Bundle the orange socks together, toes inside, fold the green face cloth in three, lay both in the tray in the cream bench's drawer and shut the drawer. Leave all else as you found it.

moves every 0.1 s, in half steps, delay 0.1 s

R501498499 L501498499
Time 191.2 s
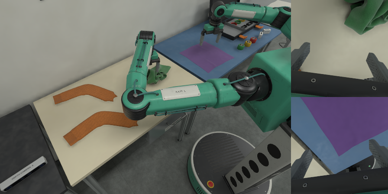C548 R606651504500600499597500526110e698606494 L500656437500600501596500527110e492615345

B500502501
B500507503
B500514506
R500498497 B499522509
B499528511
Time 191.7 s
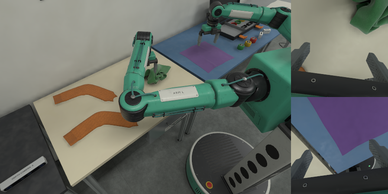C548 R600651502500600499596500527110e693606494 L496656434500600501596500528110e489615343

B499535514
B499540517
B498546519
B498551521
B497556523
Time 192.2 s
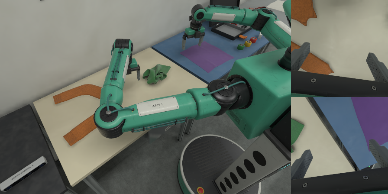C548 R570651492500600499594500533110e666606490 L470656417500600500594500534110e471615327

B497560525
B497563527
B497565527
L506496500 B497568528
B497569529
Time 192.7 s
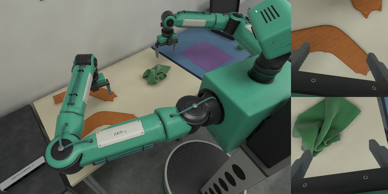C548 R521651469501600499590500543110e613606476 L430656384500600500590500544110e438615291

B497568529
B497568528
B497567528
B497566527
B497563526
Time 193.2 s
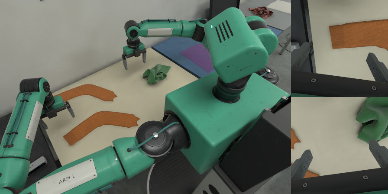C548 R475651442501600499585500553110e566606459 L393656347500600501585500553110e412615256

B497559525
B498554523
B498550521
B498546519
B499539516
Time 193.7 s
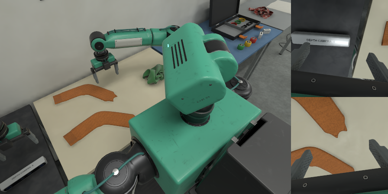C548 R441651416501600499580500560110e530606442 L368656315500600501580500560110e394615226

B499533514
B499526511
B499520508
B500513506
B500506503
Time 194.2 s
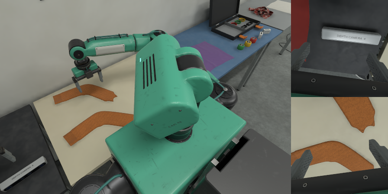C548 R427651404501600499578500563110e516606434 L357656301500600501577500563110e387615214

hold
hold
hold
hold
R506506506500490500496 L503500517500496500500
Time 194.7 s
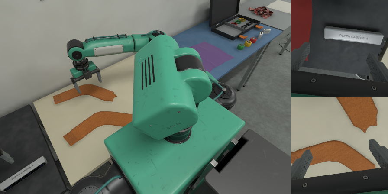C548 R426651404501600499578500563110e514606432 L357656300500600500577500564110e386615212

R511516517500476500467 L507500541500488500491
R518530533500458500500 L509504572500480500500
R525542543501442501463 L511506596500472500489
R527548547501436501500 L512508615499468501500
R527546544500438500488e527524516 L513508619499466501492
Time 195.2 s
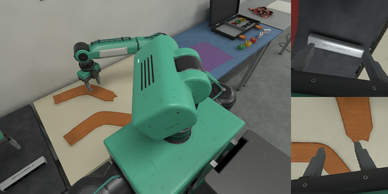C548 R430661413500600500545500590049e520612437 L359658321500600500562500578093e376613230

R521532533500452500500 L513508622501464501500
R514520520501470501500 L512510620501464501492
R508508509501486501500 L513510619501464501500e478488617
R504500501500496500500 L512508620501464501492
L510506622501464501500
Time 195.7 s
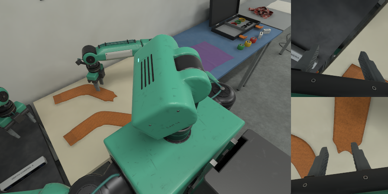C548 R433666418500600500520500598044e524615439 L362661355500600500532501595069e369610262

L513508622501464501492
R503498500 L513508622501464501500
L512508623501464501493
L510508622501464501500e527502625
L512508620501464501492e537498626
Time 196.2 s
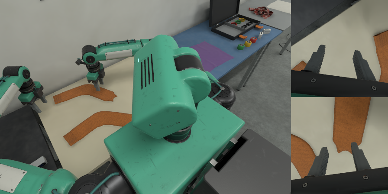C548 R433666418500600500520500598044e524615439 L365664389500600499497501600054e373610296

L512506615501466501500
L509506606503470503500
L505504579503478503500
L504502550501486501500
L501498521
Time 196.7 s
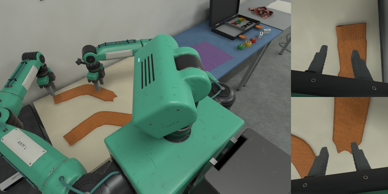C548 R433666418500600500520500598044e524615439 L367666413501600499474501597046e382611319

L501498504501498501497
hold
L500498497
hold
hold
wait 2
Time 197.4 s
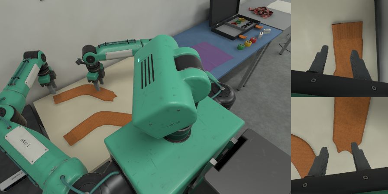C548 R433666418500600500520500598044e524615439 L367666415500600500472500596043e384611322

R503496497 L501494496
hold
L503496497
hold
hold
R501512499 L501512499
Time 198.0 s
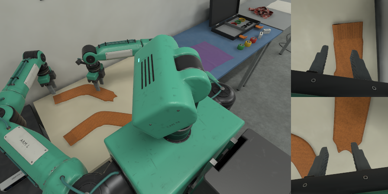C548 R433666418500600500520500598044e524615439 L367666414500600500472500596043e384611322

R500530500 L500528500
R497552503 L497550503
R496566504e493532496 L494568503e507532513
R497566503e493530496 L496568501
R500556500 L499554499
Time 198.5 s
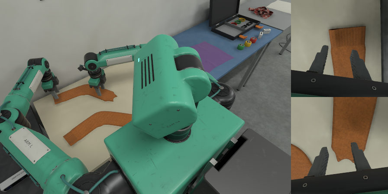C548 R432679418500600500520500598044e523620438 L366679415500600500472500596043e385616323

R501536499 L500536497
R501520499 L501520499
hold
R501500499
hold
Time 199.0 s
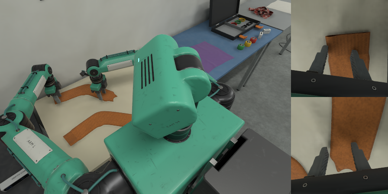C548 R432686418500600500520500598044e523625438 L366686415500600500472500596043e385621324

hold
L503498497
R501504499 L503504497
R501508499 L501508499
R503508500 L503508500
R503506500 L503506500
hold
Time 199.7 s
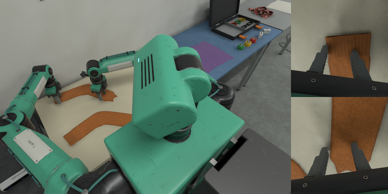C548 R432688418500600500520500598044e523626438 L366688415500600500472500596043e385622324

L503500497
hold
hold
R501500499
R501504499 L501504499
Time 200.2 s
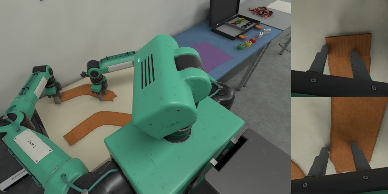C548 R432688418500600500520500598044e523626438 L366688415500600500472500596043e385622324

R501508499 L501508499
hold
R500502500
hold
hold
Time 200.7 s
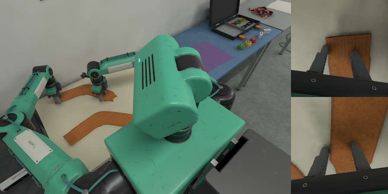C548 R432690418500600500520500598044e523627438 L366688415500600501472499596043e385622324

hold
R501504499
R501508499 L503506497
R501506499500498500500
hold
hold
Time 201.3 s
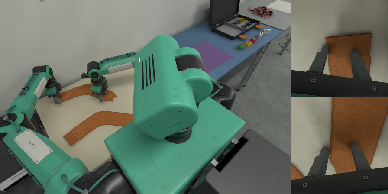C548 R432690418500600501519499598044e523627438 L366688415500600501472499596043e385622324

R503506500500500500490 L504506499500500500490
R503506500500500500490 L504506499500500500490
R503506500497500500490 L503506497497500500490
R503506497497500500490 L503506497497500500490
R503506497500500500490 L503506497499500499490
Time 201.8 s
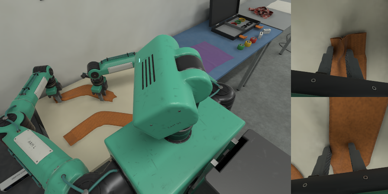C548 R432690418500600500519500598025e523627438 L366688415499600501472499596024e385622324

R503506497500500500490 L503506497499500499490
R501506499497500500490 L501506496499500499493
R501506499497500500492 L500506497499500501493
R501506499500500500493
R503508497500500500495
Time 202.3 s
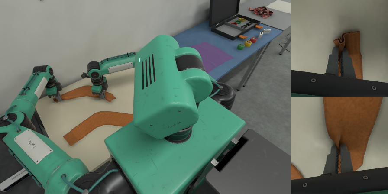C548 R432690418500600501519499598006e523627438 L366688415499600501472499596005e385622324

L500506497499500499500
hold
hold
hold
R501496496 L501496493
R500480492 L500484489
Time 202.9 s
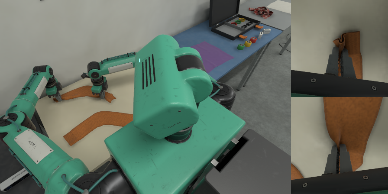C548 R432690418500600501519499598003e523627438 L366688415500600500472500596005e385622324

R502452482 L500460480
R502428470 L502434467500500500495
R506414458e489460497 L506418455
R510410451500498500500e489452497 L510414445500498500500
R527420459499492499500 L529420441500492500500e475456446
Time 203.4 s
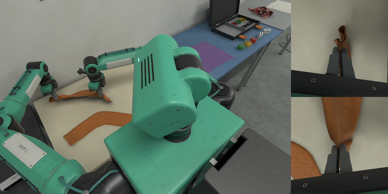C548 R433673411500600500519500598003e522617438 L366673407500600500472499596004e379614312

R550436476499484499500 L551434441499484499500
R576452495499476499500 L577450444499476499500
R593468509499472499500 L595466446499472499500
R591486501499474499500 L594486441497474500500
R578504485499480499500e556504517 L578502437499478499500e488498459
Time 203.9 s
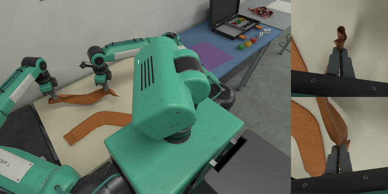C548 R450659407500600500500500600003e537613444 L384660391499600500454499589004e373608297

R555526462499488499500e531512509 L557524433499486499500e486506452
R539542442499494499500e507522501 L540540430499494499500e486520449
R527552437 L529552432e488526448
R523554438 L525554437e490526453
R523554441 L523552438e493522456
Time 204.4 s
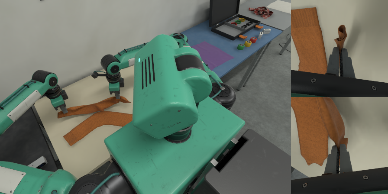C548 R462668396500600499492501600003e541617445 L396668375500600500447500585004e370610285

R523552441 L523548441
R522550442 L522544442
R519546445 L522538445
R519542451 L519534451
R517534458 L516528459
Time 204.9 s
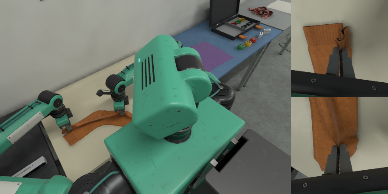C548 R467683379501600499492501600003e534627442 L402682358500600500447500585004e369617270

R512522472 L512520472
R507512484 L507510484
L504504493
R504500499
hold
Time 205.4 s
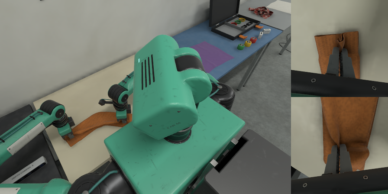C548 R469688373501600499492501600003e533630441 L403686352500600500447500585004e369619267

hold
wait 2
L503498500500498500500
R501500501
hold
L503498500
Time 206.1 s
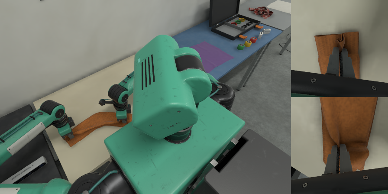C548 R469688373501600499492501600003e533630441 L403686352500600500446500584004e369619267

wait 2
R503496500500500500521 L503496500500500500520
R504494499 L503494500
R504490493 L504490496
R507482487500498500507 L506484489
R518464485 L506468477
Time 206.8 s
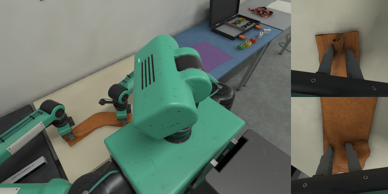C548 R470686373501600499492501600031e532629441 L404685352500600500446500584024e369618266

R528448486501496501521 L502452467500502500516
R533446499501480501500 L492442463500508500500e505474459
R534454512501460501505e530464513 L480440463500518500504e505472456
R527468516503436503500 L472450469500538500500
R518482513503418503504 L468464476500558500503
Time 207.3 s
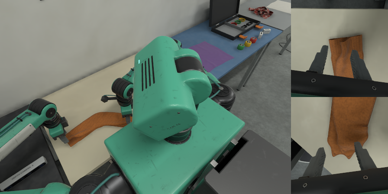C548 R477674372499600500470499595057e537620444 L401672343500600500456500590044e370612254

R513490510506408503500 L466478483500572500500
R513492510506406503504 L466486486500580500503
R514492509504410504500 L466488486500582500500
R514492509504420504500 L469488486500584500504e504496482
R510494507503440503500 L470488487500578500500e504494487
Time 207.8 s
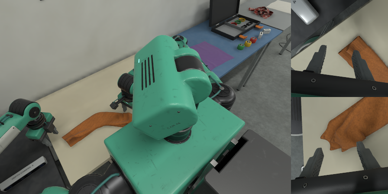C548 R480672375494600501409494540065e544619445 L391667338500600500526500597054e371612246

R507496504501460501500 L473490487500570500500e503500486
R504498501501482501500 L479492490500552500500e503498492
R503498500 L487494493500532500500e501500496
R503498500500500500500 L497496497500514500500e500504500
hold
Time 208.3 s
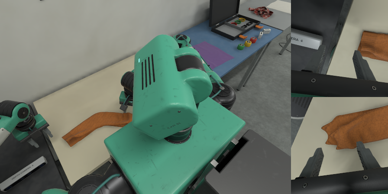C548 R481671376493600501402492516065e546618446 L385665335501600500569499572054e372612243

L503498500
hold
R503502500
R504518499
R507540499
R511562500
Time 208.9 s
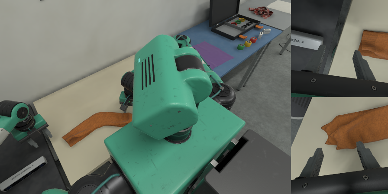C548 R481674376493600501402493516065e546621446 L385665335501600500569499572054e372612243

R513574499e510540499
R509560497
R504534499
R503514500
hold
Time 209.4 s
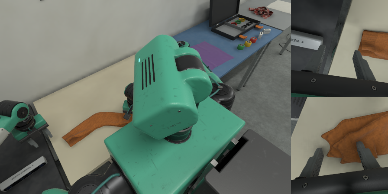C548 R483689376493600501401493516065e547628445 L385665335501600500569499572054e372612243

hold
hold
R503500500
R503504500
R501508499
R501506499
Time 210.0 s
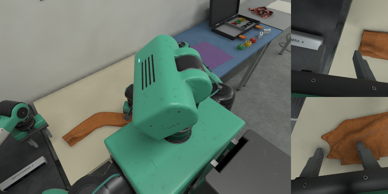C548 R483689376493600501401493516065e548629445 L385665335500600500569499572054e372612243

R494506500500500500460
R470506504500500500460
R452502508500500503460
R466502505500500503490
R490504501500500500492
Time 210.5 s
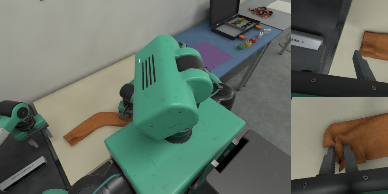C548 R476689377493600501401493516017e544629445 L385665335501600500569499572054e372612243

R501502499500500500491
R504502499500500500493
R504504499500500500495
hold
hold
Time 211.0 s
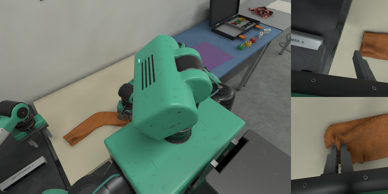C548 R476689377493600501402493516006e543629444 L385665335500600500569499572054e372612243

hold
R501494499499500496500
R497482500497500491500
R486464503497500483500
R476450504497500472500
R458448505496500462500
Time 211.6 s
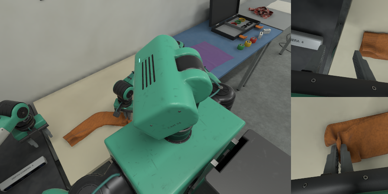C548 R474684378503600499401503516006e539626444 L385665335500600500569500572054e372612243

R442458507493500456500
R435478508492500458500e406480458
R432496511495500463500e406470453
R435512511496500470500e416472451
R441520511499500479500
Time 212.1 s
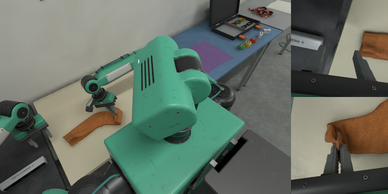C548 R456678380540591493410541514006e515618434 L385665335501600500569500572054e372613243

R446526511499500484500e437496456
R453528507499500487500
R466518505499500493500
R480512503500500497500e472484474 Le500500503
R491506503501500499500e479476481
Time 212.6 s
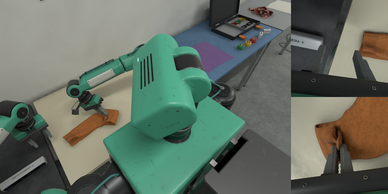C548 R443684382552585491416553513005e498615422 L385665335501600500569500572054e372612243

Le499506504
hold
hold
hold
R503496500500500500521
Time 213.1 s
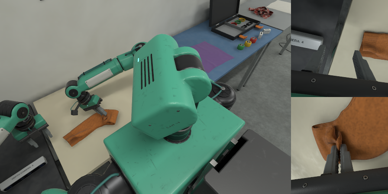C548 R442684382552585492416553513005e497614421 L385665335501600500569500572054e372612243

R500494500
R496488501500500503500
R491478503501500507500
R493462501503500517500
R500448500504500527503
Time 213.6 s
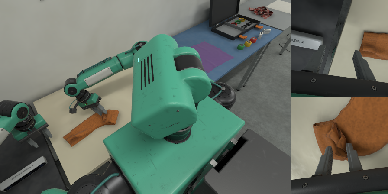C548 R440680383547588492413548514026e499611422 L385665335501600500569499572054e372612243

R524444499507500544500e568444549
R547448496509500558522
R562464492509500564500
R562480489508500562508
R550492490505500548500
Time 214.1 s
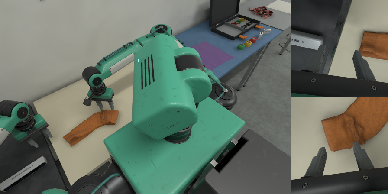C548 R452669381497600501401497516058e525599438 L385665335500600500569499572054e372612243

R533498493504498530500
R516500496501498513500
hold
hold
hold
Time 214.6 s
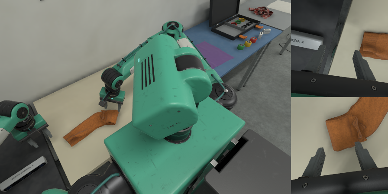C548 R455669380483599503403483515058e533599441 L385665335501600500569499572054e372612243

R501512499
R499528499
R497548497e489522500
R497560497
R497560497
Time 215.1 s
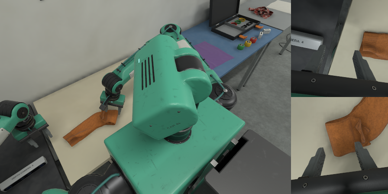C548 R455677380484599503403483515058e531602440 L385665335500600500569500572054e372613243

R499552499
R503538500
R503520500
R503508500
hold
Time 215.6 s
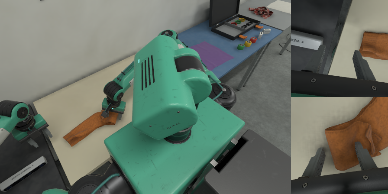C548 R454688380484599503403483515058e529610440 L385665335500600500569499572054e372613243

hold
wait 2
R501502499
R500506500
R500508500
R500506500500500503460
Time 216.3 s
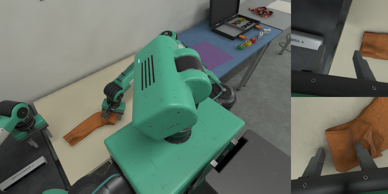C548 R454689380484599503403483515058e528610440 L385665335500600500569499572054e372613243

R486506503500500503460
R462502507500502500460
R462500507500500500490
R483502503500500500491
R500502500500500500493
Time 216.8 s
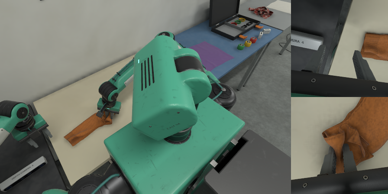C548 R447689381483599503403483516013e525611439 L384665335501600500569499572054e372613243

R504502499500500500493
hold
R504502499500500500500
hold
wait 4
R501492501499500496500
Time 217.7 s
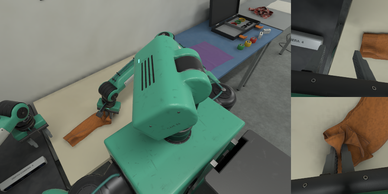C548 R448689381483598503403483516008e525611439 L385665335501600500569499572054e372613243

R497480503499498490500
R489462503500490480500
R480448506499480470500
R470444504500466463500
R465450504503452460500
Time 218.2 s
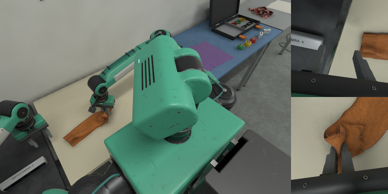C548 R443678382505600501400505500008e516605434 L385665335500600500569500572054e372613243

R465464501506444463500
R465480498509442466500e414486433
R465496493512442469500e418490429
R465510484514444472500
R466524477516450476500
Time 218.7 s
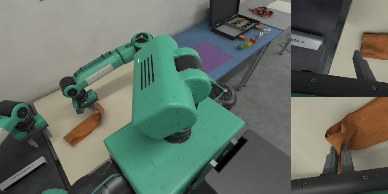C548 R432675381532593520420537452008e494602416 L385665335500600500569500572054e372613243

R468532473514458480500
R476528479510468487500
R486518486507480493500
R494510494504490499500
hold
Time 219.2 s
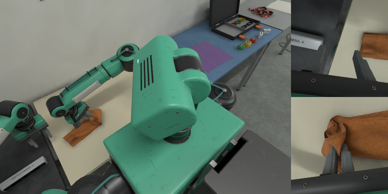C548 R426681376535587536440550437008e483606403 L385665335500600500569499572054e372613243

R503498500
hold
hold
hold
R503498500500500500520
R501496499
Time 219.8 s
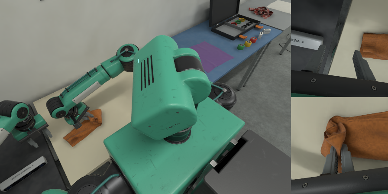C548 R426681376534587536440550437010e483606403 L385665335501600500569499572054e372613243

R499488496494500506500
R497478494487500513500
R500464494479500521500e532482541
R503450494470498529500e550478560
R520436506466498531500e579478583
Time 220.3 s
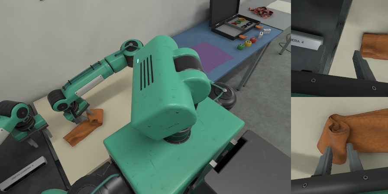C548 R425674374520595522434530431028e491602412 L385665335501600500569499572054e372613243

R541434524467500529500
R556440548473502524500
R565452568480500517505 L506500503
R563470587487500510500e603502564 L518504516
R556486599496500504508e594500550 L532512530503500497500
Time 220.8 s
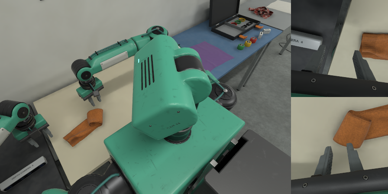C548 R439660389500600501431501427033e520600435 L386665337501600500569499572054e372613245

R553492608e585506540 L548520546504500496500
R550494608499500499504e580508533 L558522556507500496500
R551496612e578508527 L551518548
R552496609501500499503e576508523 L534512531503500497500
R549494601e568506517 L517504514
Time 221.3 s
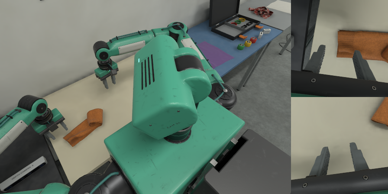C548 R451659417500600499431500427043e539601443 L398671348504600504569495572054e369614256

R545496591e558508513
R535496570e542508509 L501498499
R521498544e524504504
R510498521
hold
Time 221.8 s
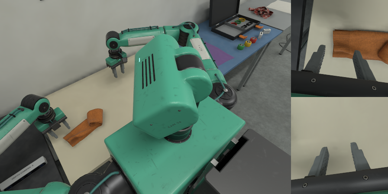C548 R460658436500600500431500427043e553602446 L399671350504600505569494572054e369614258

hold
hold
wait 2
R501498496
hold
R501498499
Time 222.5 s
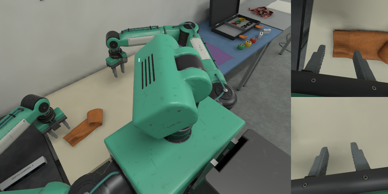C548 R460658436500600500431501427043e553602446 L399671350505600505569494572054e369614258

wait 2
L507516499
L513536499
L516554499
L514564497e499516510
Re497504500 L511552497e499514507
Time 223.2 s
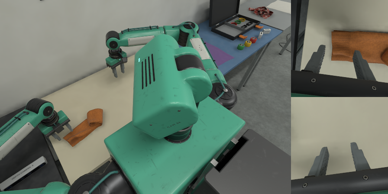C548 R460658436500600500431501427043e553602446 L401681349505600504569494572054e369618259

L507528499
L504512499
L501504499
hold
hold
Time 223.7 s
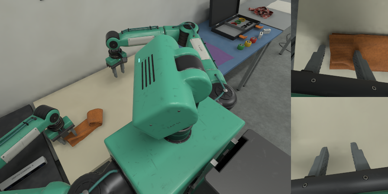C548 R460658436500600500431501427043e553602446 L402687349504600504569494572054e369619259

hold
L503502500
L503508500
L501508499
L504504501500500500460
L518502516500500500460
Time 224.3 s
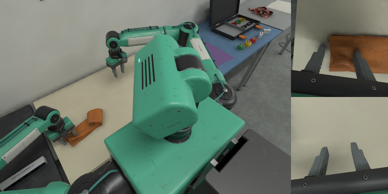C548 R460658436500600500431501427043e553602446 L402688350504600505569493572050e369620260

L529502527500500500460
L522502520499500501490
L508504506500500500494
L503504500500500500492
L503504497500500500491
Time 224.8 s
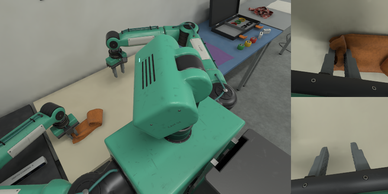C548 R460658436500600500431500427043e553603446 L406688354504600505569493572007e369621265

L503504497500500500495
hold
hold
hold
R497498500500512500500 L503496500494500503500
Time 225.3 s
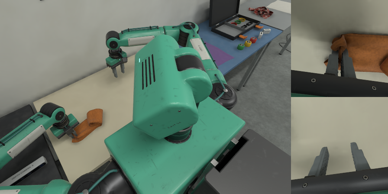C548 R460658436500600500431500427043e553603446 L406688354504600506569493572006e369621265

R493498501499526501500 L504484501491500506500
R486500503499546501500 L510466507487500510500
R480500503500566500497e476496496 L515448513483500514500
R477502503500580500500e472492494 L522438523480500520500
R476502504501586501500e472494494 L528436531477500522500
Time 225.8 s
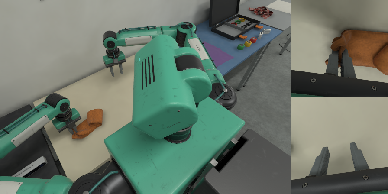C548 R455659437500600500405500470040e548602445 L409678357494600492569510572005e369615279

R475500505501586501500e470494493 L535444541476500524500
R473500504499586501500e470494493 L542456548476502524500e537454632
R473500504499586501500e470498493 L548472551476502524500e551444635
R476502504500584500497e470498493 L549488553477500522500e566434629
R475502503500584500497e469498491 L545506548480500520500e573442619
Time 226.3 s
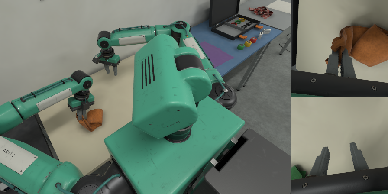C548 R448660438500600499413500549040e541600443 L420668370472591470564541566005e381600313

R473500504501584501497e469498491 L539518543483500517500e571456601
R472500503501586501500e469498491 L534524537486500514500e564484585
R473500501500586500500e468498490 L529524533489500511500e553506568
R472500503499588501500e469498488 L524520524491500508500e539512551
R472500503499588501500e469500488 L515512513e529502533
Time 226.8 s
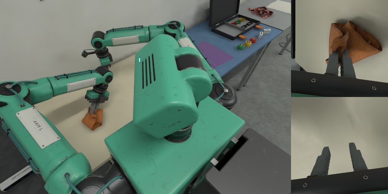C548 R440660440500600499478500597037e533598441 L429674380461582458557557559005e397595335

R475500503500582500500e469502488 L507504504500502503500
R477500500500574500500e472500488
R484500501500554500500 L501498499500500500500
R489498500501532501500
R496498499501516501500
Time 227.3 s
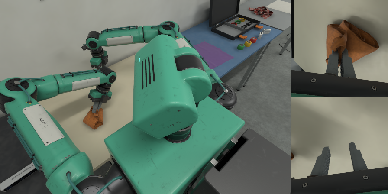C548 R434661441500600500535500594037e527598438 L430675381460582458557558559005e399594337

hold
hold
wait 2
L499500496
hold
hold
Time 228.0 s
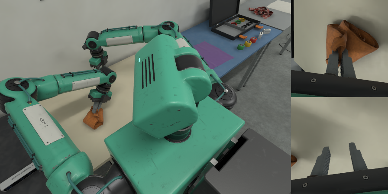C548 R434661441500600500538500593037e528598438 L430675381460582458557558559005e399594336

hold
L500498500500500500521
L501494501
L504488501503500497500
L507480504506500494500
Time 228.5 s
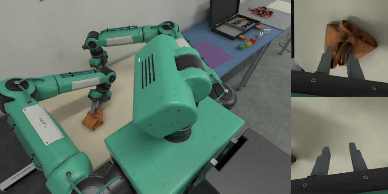C548 R434661441500600500538500593037e528598438 L430674382461582459558557559026e398594336

L510466510514500489500
L511450511523500480500
L501436504527502473500
L487428498530506468500
L465436501526522469500e444488409
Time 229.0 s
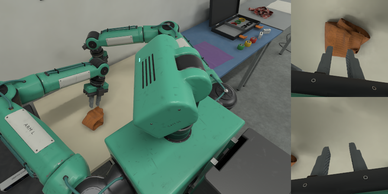C548 R434661441500600500538500593037e528598438 L431662384476594475566535566026e392589327

L442454507517540475503
L425476518506560480500
L414492526500576486505
L409496528499586490500e482526476
L409494528499590490503e485520476
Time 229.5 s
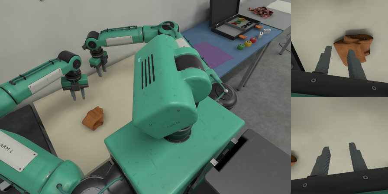C548 R434661441500600500538500593037e528598438 L409653389489599493598512516031e379593307

L409496528500590492500e489522486
L409496528500590492500e492522491
L408496529499590490500e496522501
L408496529499588490504
L414496526500582492500
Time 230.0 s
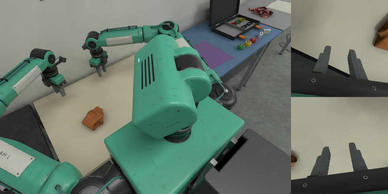C548 R434661441500600500538500593037e528598438 L386653396496600499582503443037e377597304

L422496523500572494500
L443496519500550497500
L467498512501532499500
L486496506500516500500
hold
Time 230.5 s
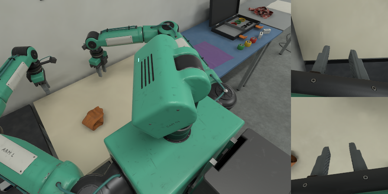C548 R434661441500600500538500593037e528598438 L369652401500600499544499410037e378602309

hold
hold
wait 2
L504498499
L506496500
hold
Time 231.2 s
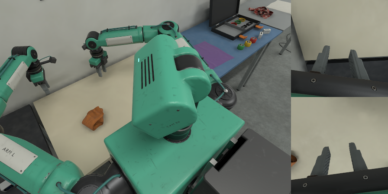C548 R434661441500600500538500593037e528598438 L369652402500600499544499410037e378602309

hold
hold
B500498500
B498492500
R503498500 B496484500
B495475501
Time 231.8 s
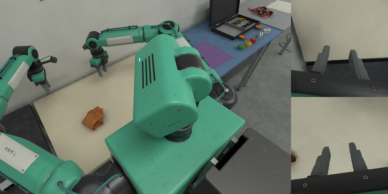C548 R436661442500600500538500593037e531598440 L372652403500600499544499410037e381602310

B493466501
B491458500
B489452500
B488447501
B487441501
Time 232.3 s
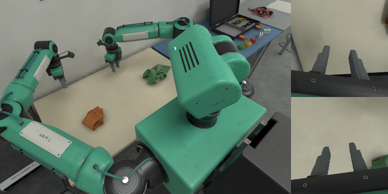C548 R456661452500600500538500593037e547598448 L391652413500600499544499410037e398602319

B487438500
B486435500
B486434501
B486433501
B486433500
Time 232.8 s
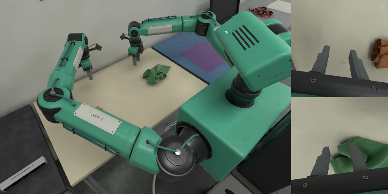C548 R491661470500600500537500593037e584598468 L427652430500600499544499410037e436602338

B486436500
B487440501
L499500496 B488443501
B489449500
B490455500
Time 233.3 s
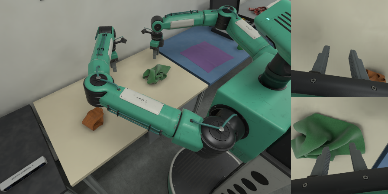C548 R520661485499600500537500593037e614598483 L456652446500600499544499410037e465602353

B492461501
B494470500
B495478500
B497487500
hold
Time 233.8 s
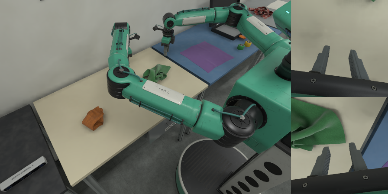C548 R534661492499600500537500593037e627598490 L470652453500600499545499411037e479602360

hold
R500502497
R506516497
R511538497500498500500
R518570496500494500500
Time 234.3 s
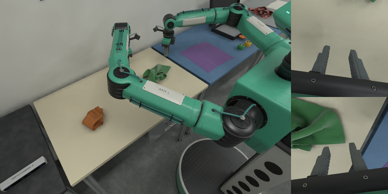C548 R534665491500600500536500593037e628600491 L470652452500600499545499410037e479602360

R520594494500494500500e503544509
R517596494500496500500
R511582497500496500500
R509558497
R504530499
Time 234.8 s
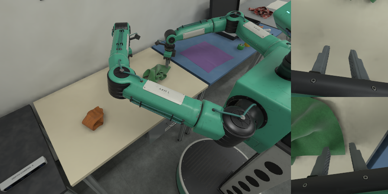C548 R538688491500600500532500595037e629611493 L470652452500600499545499410037e479602360

R501510499
R501502499
hold
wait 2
R501504499
R501506499500500500463
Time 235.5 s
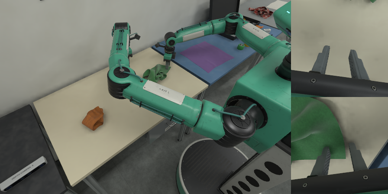C548 R538690491500600500532500595037e629612493 L470652452500600499545499410037e479602360

R503506500
R504506499
hold
hold
R504506501501500499500
hold
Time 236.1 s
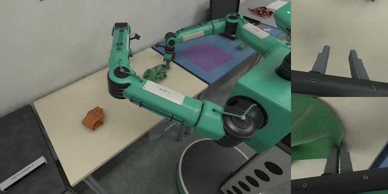C548 R538690490500600500532500595004e629612493 L470652452500600499545499410037e479602360

hold
hold
R506496503
R507484507
R511466514500494500500
R515448521500484500500 L507498501
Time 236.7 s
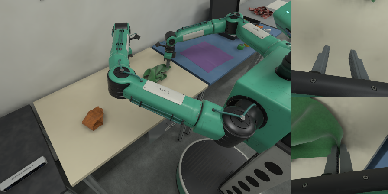C548 R539686492500600500531500595004e631611493 L470652453500600499545499410037e479602360

R520440531500468500500 L517502514
R522440540501452499500e518478504 L528506528
R525446545501444499500e518480504 L543514547
R528450548500440500500e521480504 L558518561500502500500
R528456548500444500500 L565520568
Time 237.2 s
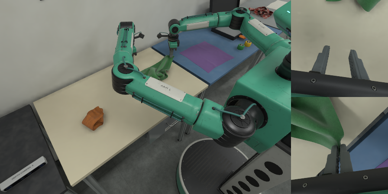C548 R545671504500600500487500599004e638604495 L479655463500600499544499410037e484603370

R524462541501450499500 L563518570501502501500
R517470528501464499500 L563520570
R511480517500478500500 L562520568e557512573
R506490509500488500500 L559518565e562510571
L555516558501502501500
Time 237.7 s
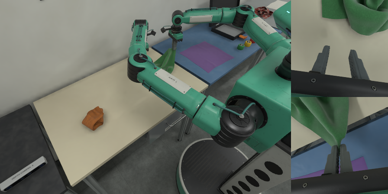C548 R549665511500600500458500591004e641602496 L496661482500600499543499410037e498606389

L544512544
L527508527
L511502511
hold
hold
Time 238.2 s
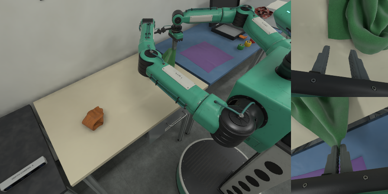C548 R549665511500600500458500591004e641602496 L502664490500600499542499409037e505608396

hold
hold
L503514503501496499500
L504532510501492499500
L504560518500488500500
L504578524501486501500
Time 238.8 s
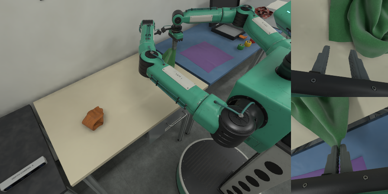C548 R549665511500600500458500591004e641602496 L503669492500600500546500411037e508613399

L506578520503488500500
R501498496 L503566511501490501500e535538524
L503546503
L503526500
hold
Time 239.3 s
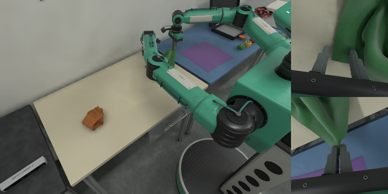C548 R549665511500600500458500591004e641603496 L504687496500600500554500416037e514622403

hold
L500498494
hold
hold
hold
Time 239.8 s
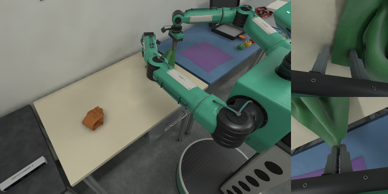C548 R549665511500600500458500591004e641603496 L503688496500600500554500416037e514622403

hold
hold
L500498494
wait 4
L501502496
L501506496
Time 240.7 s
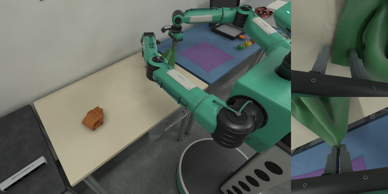C548 R549665511500600500458500591004e641603496 L503688496500600500554500416037e513622403

L501508496
L500506497501500499462
hold
L499506496
hold
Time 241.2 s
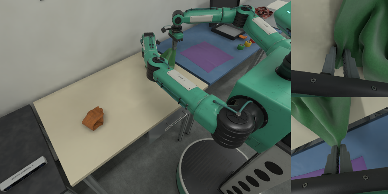C548 R549665511500600500458500591004e641603496 L503688496500600501553500415005e514623403

hold
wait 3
R497498497500502500500 L496494493500506500500
R496498496500504500500 L494480489499514501500
R492496491500508500500 L490458484499520501500
R487490484500510500500 L485436476500524500500
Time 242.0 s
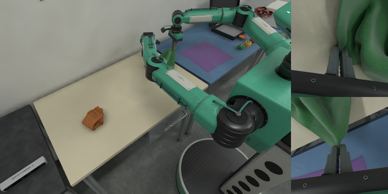C548 R549665511500600500460500591004e640603496 L502687495500600500549500413004e512622402

R476482476501504501500 L475424460500518500500
R465474470501496501500 L465424447e451456459
R458468466500490500500 L455426437499496499500
R454464461500486500500e448482478 L451426433499488499500
R452462463500486500500 L451426433499486499500
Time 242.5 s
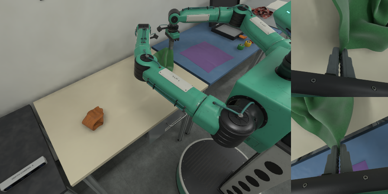C548 R541660505500600500460500592004e634601493 L494668484499600500540500408004e499610390

R454458461500486500500 L450424432499486499500
R455450463500486500500 L452424432500486500500
R454442464501486501500 L454424433500486500500e469462446
R454432464501486501500 L455422435499486499500e478460452
R455424466500486500500 L457420436499486499500
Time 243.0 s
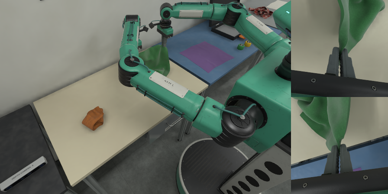C548 R526646494500600500447500585004e618593484 L479645465500600500552500415004e485597370

R456418467500486500500 L459418439500486500500
R459418467500488500500e441466449 L461416443499486501500
R468414473501490501500e449460449 L469412455499490501500
R477414483501492501500 L480414466500492500500
R490432490 L490432479
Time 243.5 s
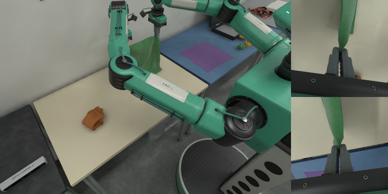C548 R514623486500600500438500579004e605583472 L468622450500600500562500421004e482588359

R497454494500498500500 L496454490
R500478497 L500476497499498501500
hold
hold
hold
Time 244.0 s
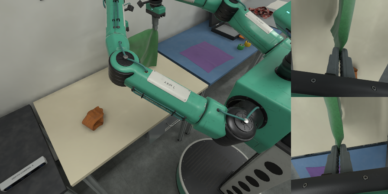C548 R513615485500600500437500578004e603581469 L467614448500600500563500422004e483585359

hold
hold
R506498500 L504498501
R507498501 L506498503
R507498501
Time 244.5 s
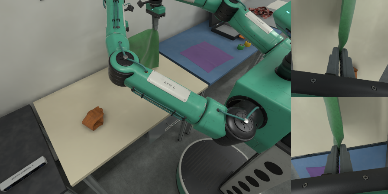C548 R513615485500600500437500578004e603581469 L467614448500600500563500422004e483585360

hold
hold
hold
hold
hold
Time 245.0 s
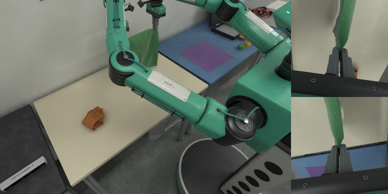C548 R513615486500600500437500578004e603581469 L467614448500600500563500422004e483585360

hold
hold
hold
hold
hold
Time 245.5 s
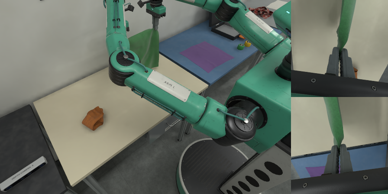C548 R513615486500600500437500578004e603581469 L467614448500600500563500422004e483585360

hold
hold
hold
hold
hold
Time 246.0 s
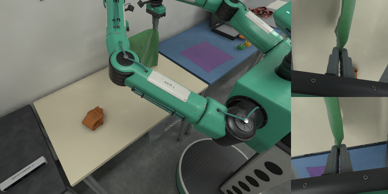C548 R513615486500600500437500578004e603581469 L467614448500600500563500422004e483585360

hold
hold
hold
hold
hold
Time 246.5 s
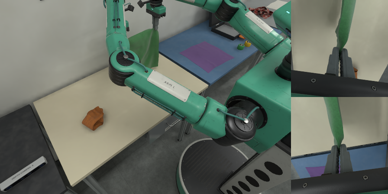C548 R513615486500600500437500578004e603581469 L467614448500600500563500422004e483585360

hold
hold
hold
hold
hold
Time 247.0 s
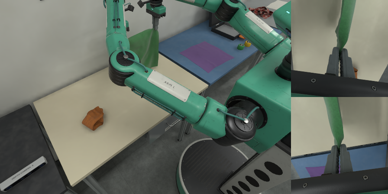C548 R513615486500600500437500578004e603581469 L467614448500600500563500422004e483585360

hold
hold
hold
hold
hold
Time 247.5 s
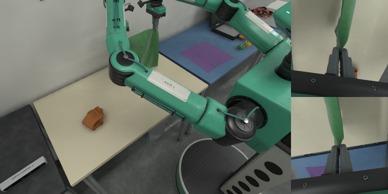C548 R513615486500600500437500578004e603581469 L467614448500600500563500422004e483585360

hold
hold
R511508492500498500500 L510506490
R524520482 L519516479e489506480
R540532466 L530528459e479512456
R551542449e552510544 L541538442500500497500e472520440
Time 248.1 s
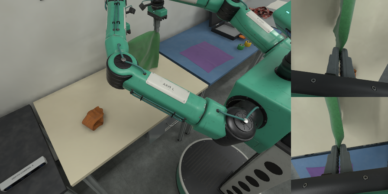C548 R518620482500600500437500577004e610582475 L471618444499600500563501422004e480586353

R560544438e555508541 L553540431
R566542430e552510539 L560538424
R566542427e545512531 L561538423
R563546430e537514526 L560544427
R560554435e531520523 L557552430
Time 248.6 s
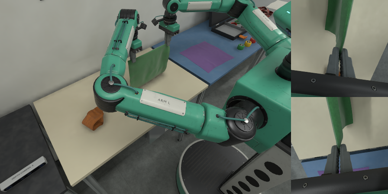C548 R534632463499600501437499577004e624583485 L486630424500600501563501422004e473592333

R558562437e525524520 L554560433
R556568437e520524517 L554564435
R556568440 L554564435
R557566438 L554564433
R557564435 L556564431
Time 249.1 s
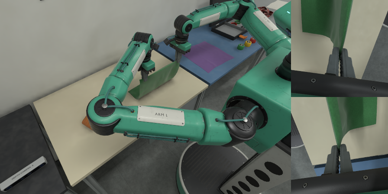C548 R548650445499600500437499577004e630589489 L500648406500600501563500422004e471600318

R557562435e501522507 L554560433
R558562437e499518504 L554558433
R556558440e493518501 L554556435
R550554445 L549550441
R538540459 L534538455
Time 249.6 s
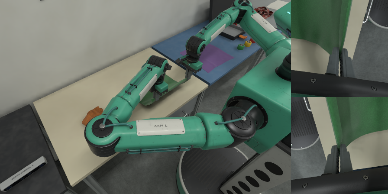C548 R562666428500600500437499578004e629594490 L514664389500600501563500422004e471608307

R526526475 L523524472
R514512489 L511510486
hold
hold
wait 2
R500500503 L499498501497500500500
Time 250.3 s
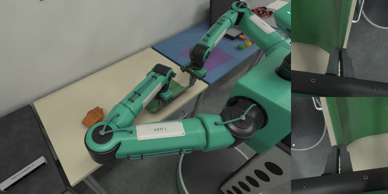C548 R565670424500600500437500577004e628596490 L517668385501600500563500422004e471609304

R493500513494498494500 L490500510493498496500
R481502527487498487500 L480502522486498491500e496494532
R464510546476498479500 L464510541473498481500e494494562
R451520562468498470500 L453520555465498473500
R451534565462500467500 L450534558461498469500
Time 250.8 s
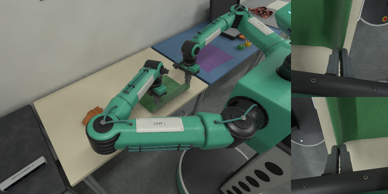C548 R558672433515597483437523575004e628604491 L510670394515597482562477425004e470609316

R456544558462500467500 L453544555462498470500
R464550546468500473500 L461548544468500476500
R476548535476500479500e458554480 L471548531476500481500
R484538524486500486500 L483536520483500489500e508524557
R491524514492500491500 L489522511490500493500
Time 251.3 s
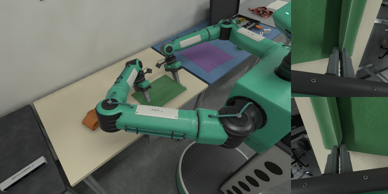C548 R548684444536583458447555564004e618620488 L501683404536583458554445437004e471618337

R499510507 L494508506494500497500
hold
hold
hold
R501498504500500500516 L499498501500502500516
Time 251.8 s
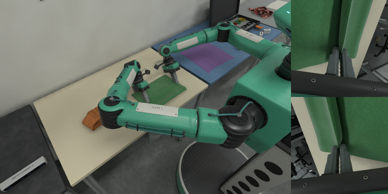C548 R548686445537582456448557563004e617621487 L501684405537582456553442438004e471618339

R500494506 L497496503
R497488508501500501500 L494488506501500501500
R491482511503500503500 L491480511504500504500
R483468523507500507500 L483468523508500509500
R474458534515498513509 L474458534515500513509
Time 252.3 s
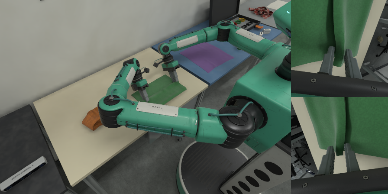C548 R545682448535584459446554565020e617619487 L498680408534584459554446436020e472616339

R463456545527498521500 L464456546525502520500
R453460552534500529512 L454460556534502529512e501466499
R446462559541500536500e503446497 L447464563542500534500e499470490
R449468559542500537503e507448499 L449468562544500536503e499478484
R460474545535500530500 L460476548535500530500e499484484
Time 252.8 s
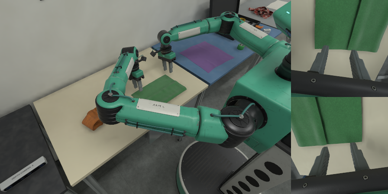C548 R532672463509599489436514576044e618605487 L484670424509599489563486424044e471608337

R474484528522500520500 L476486530522500520500
R487492515511500511500 L487492515513500510500
hold
hold
R503498500
R503500500 L504500499
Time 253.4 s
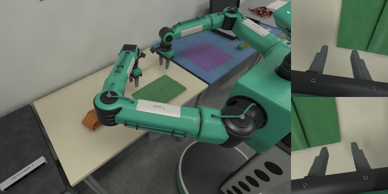C548 R528670467500600500436500576044e619602487 L481668428500600500564500423044e471607335

R504510499 L506510497
R507526496 L506524494
R507546493 L507546493499498501500
R507560490 L510560490
R507564493500498500500e490532499 L511564492
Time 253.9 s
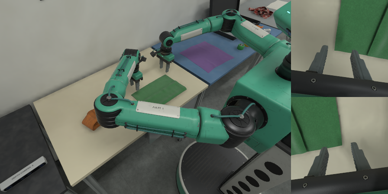C548 R529678466500600500436500577044e619605487 L482676427500600500565500424044e471610334

R506558494 L506556494
R506540497 L506540497500500500500
R503522500 L504524499e501506507
R503510500
L503500500
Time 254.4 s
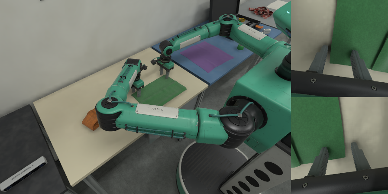C548 R530689465500600500435500576044e618612487 L483688426500600499565500424044e471615335

hold
hold
hold
R503504500 L501504499
R503508500 L501506499
hold
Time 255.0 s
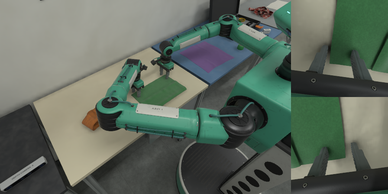C548 R530690465500600500435500576044e618612487 L483688426500600499565500424044e471615335

hold
R503506500500500500460 L501506499500500500460
R504506501501500501460 L500506497500500500460
R504506501501500501460 L500506497500500500460
R501506504501500501490 L499506501501500501490
R500506503500500500495 L499506501501500501495
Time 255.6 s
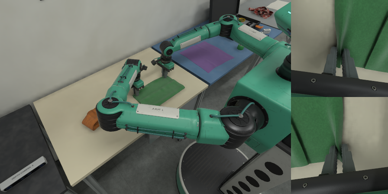C548 R530690465500600500435500576009e618612487 L483688425501600499565499424005e471616335

L501506499
hold
hold
hold
R503496500 L501496499
R504484499503500500500 L504484496
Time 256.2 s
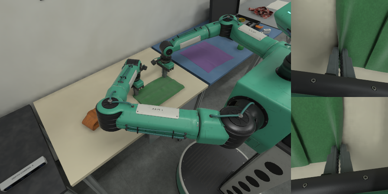C548 R530690465500600499435501576005e618612487 L482688426500600500565500424004e471616335

R509464492506500503500 L510464490503500503500
R517446480507500507500 L517444483507498507500
R530438465513500513500e524450507 L531438469513498513500
R541444454520500517500 L541444456520500517500
R551464444527502521500 L551462444525500523500
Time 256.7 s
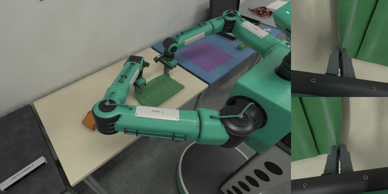C548 R534678460493599508435489575005e624601489 L487676420493599507565510425004e470610324

R556486437530500524500 L556484437527500524500e502496428
R553508440527500524500 L553506440528500523500
R547526448524500521500 L547524448527500521500
R537538458521500519500 L538538459521502519500
R529540469518500516500 L529540469517502514500
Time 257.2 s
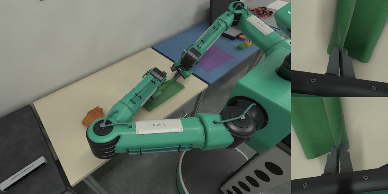C548 R547679444472590533441457569005e623597488 L500677405472590532559543431004e471614306

R520534480514500511500 L521532479513500510500
R514520489510500507500 L516518487508500509500
R509510494 L509508494
hold
hold
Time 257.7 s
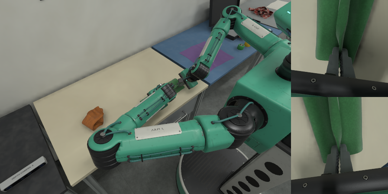C548 R551685440466585541445447564005e619601487 L504683401465585540555553435004e471618304

R501498499
hold
hold
hold
Re499494499
R501498501
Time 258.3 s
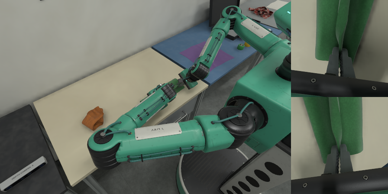C548 R551685440466585541445447564005e619600487 L504683401466585539555552435004e471618304

L501498499
hold
hold
R501498499501500501515 L503498500501500501516
L503496500
R504496499500500500500 L503494497500500500500
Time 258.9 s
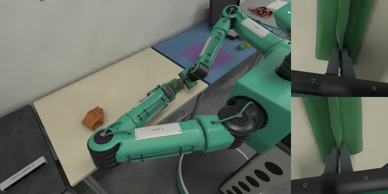C548 R551685440466584541445446564018e619600486 L504683401465585540555553435018e471618304

R507490496496500499500 L506488497497500497500
R507482493492500494500 L509482494493500493500
R513472490486500489500 L510472490487500490500
R516462487480500483503 L511462486482500484500
R511452489475500477500 L510452490475500477503
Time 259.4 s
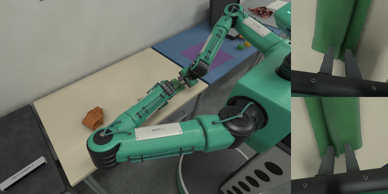C548 R552682439470588536443453567020e621598487 L505679399470589535558546433020e471616304

R506446494469500474513 L504446499469500474512e497458523
R497446506466500471500 L497446508466500471500
R491450514466500471500 L491448514466500471500
R491462511473500479500 L490460513473500479500
R494476508483500486500 L494474508483500486500
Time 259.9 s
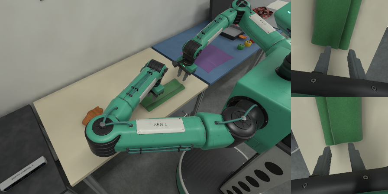C548 R552667439495600506435493576033e628595490 L504665400495600506565508424032e471605312

R500486503 L500488503
R503494500499502499500 L503494500
hold
hold
hold
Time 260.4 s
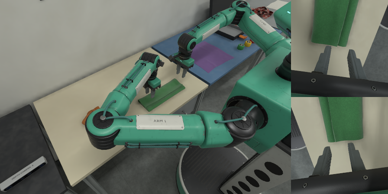C548 R551665440500600500436500576033e628595490 L504663401500600501565501424032e471605313

hold
hold
L500498500
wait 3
B497500498
B490504493
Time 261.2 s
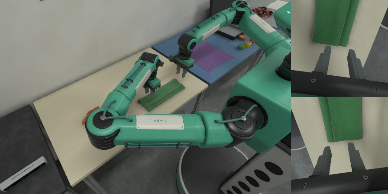C548 R551665440500600500436500576033e628595490 L503663401500600501565501424032e471605313

B480509485
L506496494500500500500 B469514477
B460518471
B453521465
B448524460
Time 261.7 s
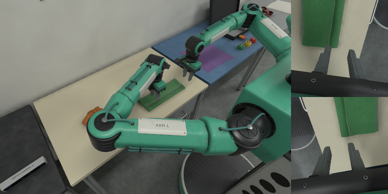C548 R564665429500600500442499581033e647595470 L513663394500600501558501419032e473605309

B444526457
B443527456
B443527457
L500500500 B444527458
B448524461
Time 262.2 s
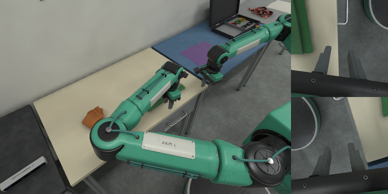C548 R585665406500600500456499590033e674595431 L530663379500600501544501410032e476605302

B454521465
B462517472
B471513478
B482508486
B492504493
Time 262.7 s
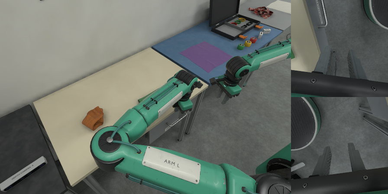C548 R597665387500600501466499594033e687595407 L539663367500600501534501406032e478605297

R501500501
hold
hold
hold
hold
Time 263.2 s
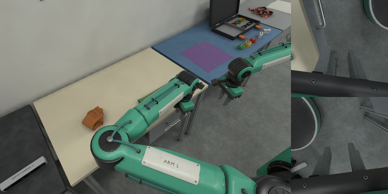C548 R598665387500600500467500594033e688595406 L539663367500600501533500406032e477605297

hold
hold
R486506494507496504500 L486498500500498500504
R462518487517492509500 L465496501500496500513
R431532478530484516500 L431496504500492500500
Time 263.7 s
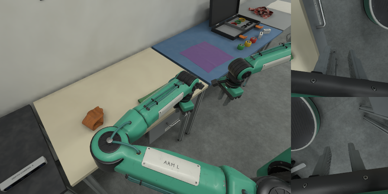C548 R596665386498600503466497594033e686595406 L538663367500600501534500406036e477605296

R405544472539478523500 L404496508500488500509
R391550469545476526500e395510482 L390494508500486500500
R388554469546474527500e387516474 L384494508500486500509e492504458
R393558474546474527500e390532471 L380494509501486501500e495504463
R404564482541478524500e403548470 L381492510500484503509e495502475
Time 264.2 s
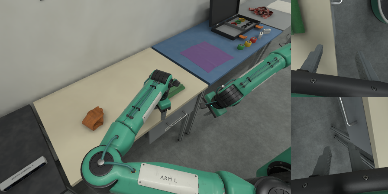C548 R567680379473588538452453574033e655599400 L508662369501600500545500411063e474608281

R424578499525484517500e427560477 L384492510500484503500e499502484
R446584517513492510500 L384492510500486503509e499502490
R469570522507496504500 L381492510500486503500e500502500
R483548517 L381492510501484501509e501498510
R494524508501500501500 L380492509501484501500
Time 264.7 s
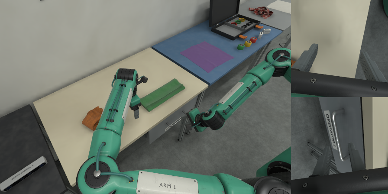C548 R551699381460577550451436560033e643613396 L475661372500600500558500418089e473608279

L381492510500486503509
R503498500 L383494512500486503500
L380492512500486503509
L387492510500486503500
L397492509500486503500e516496568
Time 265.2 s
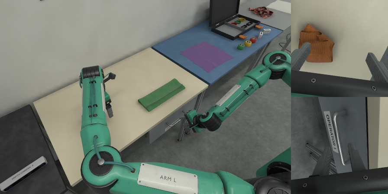C548 R550701382460577550452436559033e643614396 L441659375501600500568499427108e475608290

L424492508500490503500e518492564
L455494505500494503500
L480494503
hold
hold
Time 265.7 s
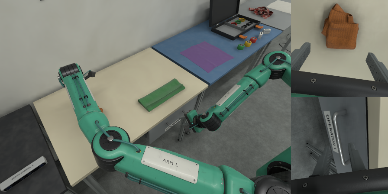C548 R550701382460577550452436559033e643614396 L425659376501600500573499432108e478607299

hold
L503498500
hold
R501502501 L506504500
R499506504 L508518500
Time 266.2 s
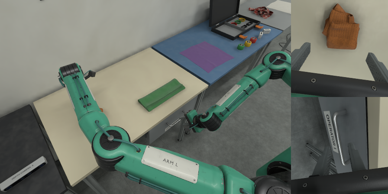C548 R550702382460577550452436559033e643614396 L426659377500600500573500432108e478608299

R494512508 L511540503
R489522514 L516562507
R486528517 L518574507
R486530520 L516574504
R487526518 L510566501
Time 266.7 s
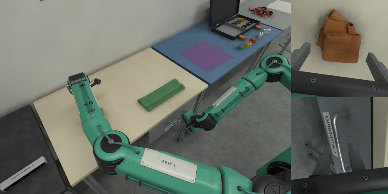C548 R547708386460577550452436560033e641619395 L429676379500600499573500432108e477615298

R489524514499500501500 L506554500e504518513
R491518511 L504540499
R494512508 L503524500
R499506504 L504512499
L503502497
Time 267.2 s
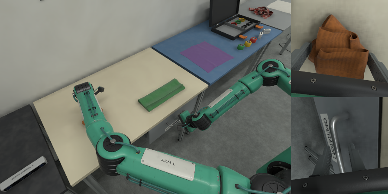C548 R544713389460577550452436560033e640623394 L429687379500600500573500432108e478618300

R501498499501500501467 L503496497501500501460
R500498500 L501498499501500501460
R500500500500500500500 L501498499500500500490
L503500500500500500490
R499498504 L503500500500500500490
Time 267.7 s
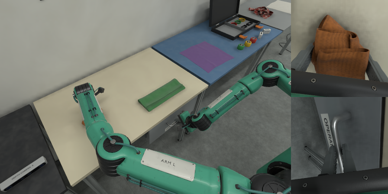C548 R544714389460577550452436560012e640624394 L429688379500600500573500432078e478619299

R499500504 L501500499500500500490
L503500497500500500490
R497500506 L504500499500500500490
R497502506 L503500500500500500490
L501500499500500500490
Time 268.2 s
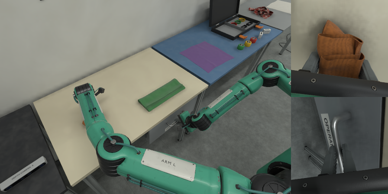C548 R544714389460577550452436560012e640624394 L429688379500600500573500432051e478619300

L501500499500500500490
L501500499500500500490
L501500499500500500490
L501500499500500500490
L501500499500500500490
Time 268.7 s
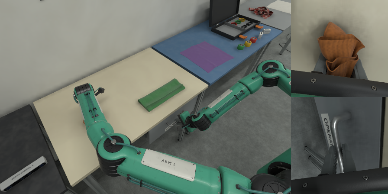C548 R544714389460577550452436560012e640624394 L429688379500600500573500432032e478619300

L501500499500500500490
L501500499500500500490
L501500499500500500490
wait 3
L501500499500500500505
hold
hold
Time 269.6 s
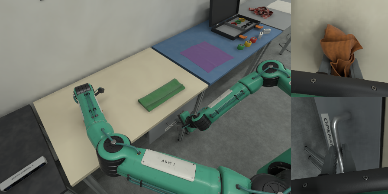C548 R544714389460577550451436560012e640624394 L429688379500600501573501432023e478619299

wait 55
R499502504 L504496499
R501502501 L504486499
R510502490 L503472497
R524502470496502499500 L509452494
R544502448490502493500 L526440486
R557504430485500490500 L548444472
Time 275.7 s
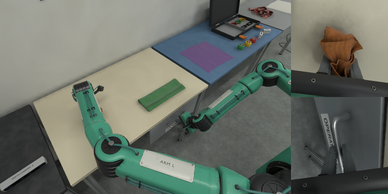C548 R546714387460577550452436560012e641624395 L430683379500600501573500432022e477617297

R564504423482500487500 L568454461
R564504420480502486500 L581464454499500499500
R566506418480502486500 L589472451
R567506417479500487500 L592478448
R567506417479502487500 L592484448499502499500
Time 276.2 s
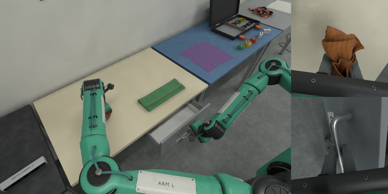C548 R564714365471588537444453568012e646624397 L450671367499600501573501432022e473613273

R566508418479502487500 L594490447500504497500
R566508418479502487500 L592498446500506497500
R567508417479502487500 L594502444499508499500
R566508416479502484500 L594504444499508499500
R566508418479502484500 L594504444499506499500
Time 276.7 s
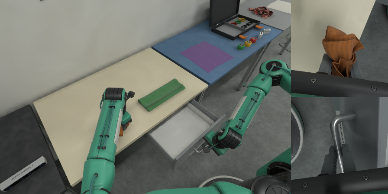C548 R579714346481595523440470574012e647627398 L472670354499600501570501429022e473615260

R560508424480502489500 L594506444499506499500
R550506437485500490500 L594506444499508496500
R539504454487500493500 L592504446499508496500
R526502469490500496500 L589504448499506499500
R516502482 L578504454499506499500
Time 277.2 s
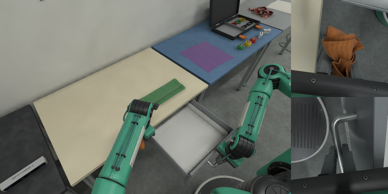C548 R594714328492599509437488576012e648632397 L499672337500600501565501424022e475616247

L557502466
R504502496499500499500 L536502479
L517500492500502500500
L506498497500502500500
hold
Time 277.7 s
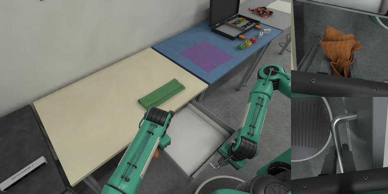C548 R595714327493599508437489577012e647633397 L510672331500600500563500422022e475617245

hold
hold
R503500497499500499518
R503496497
R503484497500500500500
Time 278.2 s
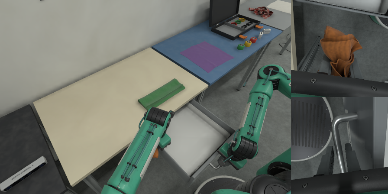C548 R595714327493599508437490577030e647633397 L510672331500600500563500422022e475617245

R504468496
R509446497
R513430504
R521428530499500499500 L507500501
R531436554496500496500 L517500506
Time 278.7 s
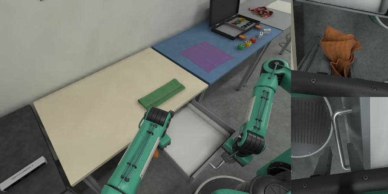C548 R597699329493599508436490577030e652623400 L510673331500600500563500422022e475617245

R540446581494502494500 L542504514499500499500
R546454598493502496500 L569510525497500497500
R549458604493500496500 L594516536494502497500
R547458605494500494500e619458515 L611518542493502496500e489498631
R540460606496500496500 L617518542494500494500e499498641
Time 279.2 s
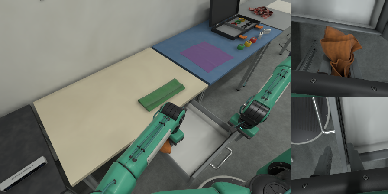C548 R609686356498600501437498577030e684611408 L531676339502600496563496422022e472616268

R530462608496500496505 L617518542496500496500e512504643
R516466610 L614522542496500496500e523508643
R502468613501502499505 L610530540497500494500
R493472616 L593548535499500496500
R491472619500500500504 L578570527499500496500
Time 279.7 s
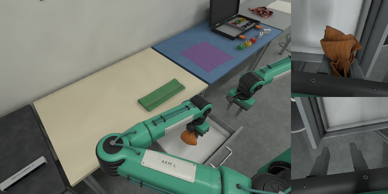C548 R612677387500600499437501578039e702606407 L561685351506600492562491423022e480620305

R491474619e507494499 L561594522
R488474616503500500504e494492500 L547610516
R488474613503500500500e489492500 L538614510
R491476602 L532606507
R494482576 L525590503e527548524
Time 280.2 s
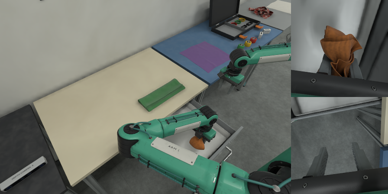C548 R610671419500600498437501578047e701605407 L574714355507599491562489423022e489637320

R495488547 L517576497
R498494521 L510564490
L507554487
L506540492
L504524496
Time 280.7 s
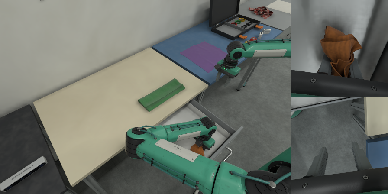C548 R609669426500600499437501578047e700604407 L577731354507599492562489423022e493646321

L503510497
hold
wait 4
R499498499 L499498499
hold
R500498497
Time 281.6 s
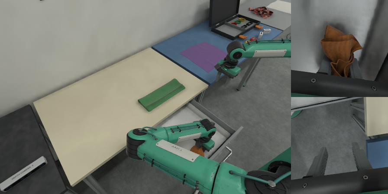C548 R609669426500600499437501578047e699604407 L577732354507599492563489423022e493647321

hold
hold
L500498497500500500540
L500496497500500500540
L500496500500500500540
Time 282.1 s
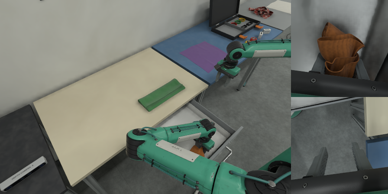C548 R609669426500600499437501578047e700604407 L577732353507599492563489423059e493647321

L500496500500500500535
L501494499
L501492499
L499484501
L497470503
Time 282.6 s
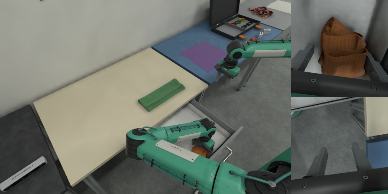C548 R609669426500600499437501578047e700604407 L577730354507599492563489423094e493646321

L496446504
R499498499 L493426507499500501497e489454506
R490496499 L487412510
R477496500 L480404511500500500491
R458496503 L469396511
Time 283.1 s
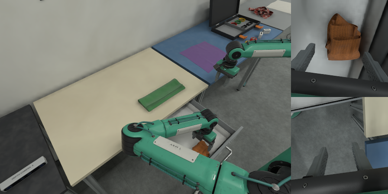C548 R606669426500600499437501578047e697604407 L574710356507599492563489423082e489634320

R439494504 L459390512500500500491
R432492505 L453390515
R432492505e426500497 L450394518500500500493e478442469
R432494505e425498492 L440410531501500501500e482448467
R431496507 L429434545501500504496e485464473
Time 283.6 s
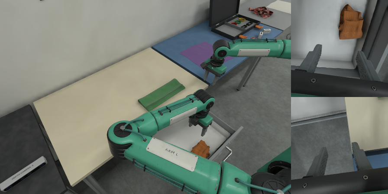C548 R588668428501600499437501578047e678605407 L560681361507600493562490423066e482618310

R429498508501502501500 L415456562501502504500e492480480
R429498508 L409470573504502504495e493486484
R431498509 L408476577504500504500e497488494
R432498508 L405476577504500504496e500488500
R432498508 L406478576506500506500
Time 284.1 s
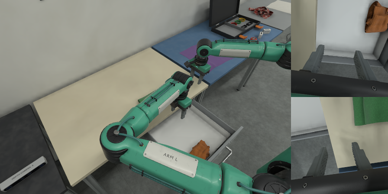C548 R570668430500600499438501578047e661606403 L537673379504600495562493422054e480614306

R432500508503502500500 L406478576506500506495
R433500507 L409476576506502506500
R439500507 L416480569506502506500
R455498505 L440484550
R472496503 L462490532504500504500
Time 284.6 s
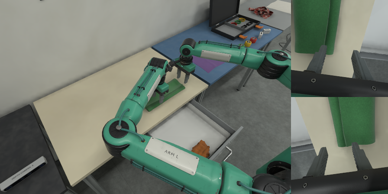C548 R550669433501600499438501579047e633611390 L511667399501600499561498421048e482612311

R492496500 L484494515e507494516
R501498499501500501500
L503498500
hold
hold
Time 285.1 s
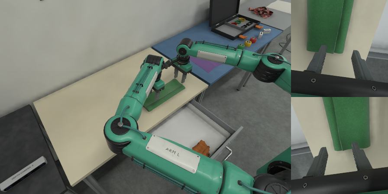C548 R549669433500600500438500579047e631611388 L509666402500600500561500421048e483611312

hold
R504496496
R507496496
hold
hold
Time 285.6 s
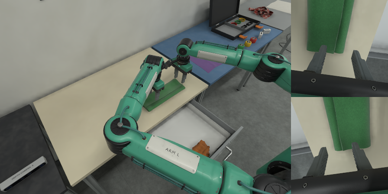C548 R549668433500600500438500579047e632611389 L509667401500600500561500421048e483611312

hold
R504510496503500503503 L503510497503498503500
R506526497507500507511 L507526496506498506509
R509548497510498510500e535514524 L509546494508498509500
R509562497513498510500e534520523 L509560494511498509500
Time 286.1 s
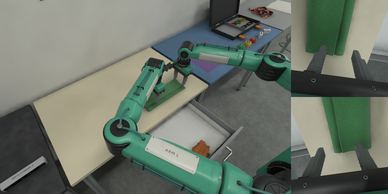C548 R549675433496600505438494578058e638612393 L510673401496600504562506422057e482614310

R506564497510500507500 L507562496510500507500
R503558497506500506500 L504558496507500504500
R503542497 L503542497
R504522499 L503524497
R504508499
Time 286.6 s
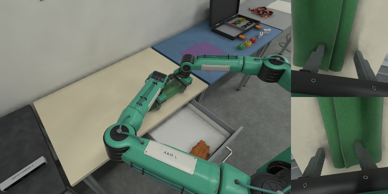C548 R550688432492599510438487578058e641619395 L510686401492599509562512423058e481620309

hold
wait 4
R503500500
L503498500
hold
hold
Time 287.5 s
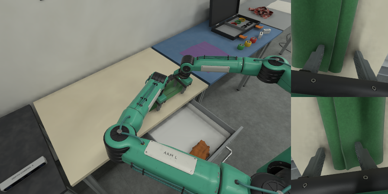C548 R550689433492599510438487578058e641619395 L510686401492599509562512423058e481620309

hold
L503502500
R503502500 L503504500
R503504500 L501504499
R501502499
hold
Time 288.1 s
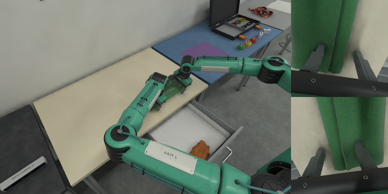C548 R550689433492599510438487578058e641619395 L510687401492599509562512423058e481620309

hold
R503502500500500500460 L501502499500500500460
R503502500500500500460 L500504497500500500460
R504502499499500499460 L500504497499500499460
R504504499499500499490 L501504496499500499490
R506508500499500499495 L501506496497500500492
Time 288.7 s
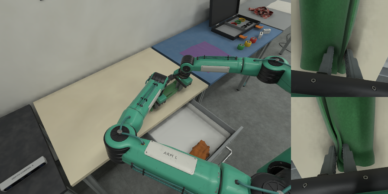C548 R550688433492599510438487577008e641619395 L510687401492599510562513423016e481620309

R503508500500500500493 L503506497497500500492
L501506499497500500492
L501508496499500499494
L501508496499500499495
hold
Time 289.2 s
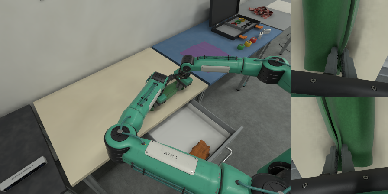C548 R550689433491599510438487577008e641619395 L510686401492599510562513423008e481620309

hold
R503496503499500499500 L499500499
R500484506497500497500 L497488503496498499500
R496462507497500494500 L494466506494498500500
R497438506499500493500 L494442506493500501500
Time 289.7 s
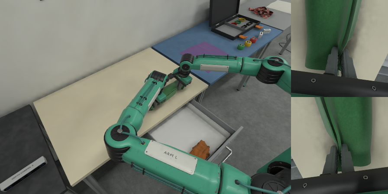C548 R549685434494599508438490578008e638618393 L509683402493599508563510423007e482619310

R503422497504500493500e480486489 L501424499493500504500e507464516
R511420486507500493500e497450497 L510420490494498508500e508460511
R524436470509500494500 L523434472496498510500
R534454455510502496500 L533456454496500510500
R546482438507502496500 L543480438496500510500
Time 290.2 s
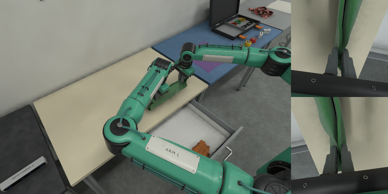C548 R553668429500599514437489577008e643605395 L513666396486599503563511423007e482610310

R551494430507500496500e554472523 L549492430499498510500
R554502427509500497500e549472519 L551498427499498510500
R553502425509502497500e542476514 L553500425499500507500
R551508427506502497500e537484512 L550506428499500507500
R549516432507502499500e528490509 L547516431499498507500
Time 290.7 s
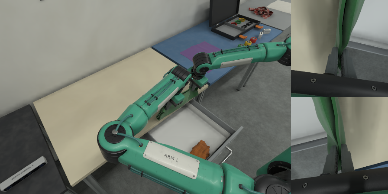C548 R566668409502598522438484577008e657598400 L526666377478598503562516423007e479609304

R543536444506500500500e523504509 L540534444500498506500
R536554456506500500500 L531552455501500507500
R529570466506500503500 L527568465504500507500
R524580473506500506500e503526506 L523578472506500506500e501530507
R520580480506500506500e500540506 L517578477506500506500e503530509
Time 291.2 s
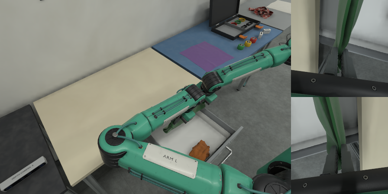C548 R574683398500596528438478576008e661601403 L535682366472596505562522424007e479616304

R513578487507500504500e496552504 L511578483506500506500e506538509
R506580494507500504500e491550503 L504580493507500504500e506542509
R501578501508500506500e489546500 L500578500507500504500e507540510
R499576504507500507500e487548498 L497576503507500507500e508538514
R497572508506500506500e487546496 L496572504507500507500e507532513
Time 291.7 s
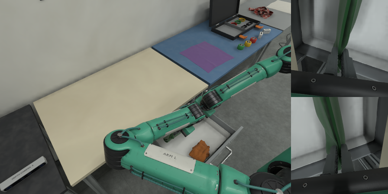C548 R575705396495594534440470574008e659614403 L536704364468594511560530426007e481626307

R496566513507500504500 L491564508506500506500
R494558511507500504500 L490558510504500504500
R496552507 L494552506504500504500
R504546501503500503500 L500546497504500504500
R513542490504500504500 L510542487504500504500
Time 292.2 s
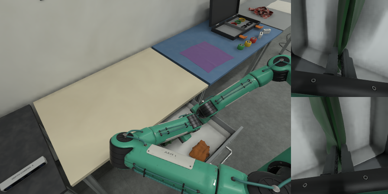C548 R574720398492593537440466573007e656623402 L534719366465592515559534427007e482632309

R520538480506502503500 L519536476
R527532473504502501500e501516499 L523532469503500503500
R529526469503500503500 L523526469504500504500
R530524471503500503500 L524522468
R527520473504500501500 L524518470503500503500
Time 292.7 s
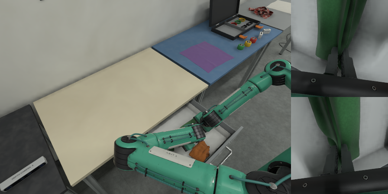C548 R579730391490591540442462572007e657629402 L539728359462591518558538428007e485640310

R521512479504500501500 L519514476503500503500e508514509
R514508486 L511508483
R509504494 L504502493500500503500
hold
hold
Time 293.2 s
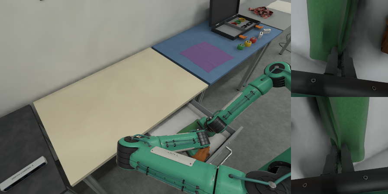C548 R583733387488590541442460571008e658632402 L543731355461590519558540429007e486643311

R503498500501502499519 L500498497499500501518
R504496499501502499520 L500496497499500501520
R504488496499500499500 L503488497499500499500
R507478493497500497507 L507478493497500497506
R510460487494500494500 L510460487494500494500
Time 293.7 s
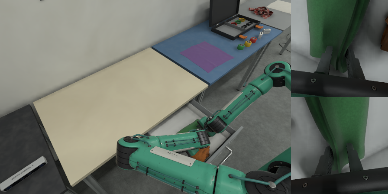C548 R584730386490591541442461572035e659631402 L544729354462591518558538428033e486642311

R513444485489502491503 L511444486489500491504
R513428485485502487500e507450507 L513426487486500489500
R514418486482500484500e510444507 L513416487483500486504
R514412477480500486500e514444509 L506412486480500483500
R517416466477500489485 L497416483482500481512
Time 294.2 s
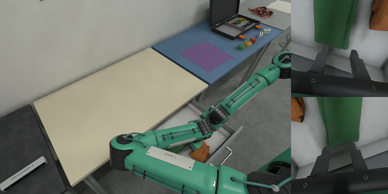C548 R587711382501596527439479576038e662617404 L546709350474596505561521424041e481631306

R527424442476500493500 L485422479487500479500
R536436420476498498479 L473432473495500477512
R539444406477498503500e530480507 L466438469497500477500
R539452397479500504493 L461442469499500479504
R532468390486500506500 L451442473500500483500
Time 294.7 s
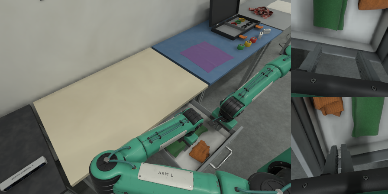C548 R595695363502600508438495578000e668611406 L539692344493600499563504423069e474622287

R522486388491500506500 L442444478500500489500
R511504383499500504500 L435444483
R504520381504500504500 L431444487
R502536394506500506500 L438450488
R505552414504500504500e422540467 L452460491
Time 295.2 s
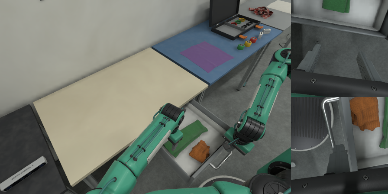C548 R598695332497600506438494578000e656614402 L522677338500600500563500423069e473617261

R510574442 L473476496
R512586466 L490488499
R510570485
R509546492
R504522496 L501498499
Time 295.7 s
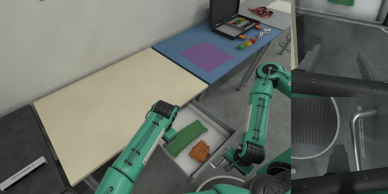C548 R600714321496600507438492578000e642628395 L516672338500600499563500423069e473616256

hold
hold
hold
R497498506503498503500
R490496515
R477496531504500507500
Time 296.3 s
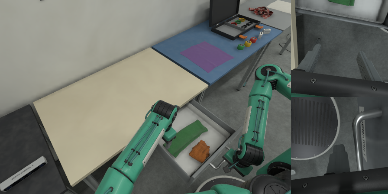C548 R599716321495600508437490577000e642629395 L516672338500600499563500423069e473616256

R464496546508500511500
R451496562513498513500
R436496580517500514500e506472506
R430496586518500516500e499470501
R427496589521500516500 Le501496499
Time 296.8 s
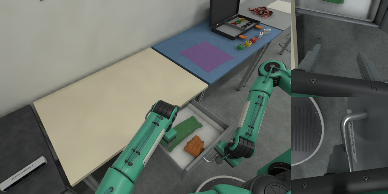C548 R588715335486598516438479576000e644625396 L516672338500600499563500423069e473616256

R429496587521502516500
R429496590521502519500
R430496586520500517500
R430496586520500517500
R433496583518500516500e489498494
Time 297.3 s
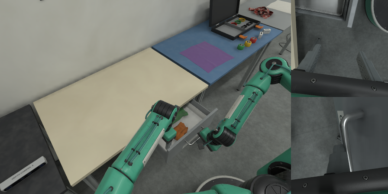C548 R567716361471589536444454569000e644622396 L516672338500600499563500423069e473616256

R439496575515500513500 Le500498500
R449494562511500509500
R460494551507500507500
R469494539
R473494535
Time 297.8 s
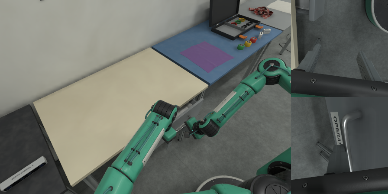C548 R552716379463582544448443564000e641622395 L516672338500600499563500423069e473615255

R480494525
R489494514
R497494506
hold
hold
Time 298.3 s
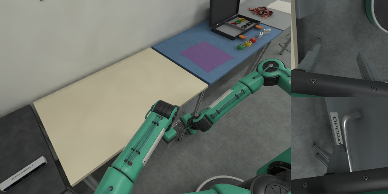C548 R548716385463582544448443564000e640623394 L516672338500600499563500423069e473615255

hold
R500494500
R499494504
R496494507
R496494507
R497494506
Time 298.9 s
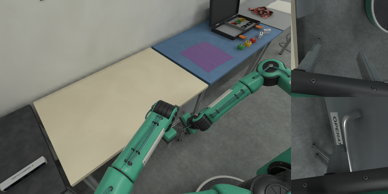C548 R547716385463582544448443564000e640623394 L516672338500600499563500423069e473615255

R499494504
R499494504
R499494504
R497494506
R496494507
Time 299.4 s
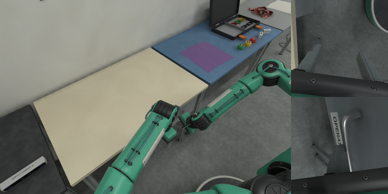C548 R546716386464582544448443564000e640623394 L516672338500600499563500423069e473615255

R501496499
R503496500501500501500
hold
hold
hold
hold
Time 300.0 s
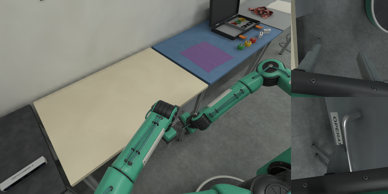C548 R546716386463582544448443563000e640623394 L516672338500600499563500423069e473615255

R514486483
R530476465501500501528
R544460448
R551444438500500500540e511462509
R553432437500502500538e513452507
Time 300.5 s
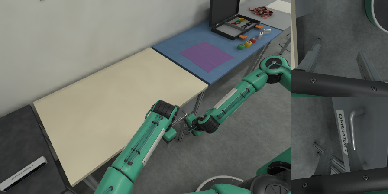C548 R554707376463581545449442563049e643617396 L516672338500600499563500423069e473615255

R549432441e510454504
R530458465499500499500
R513486487
hold
hold
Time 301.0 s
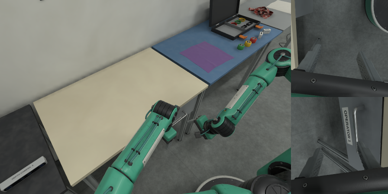C548 R561698368463582544449442563066e645611397 L516672338500600499563500423069e473615256

hold
hold
hold
hold
hold
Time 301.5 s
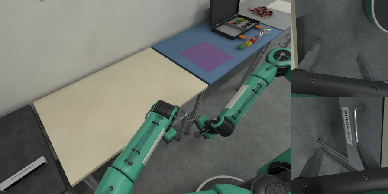C548 R561698368463582544449442563066e645611397 L516672338500600499563500423069e473615256

hold
hold
hold
hold
hold
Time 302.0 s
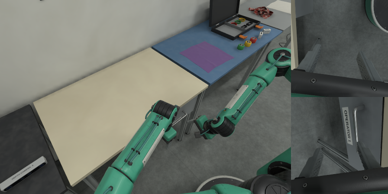C548 R561698368463582544449442563066e645611397 L516672338500600499563500423069e473615256

done
